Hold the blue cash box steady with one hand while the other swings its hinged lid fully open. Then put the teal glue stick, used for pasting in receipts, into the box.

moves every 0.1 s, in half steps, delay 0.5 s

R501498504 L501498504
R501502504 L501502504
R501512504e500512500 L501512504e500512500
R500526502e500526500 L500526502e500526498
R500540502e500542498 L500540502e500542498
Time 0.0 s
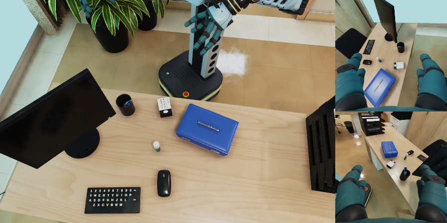C565 R421663445561550439435487425112t519434631i519566631m481566631r481434631e411679537 L512653389426561472483523596112t519566631i519434631m481434631r481566631e609661437

R500552502e500552500 L500552502e500550500
R500564502e502560501 L500564502e501556506
R501562504e502558501 L501560504e501556506
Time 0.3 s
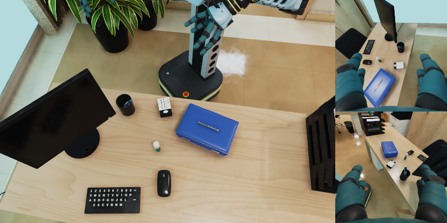C565 R421663445561550439435487425112t519434631i519566631m481566631r481434631e411680537 L512653390426561472483523596112t519566631i519434631m481434631r481566631e609661438

R501556504e500554502 L501556504e501552504
R501550504e500552500 L501550504e500552500
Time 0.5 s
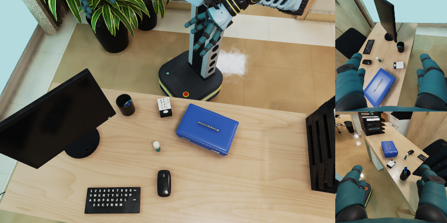C565 R421666445561550439435487425112t519434631i519566631m481566631r481434631e411683537 L512656390426561472483523596112t519566631i519434631m481434631r481566631e609664437

R500550502e500552500 L500550502e500552500
R500548502e500550498 L500548502e500550498
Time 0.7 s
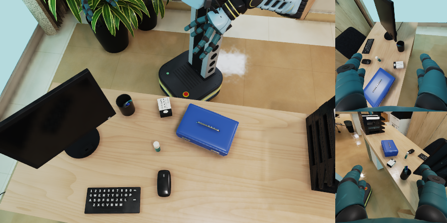C565 R421671445561550439435487425112t519434631i519566631m481566631r481434631e411688537 L512661389426561472483523596112t519566631i519434631m481434631r481566631e609669438

R500550502e500550500 L500548502e500550498
R501546504e500548500 L501546504e500548498
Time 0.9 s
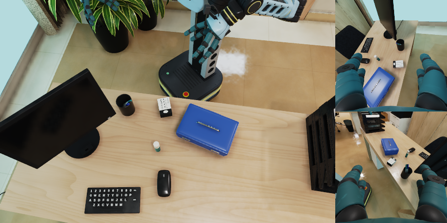C565 R421677445561550439435487425112t519434631i519566631m481566631r481434631e412693538 L512667389426561472483523596112t519566631i519434631m481434631r481566631e609674438

R501546504e500548500 L501546504e500548500
R501546504e500548500 L501546504e500548500
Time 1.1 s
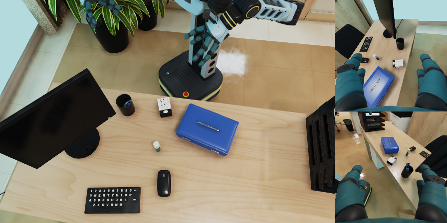C565 R421681446561550439435487425112t519434631i519566631m481566631r481434631e412698538 L512671390426561472483523596112t519566631i519434631m481434631r481566631e609679438

R500546502e500548500 L500546502e500548498
R500546502e500548500 L500546502e500548498
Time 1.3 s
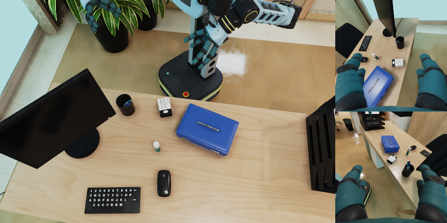C565 R421685445561550439435487425112t519434631i519566631m481566631r481434631e411702538 L512676389426561472483523596112t519566631i519434631m481434631r481566631e609683438

R500546502e500548500 L500546502e500546498
R500548502e500550500 L500546502e500548500
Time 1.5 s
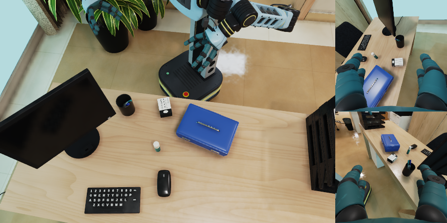C565 R421690445561550439435487425112t519434631i519566631m481566631r481434631e412706538 L512680390426561472483523596112t519566631i519434631m481434631r481566631e609687438

R500542502e500546498 L501540504e499546496
R500532502e497540497 L501530504e498542490
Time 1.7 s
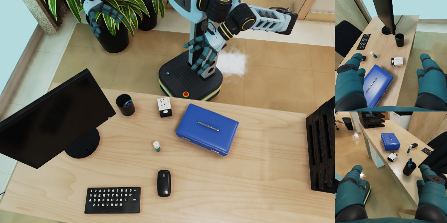C565 R421694446561550439435487425112t519434631i519566631m481566631r481434631e412710538 L512684390426561472483523596112t519566631i519434631m481434631r481566631e609691438

L500516502
hold
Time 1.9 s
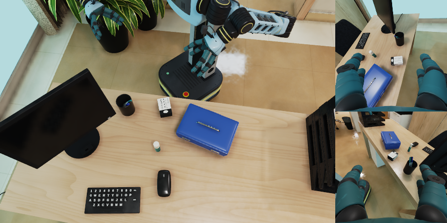C565 R421698445561550439435487425112t519434631i519566631m481566631r481434631e412714538 L512688390426561472483523596112t519566631i519434631m481434631r481566631e609695438

hold
hold
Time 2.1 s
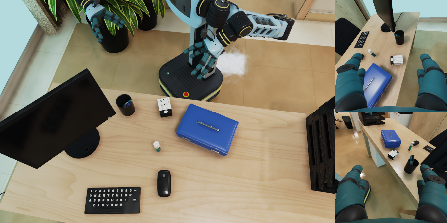C565 R421702445561550439435487425112t519434631i519566631m481566631r481434631e411718538 L512692390426561472483523596112t519566631i519434631m481434631r481566631e609699438

R501502504
hold
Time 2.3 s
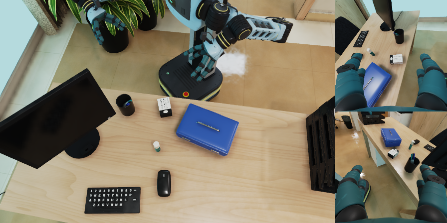C565 R421705445561550439435487425112t519434631i519566631m481566631r481434631e411721537 L512695390426561472483523596112t519566631i519434631m481434631r481566631e609703437

R502502501t500504500i500496500m500496500r500504500 L502502501t500495500i500505500m500505500r500495500
R519510493500502500500t500512500i500488500m500488500r500512500 L505510486503494497500t500488500i500512500m500512500r500488500
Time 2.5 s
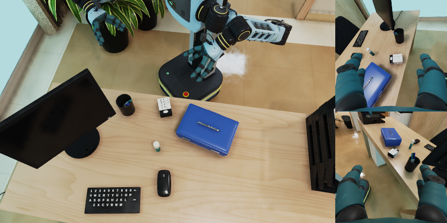C565 R421705445561550439435487425112t519434631i519566631m481566631r481434631e411721537 L512695389426561472483523596112t519566631i519434631m481434631r481566631e609703437

R541522481500504498500 L508520465509486494500t500488500i500512500m500512500r500488500
R564536469499506496500t500511500i500489500m500489500r500511500 L512530441514478490500t500489500i500511500m500511500r500489500
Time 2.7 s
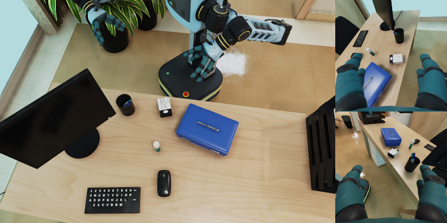C565 R421705445561550439435487425112t519434631i519566631m481566631r481434631e411721537 L512695389426561472483523596112t519566631i519434631m481434631r481566631e609703437

R580548459499508494500t500511499i500490499m500490499r500510499 L514538424517472487500t500489500i500511500m500511500r500489500
R593556453499510494500t500511500i500489500m500489500r500511500 L516544411521466484500t500489500i500511500m500511500r500489500
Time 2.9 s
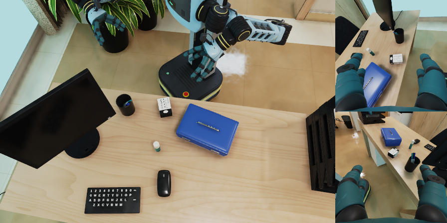C565 R421705445561550439435487425112t519434631i519566631m481566631r481434631e411721537 L512695389426561472483523596112t519566631i519434631m481434631r481566631e609703437

R602562449500512494500t500511500i500489500m500489500r500511500 L518548402523462484500t500489500i500511500m500511500r500489500
R606564448500512494500t500505500i500495500m500495500r500505500 L519552396522460482500t500498500i500503500m500503500r500497500
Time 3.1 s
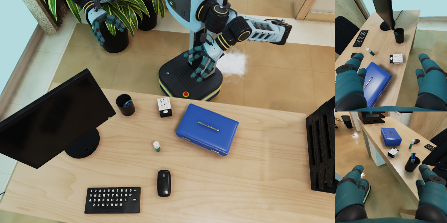C565 R422706445561550438435487425101t519442632i519559632m481559632r481441632e412723537 L512696388427562471481522596101t519558631i519441631m481441631r481559631e609701437

R608564447498512492500t500504500i500496500m500496500r500504500 L519554396522460482500t500489499i500518499m500518499r500482499e469466434
R610564447498512492500t500501500i500499500m500499500r500501500 L519554396522460482500t500498500i500503500m500503500r500497500e461474428
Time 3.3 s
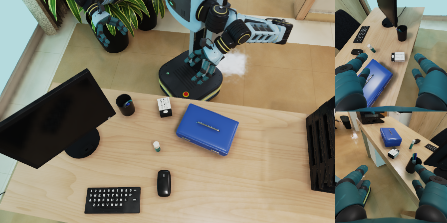C565 R428709442560549437433488427089t519448631i519553631m481553631r481447631e413726537 L513699383431566470476518595089t519552631i519447631m481447631r481553631e608698435

R610564447498512492500t500506500i500491500m500491500r500509500 L519552396522460482500t500487499i500519498m500519498r500481498e456484425
R610564445499512494500t500501500i500497500m500497500r500503500e549544465 L518552394522460482500t500502500i500497500m500497500r500503500e449490422
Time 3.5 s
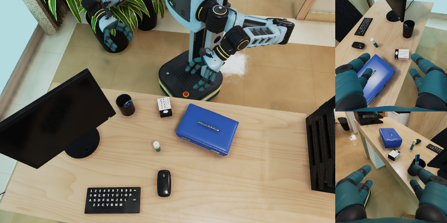C565 R436714437559548435431489429075t519455631i519547631m481547631r481453631e416730536 L515703375437571468467513594075t519545631i519454631m481454631r481546631e607694430

R610564445499512494500t500505499i500492499m500492499r500508499e555542463 L518552394522460482500t500503500i500496500m500496500r500504500e442498420
R608566445500514494500t500498500i500501500m500501500r500499500e560542460 L518552394522460482500e434508420
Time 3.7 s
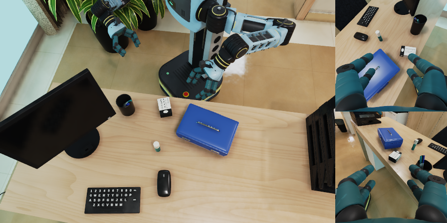C565 R445720432557548433428491431068t519459631i519543631m481543631r481457631e418734534 L516708365444576467457508590069t519542631i519457631m481457631r481543631e605690425

R608566447500514492500 L518552394522460482500
R608566447498514492500r500497500 L518552394522460480500
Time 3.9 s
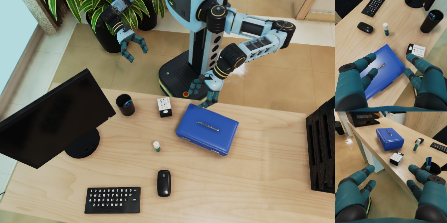C565 R454726427556546431425492434066t519460631i519542631m481542631r481458631e422737532 L518713356452582467448504585057t519537631i519464631m481464631r481536631e601689419

R608564447499512494500 L516552395522460480500
R601558451499512494500 L516550403520462482500
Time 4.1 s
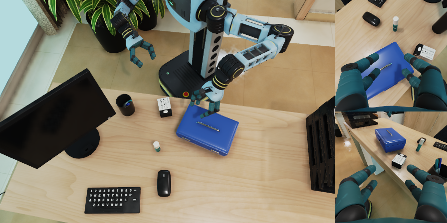C565 R464731422554545429423493437059t519462631i519538631m481538631r481462631e426741529 L520717347461586468439501579051t519534631i519468631m481468631r481532631e596688412

R592554456499510496500 L514546412517466485500
R575544464499510496500 L513536429513472486500
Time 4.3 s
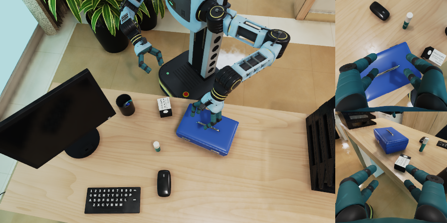C565 R473737417552544427420495440058t519463631i519537631m481537631r481463631e432744525 L522722337469590471430499571060t519538631i519462631m481462631r481538631e590689405

R561536472 L509528446510478489500
R537522484500506498500 L504516468506486492500
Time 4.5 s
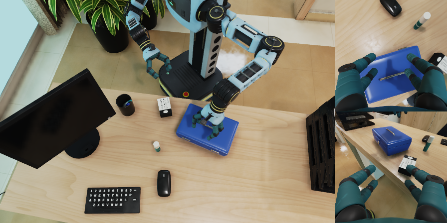C565 R482742412551542425418497443061t519461631i519539631m481539631r481461631e437747522 L523727328477594475422498563061t519539631i519462631m481462631r481538631e582692398

R519510493
R506502500
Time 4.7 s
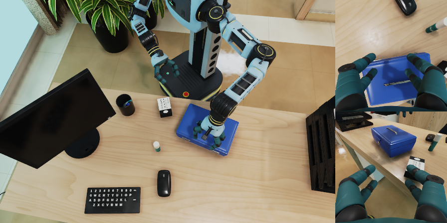C565 R491748407549542423416498446062t519461631i519539631m481539631r481461631e443749519 L525731319484597479416497554061t519539631i519461631m481461631r481539631e573695392

R500500502500500500500 L500498502498498499500
L500498502
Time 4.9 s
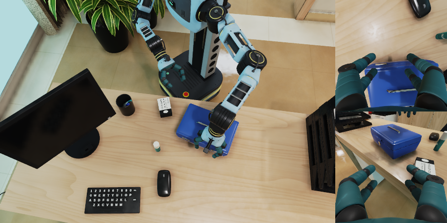C565 R497751404547541422415499448062t519461631i519539631m481539631r481461631e448750516 L526735313489598483412498547061t519539631i519461631m481461631r481539631e565697389

hold
hold
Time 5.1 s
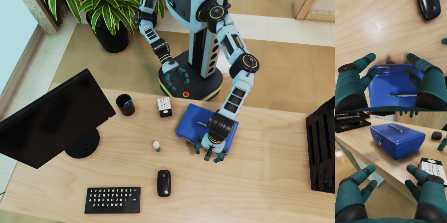C565 R500753402547541421414500449062t519461631i519539631m481539631r481461631e450751516 L527736310491598485410499543061t519539631i519461631m481461631r481539631e561697388

hold
R501498504 L500496506
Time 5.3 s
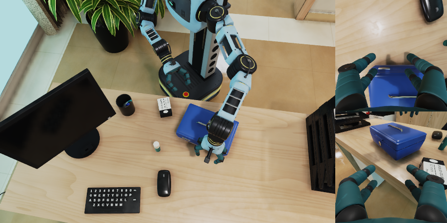C565 R501753402546540421414500449062t519461631i519539631m481539631r481461631e450751516 L527736310492598485410499543061t519539631i519461631m481461631r481539631e561697388

hold
L500496506
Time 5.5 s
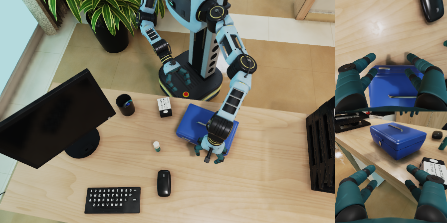C565 R501754402546541421414500449062t519461631i519539631m481539631r481461631e450750516 L527736310492598484409500542061t519539631i519461631m481461631r481539631e561697388

R501498504
L501496504
hold
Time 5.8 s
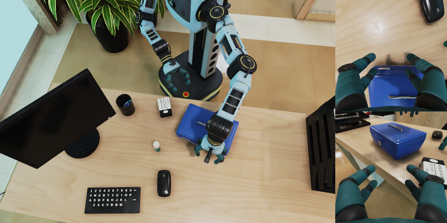C565 R501754402546541421414500449062t519461631i519539631m481539631r481461631e450750516 L527736310492598484409500542061t519539631i519461631m481461631r481539631e561697388

hold
Rt500509500i500491500m500491500r500510500 L495524505500500498500t500490500i500509500m500509500r500491500
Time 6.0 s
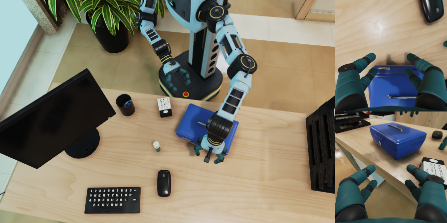C565 R501754402546541421414500449062t519461631i519539631m481539631r481461631e450751516 L527736310492598484409500542061t519539631i519461631m481461631r481539631e561697388

Rt500512500i500488500m500488500r500512500 L488550509t500496500i500506500m500506500r500494500
Rt500512500i500488500m500488500r500512500 L483570513t500487498i500520497m500520497r500480497
Rt500512500i500488500m500488500r500512500 L482570519t500495500i500505500m500505500r500495500
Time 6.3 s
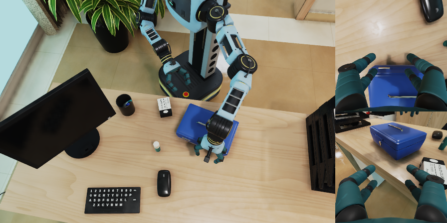C565 R501753402546541421414500449062t519461631i519539631m481539631r481461631e450751516 L527736310492598484409500542061t519539631i519461631m481461631r481539631e561697388

Rt500512500i500487500m500487500r500512500 L489554528t500495500i500504500m500504500r500496500
Rt500503499i500495499m500495499r500504499 L492532535t500492499i500511498m500511498r500489498
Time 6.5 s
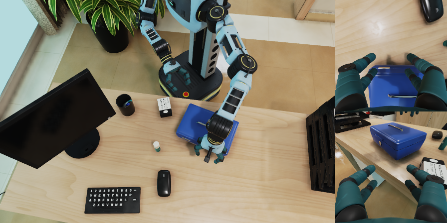C565 R501753402546541421414500449059t519462631i519538631m481538631r481462631e450751516 L526737310492598484409500542059t519537631i519462631m481462631r481538631e562697388

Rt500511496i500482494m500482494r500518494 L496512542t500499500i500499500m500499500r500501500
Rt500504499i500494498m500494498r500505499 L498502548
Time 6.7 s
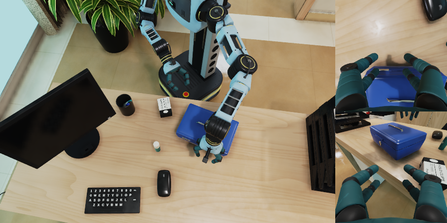C565 R501753402546541421414500449042t519471631i519530632m481530632r481470631e450751516 L525743311493598484409501542047t519532631i519469631m481469631r481531631e562699388

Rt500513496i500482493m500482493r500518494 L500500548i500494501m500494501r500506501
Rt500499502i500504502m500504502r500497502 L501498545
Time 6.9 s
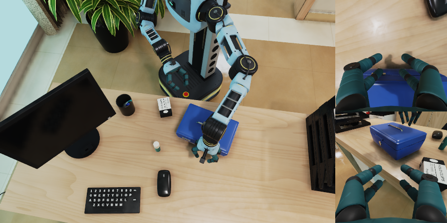C565 R501753402546541421414500449029t519478631i519523632m481523632r481477631e450751516 L524749313494598484409501542038t519528631i519474631m481474631r481526631e564700389

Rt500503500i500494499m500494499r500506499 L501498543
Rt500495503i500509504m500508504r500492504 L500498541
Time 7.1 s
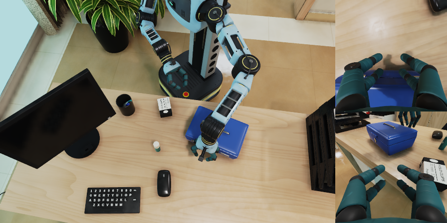C565 R501753402546541421414500449021t519481630i519518630m481518630r481481630e450751516 L523750316493598484409501542029t519524630i519479630m481479630r481521630e568699390

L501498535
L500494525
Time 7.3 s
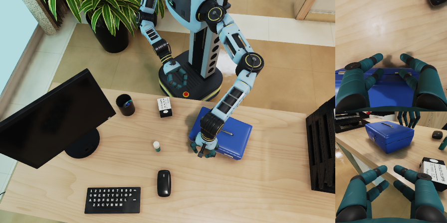C565 R501753402546541421414500449008t519487629i519511628m481511628r481488628e450751516 L523751320493598483409501542036t519526631i519474631m481474631r481526631e571698392

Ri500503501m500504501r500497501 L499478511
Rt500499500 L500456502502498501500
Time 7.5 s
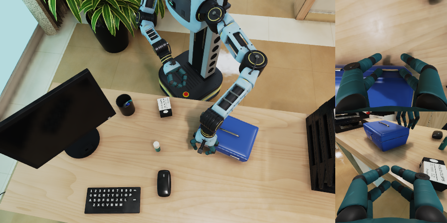C565 R501754402546541421414500449006t519487630i519510628m481510628r481490629e450751516 L523751323493598483409501542037t519527631i519473631m481473631r481527631e574697393

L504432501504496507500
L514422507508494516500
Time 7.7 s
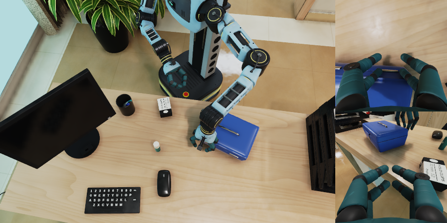C565 R501753402546541421414500449011t519486631i519513630m481512630r481487630e450751516 L523751326493598484410501543037t519527631i519473631m481473631r481527631e576696394

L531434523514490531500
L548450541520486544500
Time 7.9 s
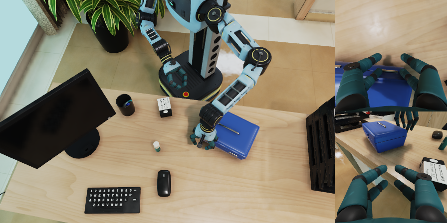C565 R501753402546541421414500449015t519485631i519516631m481515631r481485631e450751516 L523750327493598484410501543037t519527631i519473631m481473631r481527631e577695394

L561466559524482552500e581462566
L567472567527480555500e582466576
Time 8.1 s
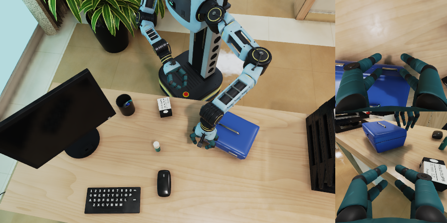C565 R501753402546541421414500449015t519484631i519516631m481516631r481484631e450751516 L523745327492599485409499542037t519527631i519473631m481473631r481527631e577695394

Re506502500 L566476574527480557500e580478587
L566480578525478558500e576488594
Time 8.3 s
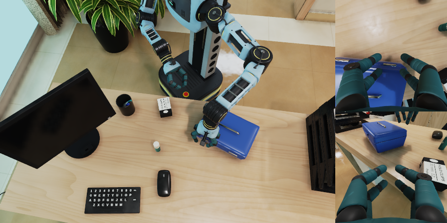C565 R501753402546541421414500449015t519484631i519516631m481516631r481484631e450751516 L524739328485598488409491539037t519527631i519473631m481473631r481527631e579693396

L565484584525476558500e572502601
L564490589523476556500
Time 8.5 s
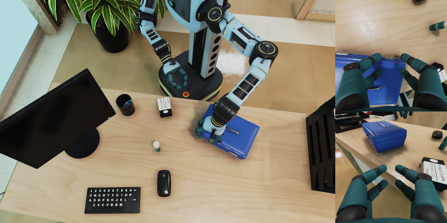C565 R501753402546541421414500449015t519484631i519516631m481516631r481484631e450751516 L529736333472596493409476534038t519527631i519473631m481473631r481527631e586689401

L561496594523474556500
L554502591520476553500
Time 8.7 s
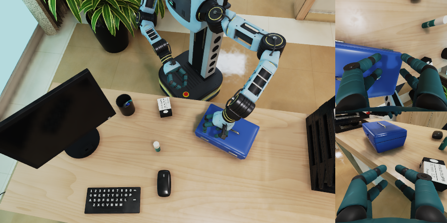C565 R501753402546541421414500449015t519484631i519516631m481516631r481484631e450751516 L534733339457590498413459526038t519527631i519473631m481473631r481527631e593687408

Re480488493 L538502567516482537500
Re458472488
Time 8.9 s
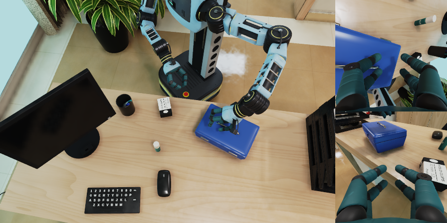C565 R501753402546541421414500449015t519484631i519516631m481516631r481484631e451751516 L539732346442582500419443517038t519527631i519473631m481473631r481527631e600686417

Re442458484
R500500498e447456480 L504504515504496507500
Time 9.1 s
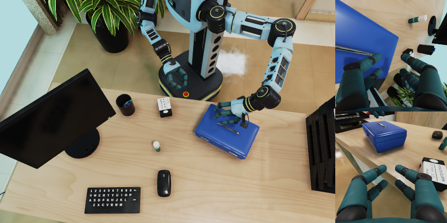C565 R501753402547541421414500449015t519484631i519516631m481516631r481484631e451751516 L544731353430571500429430507038t519527631i519473631m481473631r481527631e605688427

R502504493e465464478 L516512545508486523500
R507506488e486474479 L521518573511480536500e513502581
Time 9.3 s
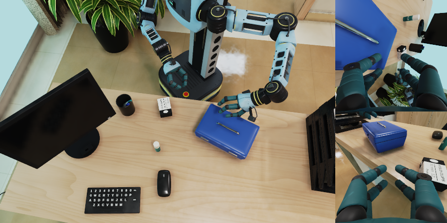C565 R501753403546541421414500449015t519484631i519516631m481516631r481484631e450750516 L548731360421561498439421499038t519527631i519473631m481473631r481527631e609690436

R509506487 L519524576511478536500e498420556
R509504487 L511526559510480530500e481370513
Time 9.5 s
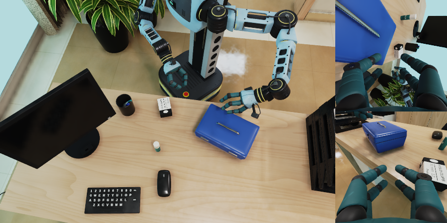C565 R501753402546540421414500449015t519484631i519516631m481516631r481484631e445747515 L549731361419559498441419497038t519527631i519473631m481473631r481527631e609691437

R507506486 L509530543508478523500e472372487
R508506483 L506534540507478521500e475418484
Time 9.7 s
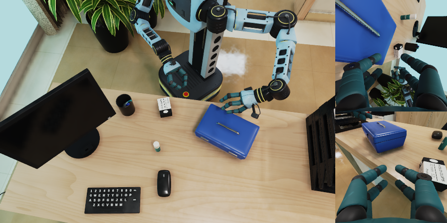C565 R501754402546541421414500449015t519484631i519516631m481516631r481484631e441744513 L550732363417556496445417494038t519527631i519473631m481473631r481527631e610692441

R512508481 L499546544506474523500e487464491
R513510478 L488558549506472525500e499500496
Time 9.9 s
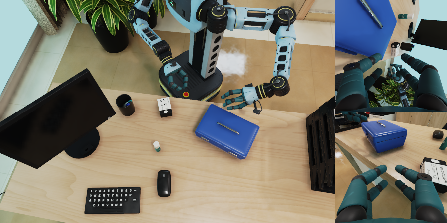C565 R502754400546540421414500449015t519484631i519516631m481516631r481484631e441742511 L551733371411545493456411488038t519527631i519473631m481473631r481527631e611689448

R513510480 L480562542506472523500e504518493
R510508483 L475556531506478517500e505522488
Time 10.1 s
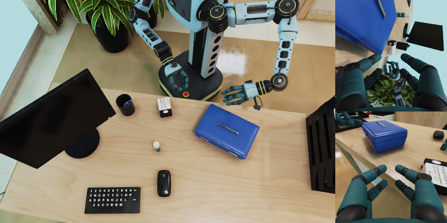C565 R503755399546541421414500449015t519484631i519516631m481516631r481484631e442742510 L552736374409539488463409483038t519527631i519473631m481473631r481527631e608677447

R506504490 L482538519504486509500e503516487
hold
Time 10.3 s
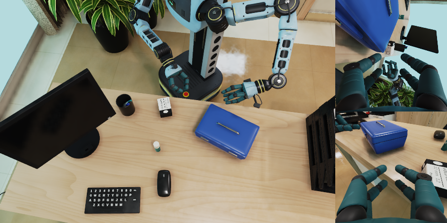C565 R503756397546541421414500449015t519484631i519516631m481516631r481484631e443741509 L552739377407533482471407479038t519527631i519473631m481473631r481527631e607672447

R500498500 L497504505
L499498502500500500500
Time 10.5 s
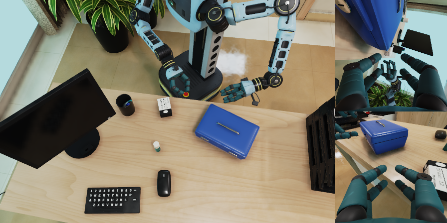C565 R505757395547541421414500449015t519484631i519516631m481516631r481484631e445741507 L550745381407526474481405475038t519527631i519473631m481473631r481527631e607673447

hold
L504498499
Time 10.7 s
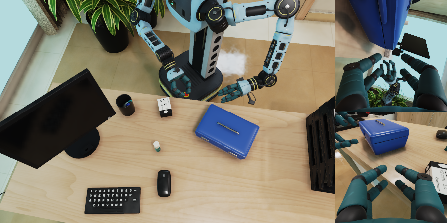C565 R505757394546541421414500449015t519484631i519516631m481516631r481484631e446741506 L548749383407523470486405472038t519527631i519473631m481473631r481527631e607675446

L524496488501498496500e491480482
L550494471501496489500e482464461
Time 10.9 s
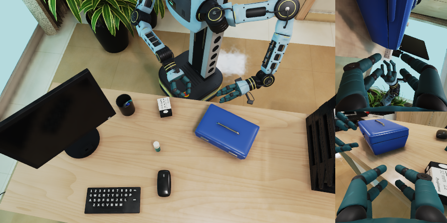C565 R505757394546541421414500449015t519484631i519516631m481516631r481484631e446741506 L548749383408522469486405472038t519527631i519473631m481473631r481527631e607675445

L579490453504494483500e469448442
L596488440505492478500e466452441
L610486428506490474500e470466448
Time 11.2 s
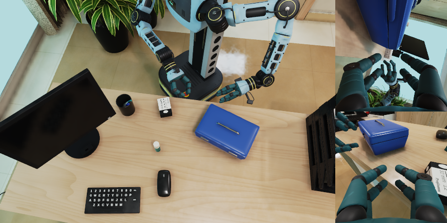C565 R505757394546541421414500449015t519484631i519516631m481516631r481484631e446741506 L548749383408522469487405472038t519527631i519473631m481473631r481527631e607675445

L615484419505488472500e478484456
L620482411505488472500e483498457
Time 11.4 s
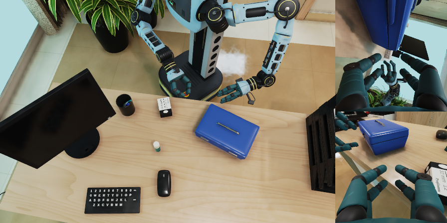C565 R505757394546541421414500449015t519484631i519516631m481516631r481484631e446741506 L552749381409525468485406471038t519527631i519473631m481473631r481527631e606673443

L619482408505488470500e485508450
L612488399505488470500e483520442
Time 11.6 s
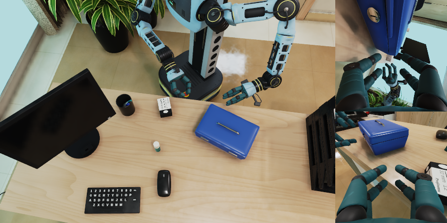C565 R505757394546541421414500449015t519484631i519516631m481516631r481484631e446741506 L560749376411531467479407469038t519527631i519473631m481473631r481527631e603668437

L605494393504486468500e483532432
L587508381504486466500
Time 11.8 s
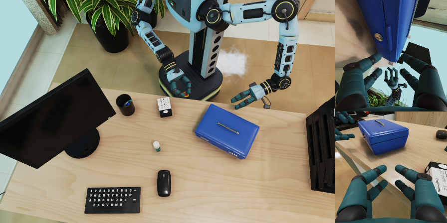C565 R505757394546541421414500449015t519484631i519516631m481516631r481484631e446740506 L570748369415539465473410467038t519527631i519473631m481473631r481527631e601666433

L565522376503486464500
L531540380502488467500
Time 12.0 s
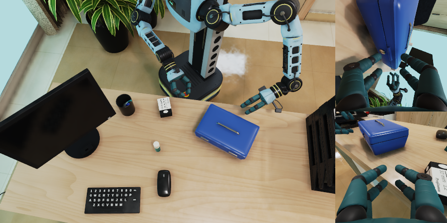C565 R505757394546541421414500449015t519484631i519516631m481516631r481484631e446741506 L580746361419546463466413464038t519527631i519473631m481473631r481527631e600666429

L502550394499490471500
L481552418499492480500
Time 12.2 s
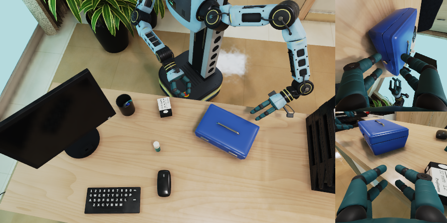C565 R505757394546541421414500449015t519484631i519516631m481516631r481484631e446740506 L589746352425554462459417462038t519527631i519473631m481473631r481527631e598669424

L473544443498494484500
L467528475
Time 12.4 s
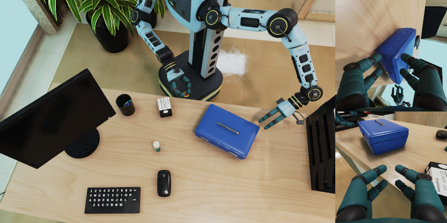C565 R505757394546541421414500449015t519484631i519516631m481516631r481484631e446740506 L596748341432562461453422459038t519527631i519473631m481473631r481527631e596673417

L463512501499496494500
L461502516
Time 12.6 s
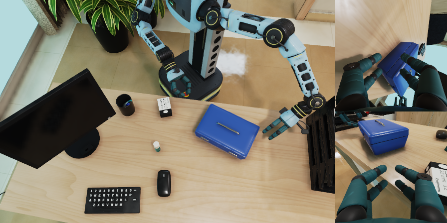C565 R505757394546541421414500449015t519484631i519516631m481516631r481484631e446740506 L597752331439568460447427458038t519527631i519473631m481473631r481527631e593679410

L462498522
L459498525
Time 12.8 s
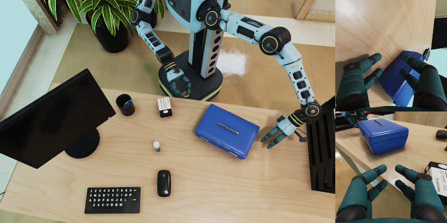C565 R505757393546541421414500449015t519484631i519516631m481516631r481484631e446740506 L595757325442571459444429457038t519527631i519473631m481473631r481527631e591683407

L455498526
L446498530
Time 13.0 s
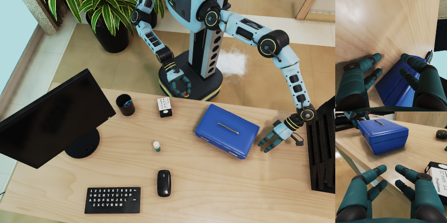C565 R505757393546541421414500449015t519484631i519516631m481516631r481484631e446740506 L592759324444572458443430456038t519527631i519473631m481473631r481527631e591681407

L440498532
L439498534r500502501
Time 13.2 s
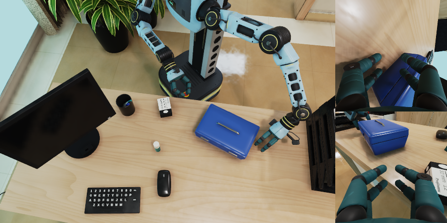C565 R505757394546541421414500449015t519484631i519516631m481516631r481484631e446740506 L589759326445572458443431456038t519527631i519473631m481473631r481527631e591678409

L441498534
L442498533r500503501
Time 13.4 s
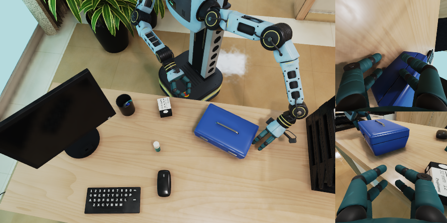C565 R506757393546541421414500449015t519484631i519516631m481516631r481484631e446740506 L586759328445572457443431456038t519527631i519473631m481473631r481526631e592675411

L446498530
L453498527r500504501
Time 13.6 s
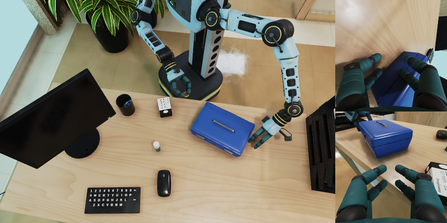C565 R505757394546541421414500449015t519484631i519516631m481516631r481484631e446740506 L581758330446572457443431456038t519527631i519473631m481473631r481525631e592672413

L462498522
L473498517
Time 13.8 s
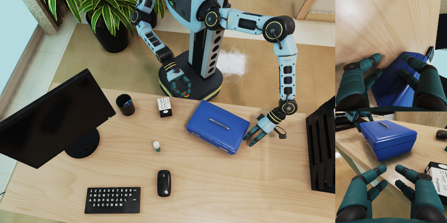C565 R505757394546541421414500449015t519484631i519516631m481516631r481484631e446740506 L576758333446572457443431456038t519527631i519473631m481473631r481525631e592670414

hold
L505492513r500504500
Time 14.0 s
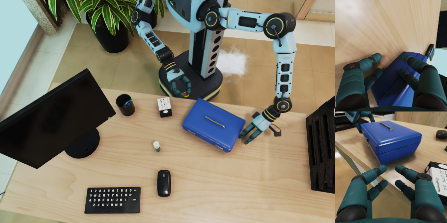C565 R505757394546541421414500449015t519484631i519516631m481516631r481484631e446740506 L571758335446572457443431456038t519527631i519473631m481473631r481526631e593668416

L525482518499502504500
L544466534499504511500r500504500e510492524
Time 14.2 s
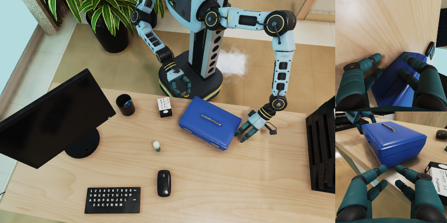C565 R505757394546541421414500449015t519484631i519516631m481516631r481484631e446740506 L568758337446572457443431456038t519527631i519473631m481473631r481526631e593666417

L552454549497508521500r500499500e518494537
L537450573496512532500e528496551
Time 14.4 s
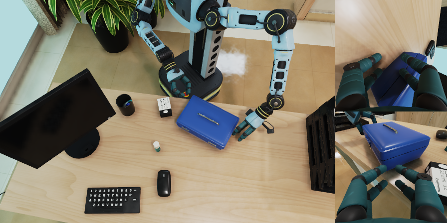C565 R505757394546541421414500449015t519484631i519516631m481516631r481484631e446740506 L567758338446572457443431456038t519527631i519473631m481473631r481526631e593666418

L512456594493516539500e534502561
L478468609494518541500
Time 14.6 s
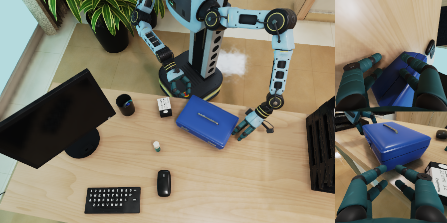C565 R505757393546541421414500449015t519484631i519516631m481516631r481484631e446740506 L568758339445572457443430456038t519527631i519473631m481473631r481528631e593665419

L452484611494518541500
L432496606494518541500
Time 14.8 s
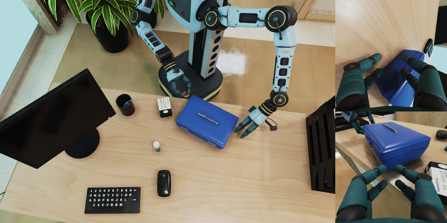C565 R505757394546541421414500449015t519484631i519516631m481516631r481484631e446741506 L572754343441569458446427457038t519527631i519473631m481473631r481530631e594664422

L420506599496518540500
L419510585495518536500
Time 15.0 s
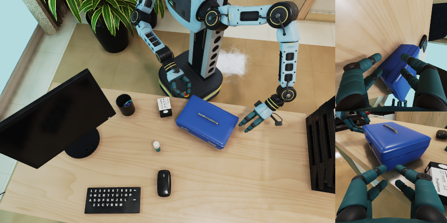C565 R505757394546541421414500449015t519484631i519516631m481516631r481484631e446740506 L574750350432561459452421461038t519527631i519473631m481473631r481528631e597664427

L421512570496518532500
L431512553495516528500e513538493
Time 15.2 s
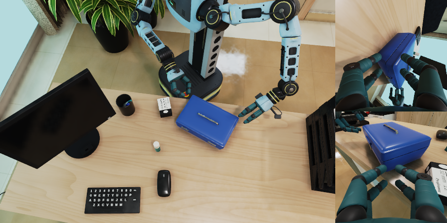C565 R505757394546541421414500449015t519484631i519516631m481516631r481484631e446740506 L570748359424552461460415465038t519527631i519473631m481473631r481528631e600664433

L444512539495514522500
L465508524498508515500
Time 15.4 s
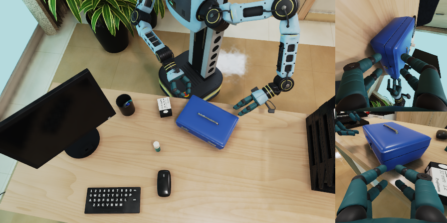C565 R505757394546541421414500449015t519484631i519516631m481516631r481484631e446740506 L564748368417542464469411468038t519527631i519473631m481473631r481528631e602667437

hold
L493500506500502502500
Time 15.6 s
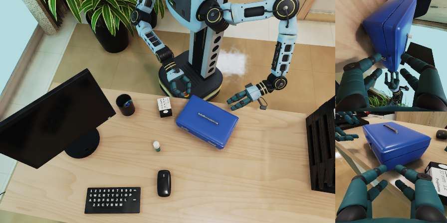C565 R505757394546541421414500449015t519484631i519516631m481516631r481484631e446740506 L557749374411533468476407471038t519527631i519473631m481473631r481528631e604670439

L499498502
hold
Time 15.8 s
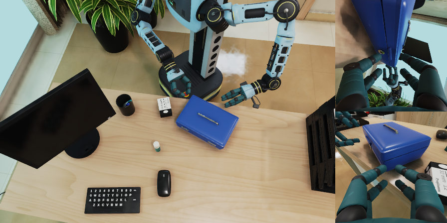C565 R505757394546541421414500449015t519484631i519516631m481516631r481484631e446741506 L551750378408526471482405473038t519527631i519473631m481473631r481528631e605673438

hold
Re485480491
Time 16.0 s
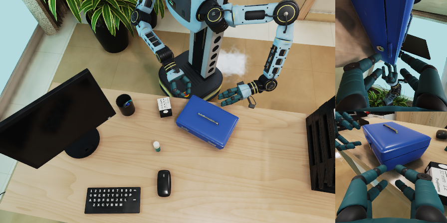C565 R505757394546541421414500449015t519484631i519516631m481516631r481484631e446741506 L549750379407523472485405474038t519527631i519473631m481473631r481528631e606674438

Re471462485
Re463448478
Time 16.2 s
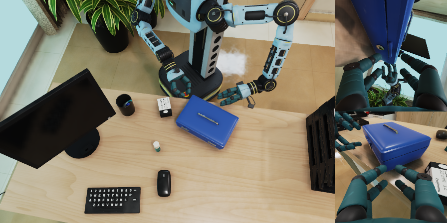C565 R505757394546541421414500449015t519484631i519516631m481516631r481484631e446741506 L549750379406523473485405474038t519527631i519473631m481473631r481528631e606674437

R506504500500502500500e479460481
R522508496500506500500
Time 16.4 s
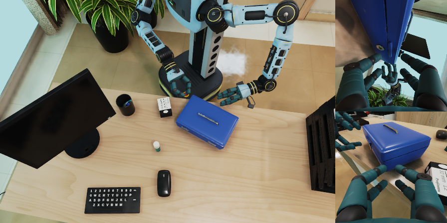C565 R505757394546541421414500449015t519484631i519516631m481516631r481484631e446741506 L549750379406523473485405474038t519527631i519473631m481473631r481528631e606674437

R535512493
R539514490500504500500
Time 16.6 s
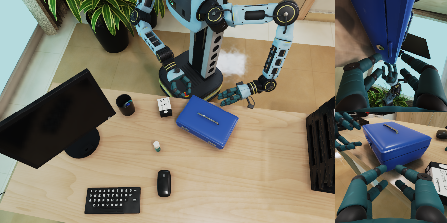C565 R506757394546540421414500449015t519484631i519516631m481516631r481484631e444738505 L549750379406523473484405474038t519527631i519473631m481473631r481528631e606674437

R530514488
R522510488500502500500
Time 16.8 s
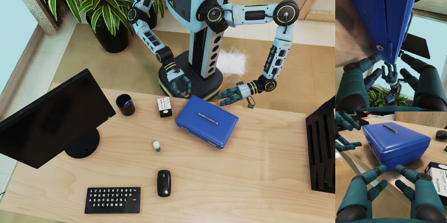C565 R506758393546540421414500450015t519484631i519516631m481516631r481484631e441734503 L549750379406523473484405474038t519527631i519473631m481473631r481528631e606674437

R514506490
R507504494
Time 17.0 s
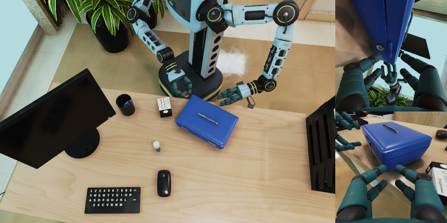C565 R508759393545540420413500451015t519484631i519516631m481516631r481484631e444735502 L549750379406523473484405474038t519527631i519473631m481473631r481528631e606674437

R503502497
hold
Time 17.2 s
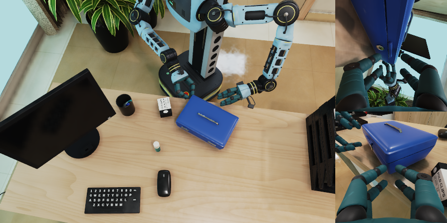C565 R511760391544541420412500452015t519484631i519516631m481516631r481484631e447736501 L549750379406523473484405474038t519527631i519473631m481473631r481528631e606674437

hold
L501502487500502500500
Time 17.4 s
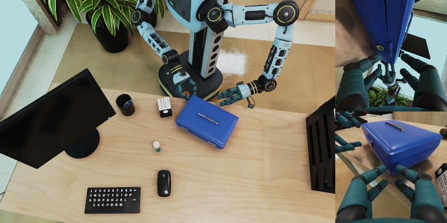C565 R513761390544541420412500452015t519484631i519516631m481516631r481484631e449736500 L549750379406523473484405474038t519527631i519473631m481473631r481528631e606674437

R502498500 L502502475500506500500
L496502470
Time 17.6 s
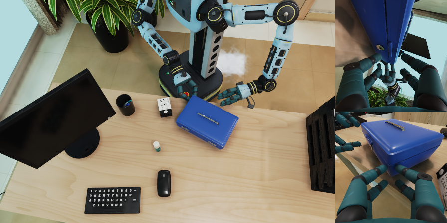C565 R513761390543540420412500453016t519484631i519516631m481516631r481484631e449736500 L549750379406523473484405474038t519527631i519473631m481473631r481528631e606674437

R500498498i500500501 L491500473
L489498482
L493496487
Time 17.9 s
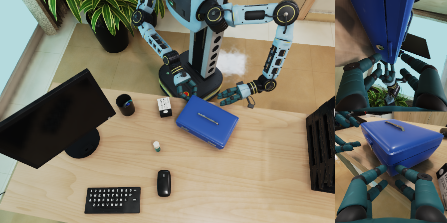C565 R513761390543540419412500453016t519484631i519516631m481516631r481484631e449736500 L549750379406523473484405474038t519527631i519473631m481473631r481528631e605674437

L496492493
L497484497
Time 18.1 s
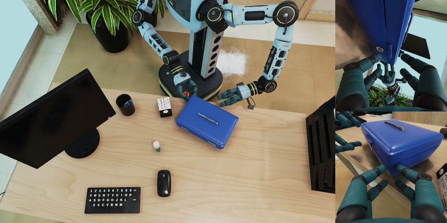C565 R513761390543540419412500453016t519484631i519516631m481516631r481484631e449736500 L549750377406523475484405474038t519527631i519473631m481473631r481528631e605676434

L500474500500502500500
L500460500500504502500
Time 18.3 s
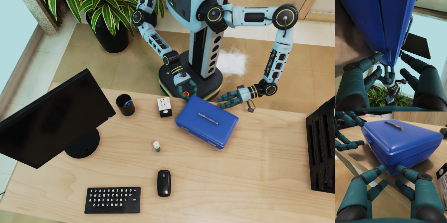C565 R513761390543540419412500453016t519484631i519516631m481516631r481484631e449736500 L548751374406523476484405474038t519527631i519473631m481473631r481528631e605676433

L497442495502508501500
R504498499 L493424487504510501500i500505499
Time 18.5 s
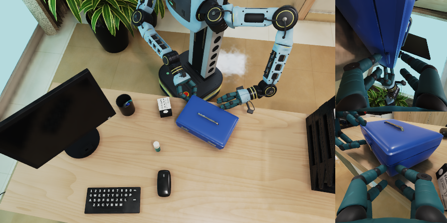C565 R512761390543540419412500453016t519484631i519516631m481516631r481484631e449736500 L547750373406523476484405474038t519527631i519473631m481473631r481528631e605676432

L486412479506510500500i500506499
Re498488490 L482410470506510500500i500507499
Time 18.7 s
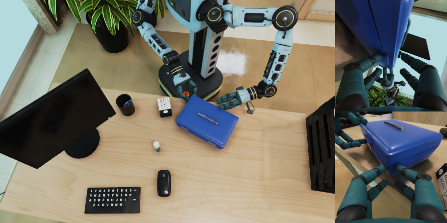C565 R512761390543540419412500453016t519484631i519516631m481516631r481484631e449736500 L547749373406523476484405474038t519527631i519473631m481473631r481528631e605675433

L475412461510508499500i500507499
L469418452515506496500i500507499
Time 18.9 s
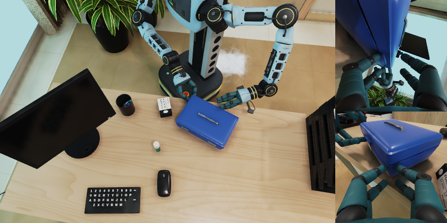C565 R513761389543540419412500453016t519484631i519516631m481516631r481484631e449736500 L547746373405523477483405474042t519527631i519468632m481473631r481528631e604673434

L463428443520502491500i500507500
R500500500i500499499 L456436435521498486500
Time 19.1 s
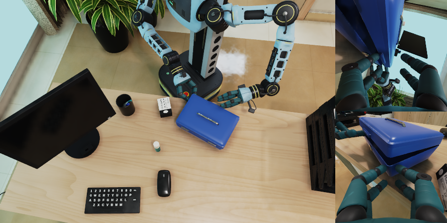C565 R513761389543540419412500453016t519484631i519516631m481516631r481484631e449736499 L547739371405524480482405473042t519527631i519469631m481473631r481528631e603669435

L451448430518492483500i500504500
L451456428516488481500e458468459
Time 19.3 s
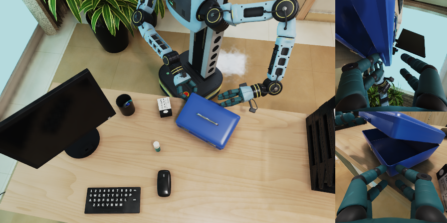C565 R513761389543540419412500453016t519484631i519517632m481516631r481484631e449735499 L545731369404524484481406471040t519527631i519470631m481473631r481528631e601666434

L451464430516486481500e454468458
R500498502 L451468430515484480500i500502500
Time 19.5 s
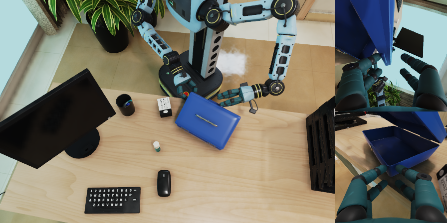C565 R513761389543540419412500453016t519484631i519517632m481516631r481484631e449734499 L543725364405527487479408466038t519527631i519473631m481473631r481528631e599663432

L452474432515484480500i500501500
L454480433513484478500i500499500
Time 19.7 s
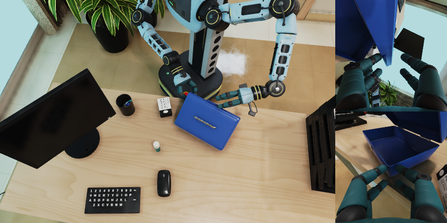C565 R513761389543540419412500453016t519484631i519516631m481516631r481484631e449734499 L539720359406532489475412460036t519527631i519475631m481473631r481528631e595660429

L457486437513486480500i500497500
L458490441513488480500i500497500
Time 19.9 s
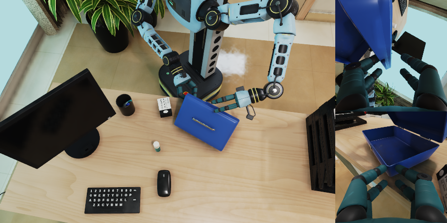C565 R513761389543540419412500453016t519484631i519516631m481516631r481484631e449734499 L534716352409539487471416455035t519527631i519475631m481473631r481528631e591657425

L461494444512490482500
L466498447513492484500
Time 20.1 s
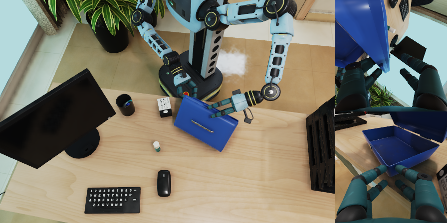C565 R513761389543540420412500452016t519484631i519516631m481516631r481484631e449734499 L530714346412545486468420449034t519527631i519476631m481473631r481528631e587654421

L469502452512496489500i500499500e446512450
L475506459510498491500
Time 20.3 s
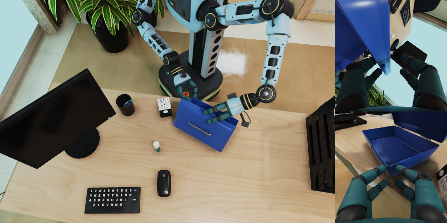C565 R513761389543540420412500452016t519484631i519516631m481516631r481484631e449734499 L526712340416551485465425444034t519527631i519476631m481473631r481528631e582653417

L479506466509498494500
L482506471509498494500
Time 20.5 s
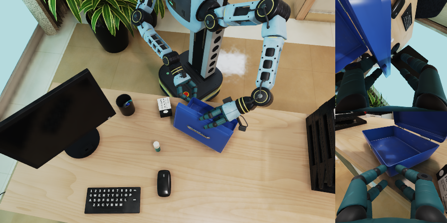C565 R513761389543540420412500452016t519484631i519516631m481516631r481484631e449734499 L522712334419557485462430440036t519527631i519474631m481473631r481528631e577653413

L486504479
L490504486503500497500
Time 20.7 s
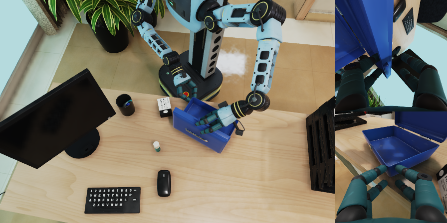C565 R513761389543540420412500452016t519484631i519516631m481516631r481484631e449734499 L519712330422561486460434436037t519527631i519474631m481473631r481528631e573653409

hold
Ri500500501 L500500500
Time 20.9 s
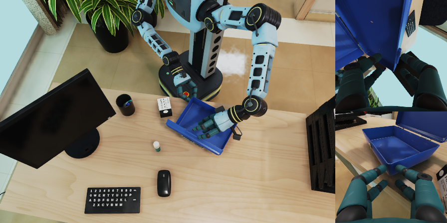C565 R513761389543541420412500452016t519484631i519516631m481516631r481484631e449734499 L517713326424564488458437434037t519527631i519473631m481473631r481528631e569655405

hold
Rt500501500
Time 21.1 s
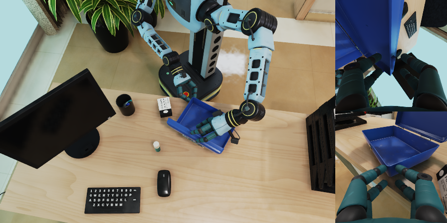C565 R513761389543541420412500452016t519484631i519516631m481516631r481484631e449734499 L515713323425565489458440432037t519527631i519473631m481473631r481528631e566656402

hold
R501498504 L503494503t500507500i500494500m500494500r500506500
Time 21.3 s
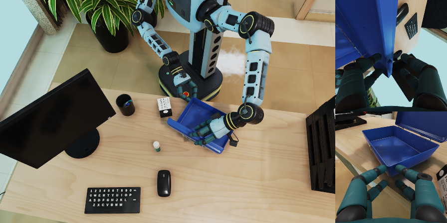C565 R513761389543541420412500452016t519484631i519516631m481516631r481484631e449734499 L515714322426566490457441431037t519527631i519473631m481473631r481528631e565657401

R494488516 L519482512t500514500i500486500m500486500r500513500
R485476531i500499499 L539468523r500513500
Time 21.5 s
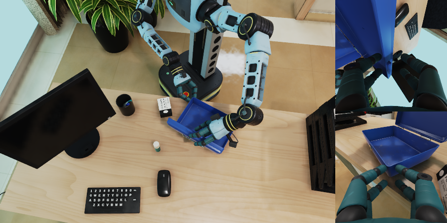C565 R513761389543540420412500452016t519484631i519516632m481516631r481484631e449734499 L515714322426566490457441432037t519527631i519473631m481473631r481528631e565658401

R476462550i500500499 L561452538500498498500
R470452561 L573450549500498494500
R464446569 L575478559501492479500
R461444574 L568518565501486465500e513450565
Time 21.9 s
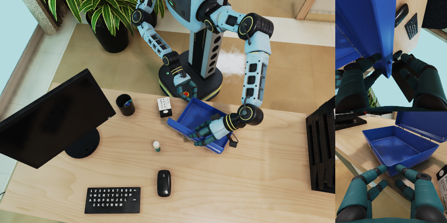C565 R513761389544540420412500452016t519484631i519516632m481516631r481484631e448734499 L515714322426566490457441432043t519530631i519471631m481470631r481530631e566657402

R463446572 L555558560502482450500e506458556
R465450565 L544580551503480446500e500472539
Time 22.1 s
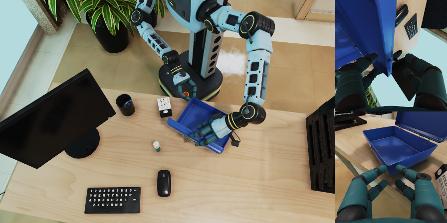C565 R511759392543541420412500452015t519484631i519516631m481516631r481484631e445735502 L519711323426566490457441432061t519539631i519462631m481461631r481538631e568655405

R472458553 L534594537504480443500e488480518
R479468540 L528602528504480443500e472486497
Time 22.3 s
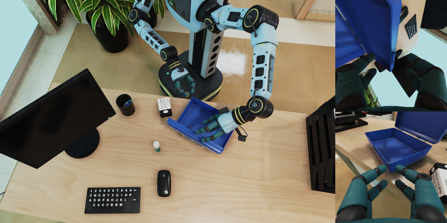C565 R509755397543541419412500453015t519484631i519516631m481516631r481484631e440736506 L525707327427567488457442431064t519540631i519460631m481459631r481541631e571650410

R488478526t500499500 L522606521502480444500e458490482
L520608520502480444500e443496469
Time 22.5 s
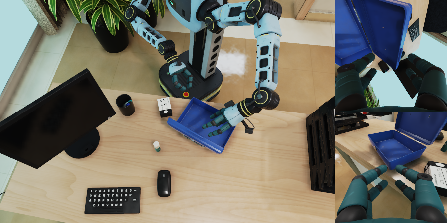C565 R505750403543541419412500453015t519484631i519516631m481516631r481484631e434736510 L531709333435575485454447429065t519540631i519460631m481459631r481541631e572646416

L519608518502480444500e429502458
L519608518503480448500e423512448
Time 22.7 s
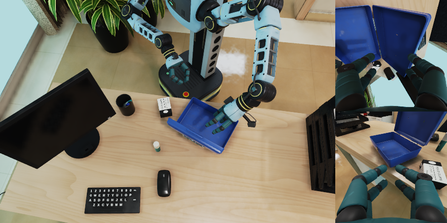C565 R502746409543540419412500453015t519484631i519516631m481516631r481484631e430735513 L535717337449584482451455426065t519541631i519459631m481459631r481541631e571644418

L519606512502486460500e446528444
R501500504 L522598505500492477500e478542446
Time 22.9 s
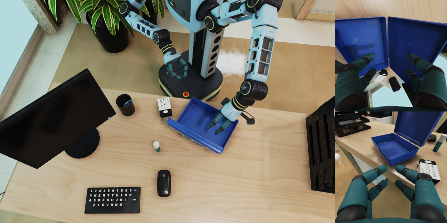C565 R500744412543541419412500453015t519484631i519516631m481516631r481484631e428734515 L538726339465592481449464422065t519541631i519459631m481459631r481541631e568643417

L528576495499496490500e504544458
L534550487
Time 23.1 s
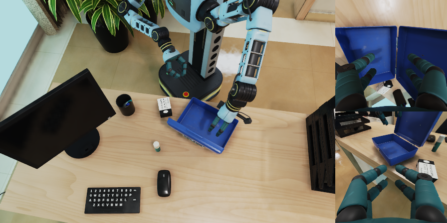C565 R500743413543541420412500452016t519484631i519516631m481516631r481484631e428734515 L540736340482596480448473419065t519541631i519459631m481459631r481541631e563643414

L537524484
L537508484
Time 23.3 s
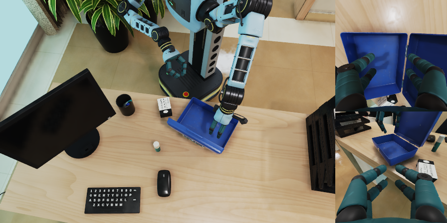C565 R500743413543541420412500452016t519484631i519516631m481516631r481484631e428734515 L542745341498598481449482416065t519541631i519459631m481459631r481541631e557645410

L541500481
L546498478
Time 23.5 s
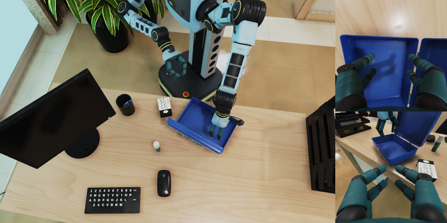C565 R500743413543541420412500452016t519484631i519516631m481516631r481484631e428734515 L544754341504598481450486415065t519541631i519459631m481459631r481541631e557649406

L557500471
L560500470t501501501
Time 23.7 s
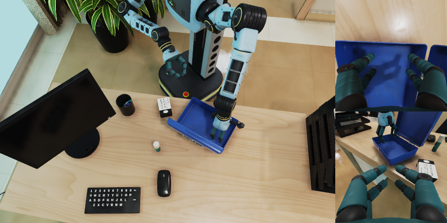C565 R500743413543541420412500452016t519484631i519516631m481516631r481484631e428734515 L547758340505598481451486414065t519541631i519459631m481459631r481541631e559651404

L562500470i500499500
L560498470
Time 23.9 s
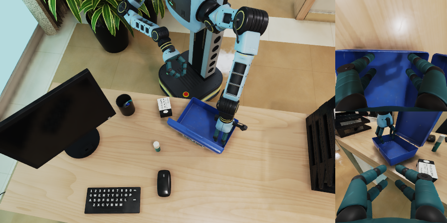C565 R500743413543540420412500452016t519484631i519516631m481516631r481484631e428734516 L549758338505598481450486414065t518541631i519459631m481459631r481541631e561653404

L559498472
L553498474t502500500
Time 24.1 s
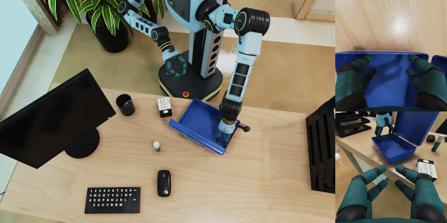C565 R500743413544540420412500452016t519484631i519516631m481516631r481484631e428734515 L553758336505598481450486414065t518541631i519459631m481459631r481541631e564654403

L544500480
L535500485t502499500
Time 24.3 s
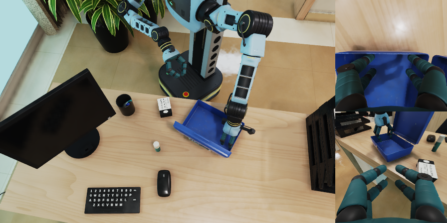C565 R500743413544540420412500452016t519484631i519516631m481516631r481484631e428734515 L558758333505598481450486414066t518541631i519459631m481459631r481541631e566657403

L523498492
L514498497
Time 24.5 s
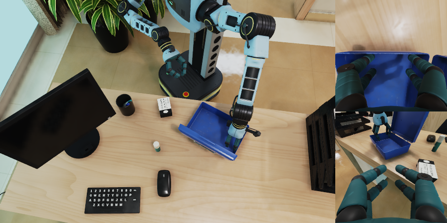C565 R500743413544540420412500452016t519484631i519516631m481516631r481484631e428734515 L563758331505598481450486415066t518542632i519459631m481459631r481541631e569659402

hold
Lt500499499
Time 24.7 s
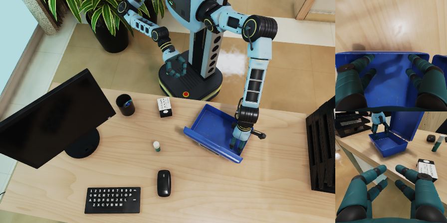C565 R500743413544541420412500452016t519484631i519516631m481516631r481484631e428734515 L567758328505598481450486414066t518542632i519459631m481459631r481541631e571661402

hold
hold
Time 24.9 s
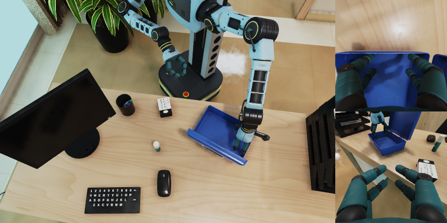C565 R500743413544540420412500452016t519484631i519516631m481516631r481484631e428734515 L570758327505598481450486415066t519542631i519459631m481459631r481541631e572662401

hold
L492480508
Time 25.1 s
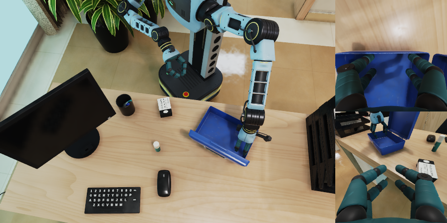C565 R500743413544540420412500452016t519484631i519516631m481516631r481484631e428734515 L570758327505598481450486415066t519541631i519459631m481459631r481541631e572662402

L479458516
L467428523500500500500
L458408531500504498500t500500501
L442406546497516495500
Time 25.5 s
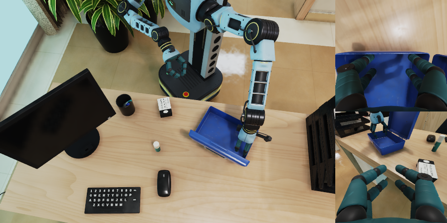C565 R500743413544541420412500452016t519484631i519516631m481516631r481484631e428734515 L571759327505598481450486414066t519541631i519459631m481459631r481541631e572662401

L423416563494530491500e489432563
L405432574491542488500e504446565
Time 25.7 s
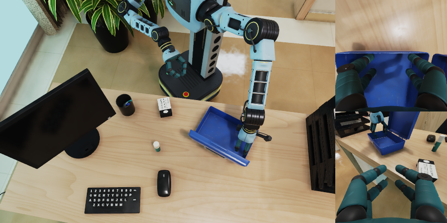C565 R500743413544541420412500452016t519484631i519516631m481516631r481484631e428734515 L570756327505598481451486414066t519541630i519459631m481459631r481541631e571660403

L395444574491548488500e519464559
L387454566488550486500e526484543
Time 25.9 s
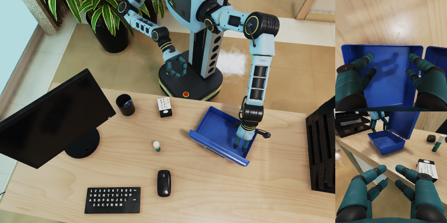C565 R500743413544541420412500452016t519484631i519516631m481516631r481484631e428734516 L566749329506598480450486415066t519541631i519459631m481459631r481541631e570655406

L381462558488550486500e529500524
L374470549486552487500e529516501
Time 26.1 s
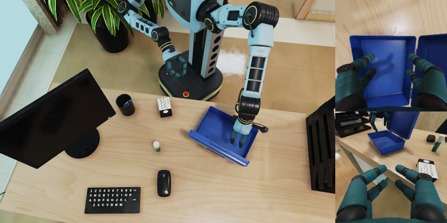C565 R500743413544540420412500452016t519484631i519516631m481516631r481484631e428734516 L560741334507597478444485419066t519541631i519459631m481459631r481541631e568648411

L372476539485552489500e528530478
L369482528483552490500e522544455
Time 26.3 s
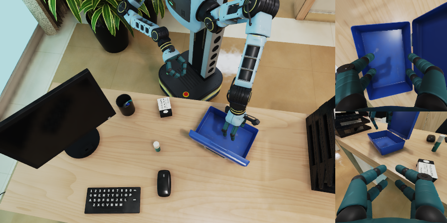C565 R500743413544540420412500452016t519484631i519516631m481516631r481484631e428734516 L551736340507596474432485428066t519541631i519459631m481459631r481541631e569644417

L370488515482552492500e509556438
L370494502482552492500e485550434
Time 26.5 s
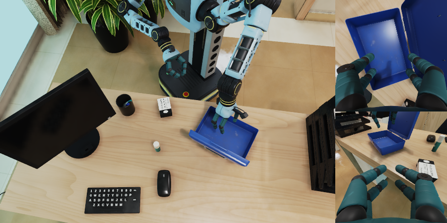C565 R500743413544540420412500452016t519484631i519516631m481516631r481484631e428734515 L542733345507595469422486439066t519541631i519459631m481459631r481541631e571643420

L372500492480554493500
L375506479480554493500
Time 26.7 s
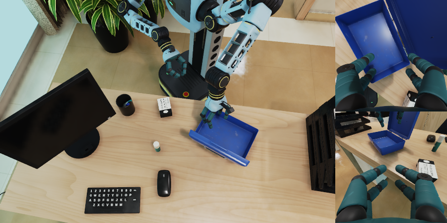C565 R500743413544541420412500452016t519484631i519516631m481516631r481484631e428734515 L531731349506593464413487453066t519541631i519459631m481459631r481541631e573645419

L380510467478554493500
L387516453478554493500
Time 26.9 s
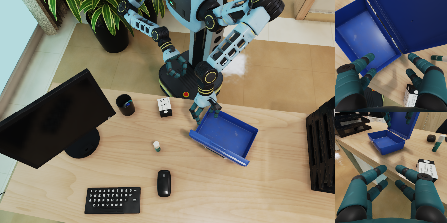C565 R500743413543541420412500452016t519484631i519516631m481516631r481484631e428734515 L519730350503591459406488467066t519541631i519459631m481459631r481541631e574649415

L394520442478554495500
L409520435480550495500
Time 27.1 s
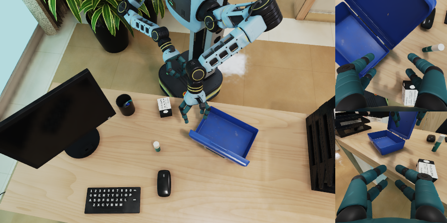C565 R500743413543541420412500452016t519483631i519516631m481516631r481484631e428734515 L508730349499589454402490483066t519541631i519459631m481459631r481541631e571652409

L423520435481544497500
L443516440483536498500
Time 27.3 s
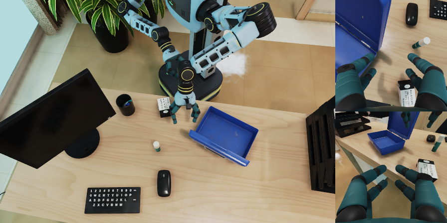C565 R500743413543541420412500452016t519483631i519516631m481516631r481484631e428734515 L497730346494586449400492499066t519541631i519459631m481459631r481541631e565654404

L458514449487530499500
L475508467492520500500
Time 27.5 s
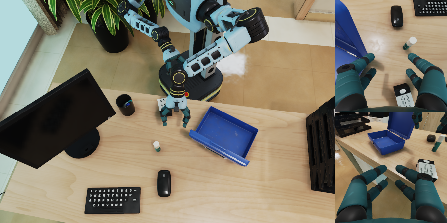C565 R500743413543541420412500452016t519483631i519516631m481516631r481484631e428734515 L488732341487583445401495515066t519541631i519459631m481459631r481541631e559656400

hold
hold
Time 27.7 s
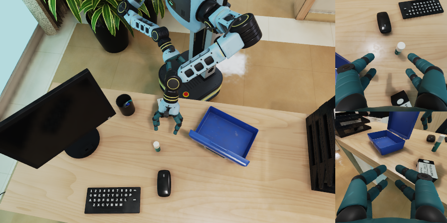C565 R500743413543541420412500452016t519484631i519516631m481516631r481484631e428734515 L480734335482580443404498528066t519541631i519459631m481459631r481541631e554658398

hold
hold
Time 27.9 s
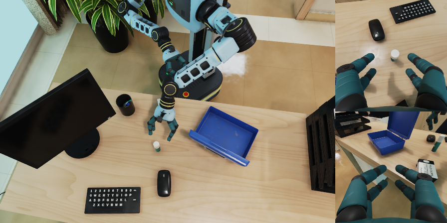C565 R500743413543541420412500452016t519483631i519516631m481516631r481484631e428734515 L476735331477578442407500537066t519541631i519459631m481459631r481541631e550660396

L493518489t500489500i500512500m500512500r500488500
L484538477499500502500
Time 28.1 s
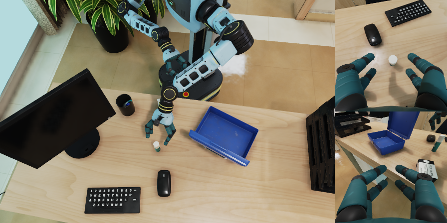C565 R500743413543541420412500452016t519484631i519516631m481516631r481484631e428734515 L475736328474577442409500541066t519541631i519459631m481459631r481541631e549661395

L479550468t500489500i500512500m500512500r500488500
L479548468t500488500i500512500m500512500r500488500
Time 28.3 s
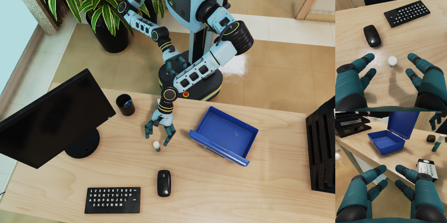C565 R500743413544541420412500452016t519484631i519516631m481516631r481484631e428734515 L475736328474577442409500541066t519541631i519459631m481459631r481541631e550661395

L486534477t500487500i500512500m500512500r500487500
L493522487t500494500i500506500m500506500r500494500
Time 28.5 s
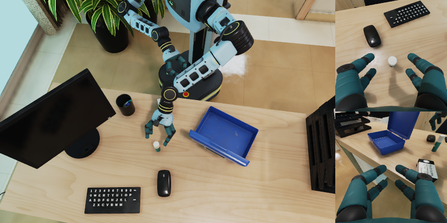C565 R500743413543541420412500452016t519484631i519516631m481516631r481484631e428734515 L474736328474577442409500541063t519539632i519460631m481460631r481540631e549661395

L497508495t500495498i500507498m500507498r500492498
Lt500497500i500505500m500505500r500496500
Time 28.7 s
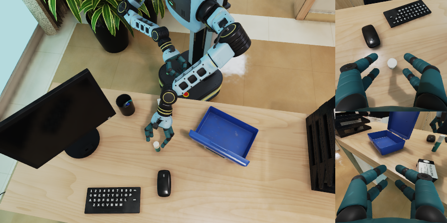C565 R500743413543541420412500452016t519483631i519516631m481516631r481484631e428734515 L472741325474577442409500541046t519531632i519469631m481469631r481531631e545664393

L500498502t500496499i500505499m500504499r500495499
Lt500494498i500508498m500508498r500491497
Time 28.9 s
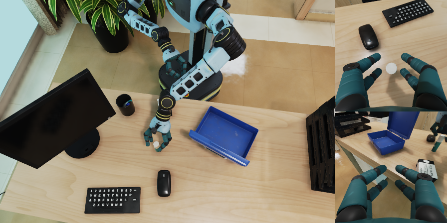C565 R500743413543541420412500452016t519483631i519516631m481516631r481484631e428734515 L471745322474577442409500541031t519523632i519475631m481476631r481524632e542666392

Lt500494498i500507497m500509497r500490496
Lt500495499i500507498m500510497r500489497
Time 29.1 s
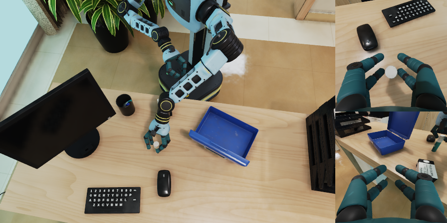C565 R500743413543541420412500452016t519483631i519516631m481516631r481484631e428734515 L470746321473577442409500541025t519520631i519478631m481479631r481521631e541667392

Lr500490497
hold
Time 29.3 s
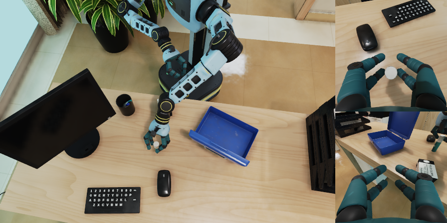C565 R500743413544541420412500452016t519483631i519516631m481516631r481484631e428734515 L470746321473576441409499541019t519518631i519482631m481480631r481519631e541667392

Lt500506502i500494503m500503501r500499501
Li500493503
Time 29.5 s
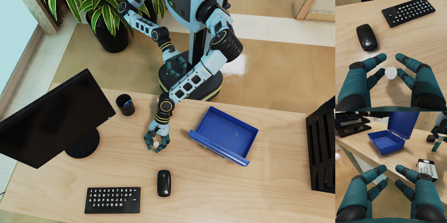C565 R500743413544541420412500452016t519484631i519516631m481516631r481484631e428734515 L470746321473576441409500541011t519514629i519486629m481481631r481518631e541667392

Lm500504500
Lr500497499
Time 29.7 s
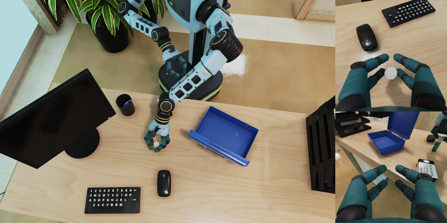C565 R500743413544541420412500452016t519483631i519516631m481516631r481484631e428734515 L470746321473576441409500541006t519511629i519489628m481481631r481518631e541667392

Lm500504499r500496499
Lm500505499
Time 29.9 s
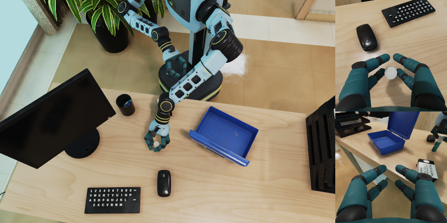C565 R500743413544541420412500452016t519483631i519516631m481516631r481484631e428734515 L470746321473576441409500541007t519512630i519489629m481481631r481518631e541667392

Lr500495499
L500484502m500505498r500495498
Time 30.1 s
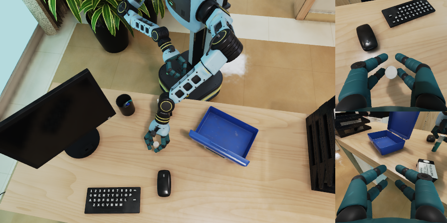C565 R500743413544541420412500452016t519483631i519516631m481516631r481484631e428734515 L470746321473576441409500541016t519517631i519484631m481481632r481520632e541667392

L501460504m500506498r500494498
L510436516500496500500
L526426539502486500500r500494498
L549432562504476501500r500493498
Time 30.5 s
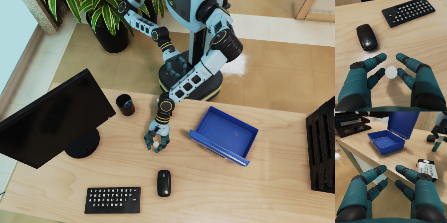C565 R500743413544541420412500452016t519483631i519516631m481516631r481484631e428734515 L470746321473576441409500541018t519517631i519483631m481481632r481519632e541667392

L570446579508466500500m500507498
L588460585510460499500e563458537
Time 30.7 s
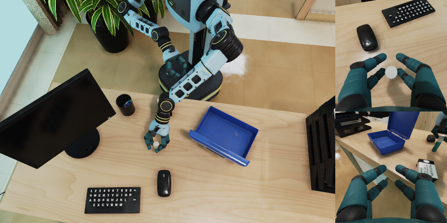C565 R500743413544541420412500452016t519483631i519516631m481516631r481484631e428734515 L470744321473577441409500541018t519517631i519483631m481481632r481519632e542666392

L600468584512456499500r500492498e564462541
L608472575512454499500m500508497r500492497
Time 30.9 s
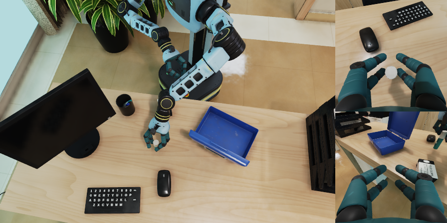C565 R500743413544541420412500452016t519484631i519516631m481516631r481484631e428734515 L472738323474577441408499539018t519517631i519483631m481481632r481519632e545663393

L613474564514452498500
L619478552514452498500r500491497
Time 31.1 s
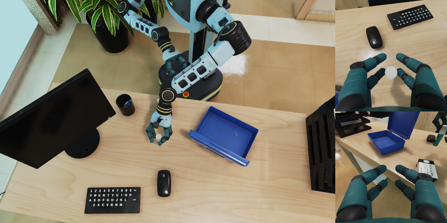C565 R500743413544540420412500452016t519483631i519516631m481516631r481484631e428734515 L477733330479577440405498531018t519517631i519483631m481481632r481519632e551659396

L622480541514452498500m500509497
L628486531514452498500
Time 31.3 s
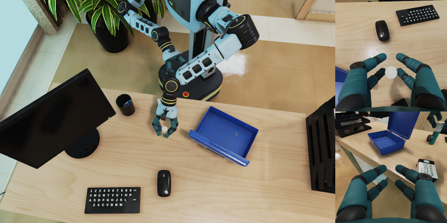C565 R500743413544540420412500452016t519484631i519516631m481516631r481484631e428734515 L486730337486579441402497519018t519517631i519483631m481481632r481519632e557655400

L631490520514452498500r500491497
L633498511515452500500r500490497e559508538
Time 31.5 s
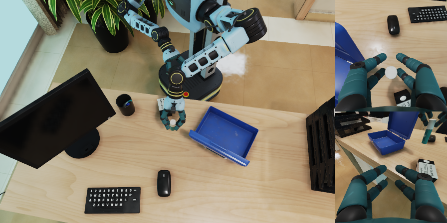C565 R500743413544540420412500452016t519483631i519516631m481516631r481484631e428734515 L495728343493581442400496505018t519517631i519483631m481481632r481519631e563653404

L635504502513454501500m500510497e553510536
L629512496512458499500
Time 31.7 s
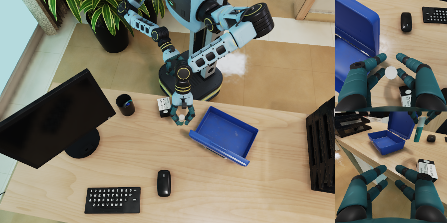C565 R500743413544541420412500452016t519483631i519516631m481516631r481484631e428734515 L506726346501583445400496492018t519517631i519483631m481481631r481519631e569652408

L619516490510462498500
L602516488510468498500m500511496r500489497
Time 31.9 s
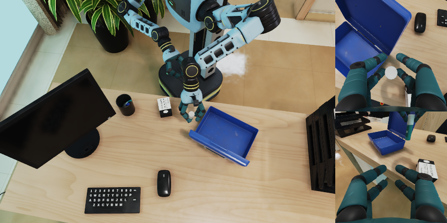C565 R500743413544541420412500452016t519483631i519516631m481516631r481484631e428734515 L517725348508586449403496478018t519517631i519483631m481481631r481519631e575651412

L584516489508474498500
L560512493504480499500
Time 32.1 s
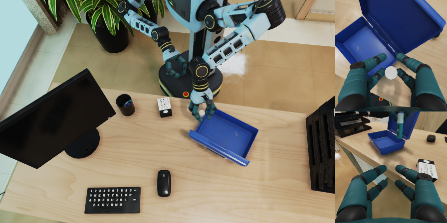C565 R500743413544541420412500452016t519483631i519516631m481516631r481484631e428734515 L528726348513588454406496465018t519517631i519483631m481481631r481519631e580653416

L534506497m500511496
Lr500488496
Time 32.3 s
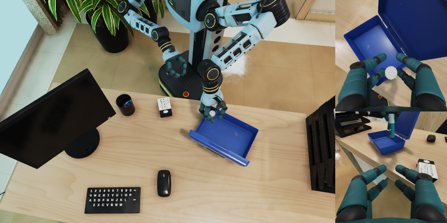C565 R500743413544541420412500452016t519483631i519516631m481516631r481484631e428734515 L539727348518589459411497455018t519517631i519483631m481481631r481519631e583653418

Lm500512496
hold
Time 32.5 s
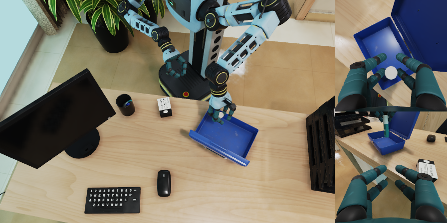C565 R500743413544541420412500452016t519483631i519516631m481516631r481484631e428734516 L546729346522590463415499448018t519517631i519483631m481482631r481518631e584653420

Lr500487496
L500512502502500500500
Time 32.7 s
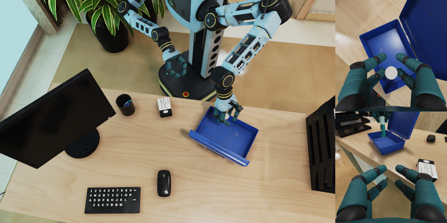C565 R500743413544541420412500452016t519483631i519516631m481516631r481484631e428734516 L550730346523591465417499444018t519517631i519483631m481482631r481519632e584653420

L502538501m500513496
L502562501r500487495
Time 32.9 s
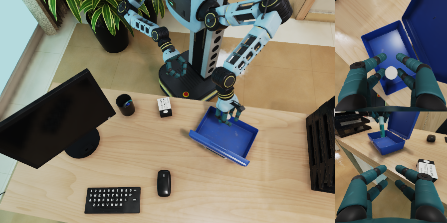C565 R500743413544541420412500452016t519483631i519516631m481516631r481484631e428734516 L551730346524590464418499443018t519517631i519483631m481482631r481519632e584653420

L502574501r500486495
L500568502
L502552501
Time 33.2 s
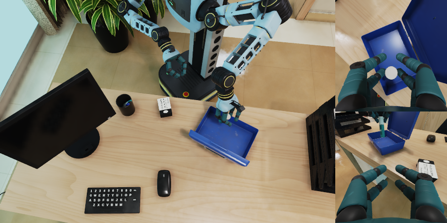C565 R500743413544541420412500452016t519483631i519516631m481516631r481484631e428734515 L551730346524590464418499443018t519517631i519483631m481482631r481518632e584653420

L507534494m500514495r500486495
L514522482
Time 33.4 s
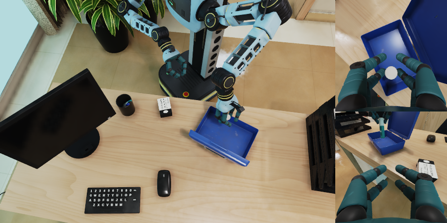C565 R500743413544541420412500452016t519483631i519516631m481516631r481484631e428734516 L551734346524591465418500443018t519517631i519483631m481482631r481518632e584654418

L524520471m500515495
L530528463r500486495
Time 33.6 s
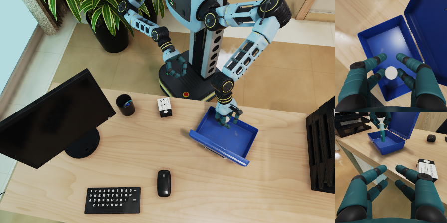C565 R500743413543541420412500452016t519483631i519516631m481516631r481484631e428734515 L551740345524591466418500443018t519517631i519483631m481482631r481518631e583656415

L531538459
L529544461r500485495
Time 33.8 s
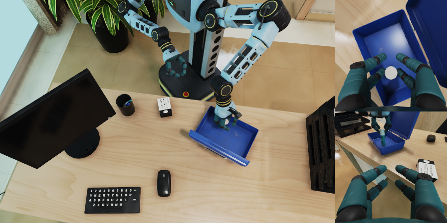C565 R500743413544541420412500452016t519483631i519516631m481516631r481484631e428734516 L551745345524591466418500443018t519517631i519483631m481482631r481518631e583657414

L525546469m500515495
L519546477
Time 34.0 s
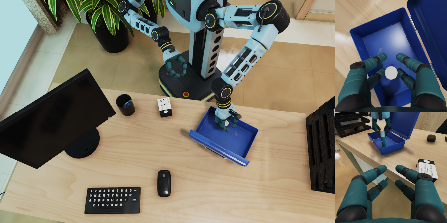C565 R500743413544540420412500452016t519483631i519516631m481516631r481484631e428734516 L552746344524591465418500443018t519517631i519483631m481482631r481518631e583658412

L514542484
L510534489
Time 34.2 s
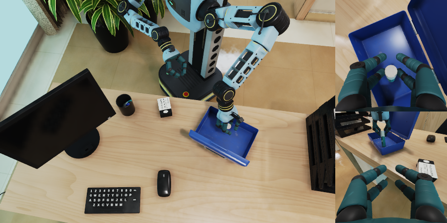C565 R500743413544541420412500452016t519483631i519516631m481516631r481484631e428734515 L555749340524591466418500443018t519517631i519483631m481482631r481518631e583661410

L505524495
hold
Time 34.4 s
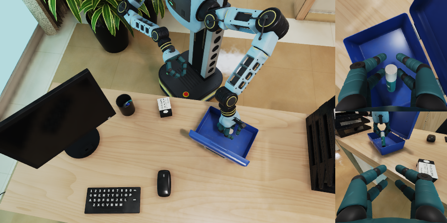C565 R500743413544541420412500452016t519483631i519516631m481516631r481484631e428734516 L557753336524591466418500443018t519517631i519483631m481482631r481518631e582663408

hold
hold
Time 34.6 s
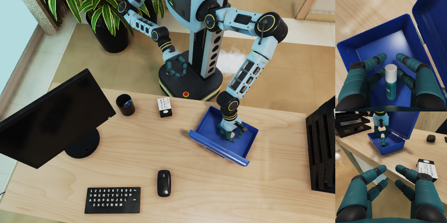C565 R500743413543541420412500452016t519483631i519516631m481516631r481484631e428734516 L559758334524591466418500443018t519517631i519483631m481483631r481517631e582666406

L501496504t500506500i500494500m500508496r500491496
L501492504t500517500i500483500m500495498r500504498
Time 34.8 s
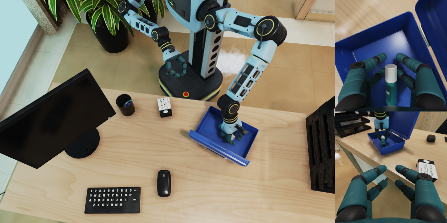C565 R500743413543541420412500452016t519483631i519516631m481516631r481484631e428734516 L560761333524591466418500443018t519517631i519483631m481483631r481517631e582668405

L499482504m500492498r500508498
L496466509m500490499r500510499
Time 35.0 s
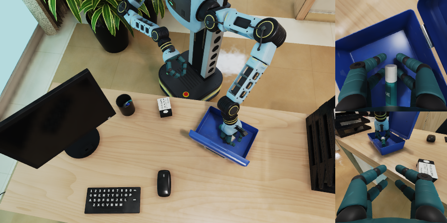C565 R500743413544541420412500452016t519483631i519516631m481516631r481484631e428734516 L560762333524591466418500443018t519517631i519483631m481483631r481517631e582668405

L487436522500500498500m500489500r500512500
L476408537497500497500m500490501r500510501
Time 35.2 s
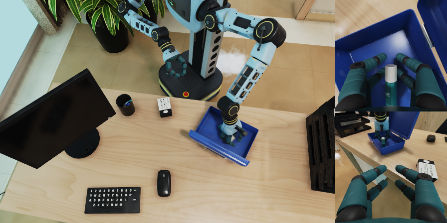C565 R500743413544541420412500452016t519483631i519516631m481516631r481484631e428734516 L560762333524591465418500443020t519518631i519482631m481483631r481517631e582668405

L464390553490500494500
L457386565485500489500r500505501
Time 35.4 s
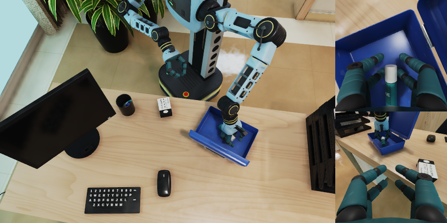C565 R500743413544541420412500452016t519483631i519516631m481516631r481484631e428734516 L560761333524591465418500443043t519530631i519471631m481480630r481520630e582667405

L449392575480500487500m500498501e504450555
L446400580480500485500e517480543
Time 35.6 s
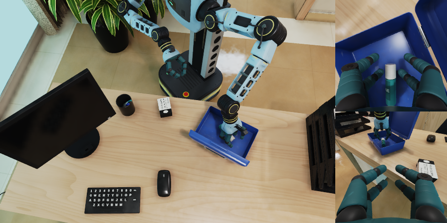C565 R500743413544541420412500452016t519483631i519516631m481516631r481484631e428734516 L559757334524591465418500443051t519534631i519467631m481473630r481526630e582665407

L450412577482498486500e526502528
L457428565484498487500e522512513
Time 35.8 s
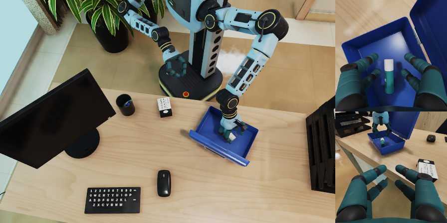C565 R500743413544541420412500452016t519483631i519516631m481516631r481484631e428734516 L556748338526589463418500443052t519534631i519466631m481468630r481531630e582659411

L472454542490498492500e513512503
L485478522
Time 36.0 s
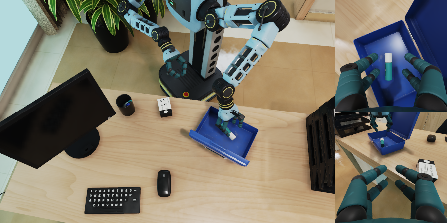C565 R500743413544540420412500452016t519483631i519516631m481516631r481484631e428734516 L552738344529586458418500443052t519534631i519466631m481467631r481533631e582654417

hold
hold
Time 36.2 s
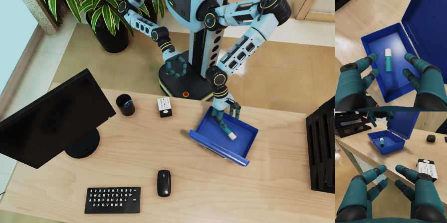C565 R500743413544540420412500452016t519483631i519516631m481516631r481484631e428734515 L548730351532582453418500443052t519534631i519466631m481466631r481534631e585653420

hold
hold
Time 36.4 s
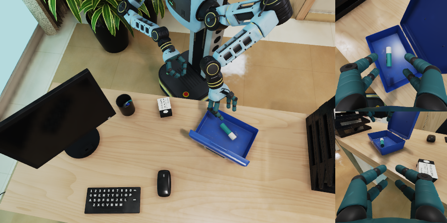C565 R500743413544541420412500452016t519483631i519516631m481516631r481484631e428734515 L545725355535579449418500443052t519534631i519466631m481466631r481534631e586654421

hold
hold
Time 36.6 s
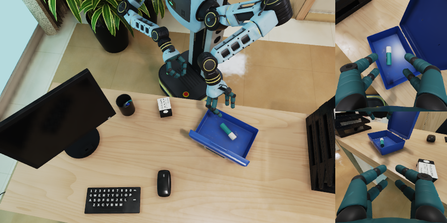C565 R500743413544541420412500452016t519483631i519516631m481516631r481484631e428734515 L544724356535579449418500443052t519534631i519466631m481466631r481534631e586655421

hold
hold
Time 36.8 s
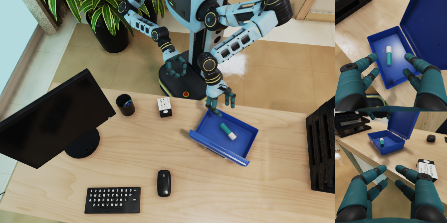C565 R500743413544541420412500452016t519483631i519516631m481516631r481484631e428734515 L544724356535579449418500443052t519534631i519466631m481466631r481534631e586655421

hold
hold
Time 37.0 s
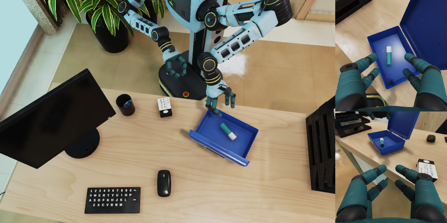C565 R500743413544541420412500452016t519483631i519516631m481516631r481484631e428734515 L544724356535579449418500443052t519534631i519466631m481466631r481534631e586655421

hold
hold
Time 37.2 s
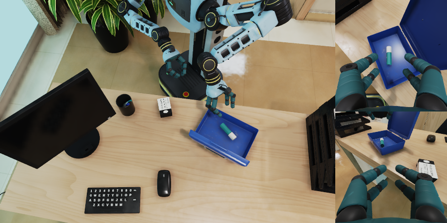C565 R500743413544541420412500452016t519483631i519516631m481516631r481484631e428734515 L544724356535579449418500443052t519534631i519466631m481466631r481534631e586655421

hold
hold
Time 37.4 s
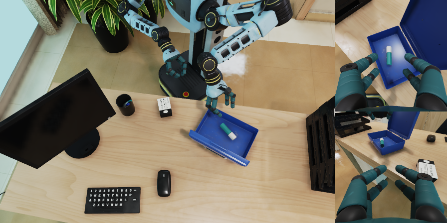C565 R500743413544541420412500452016t519483631i519516631m481516631r481484631e428734515 L544724356535579449418500443052t519534631i519466631m481466631r481534631e586655421

done
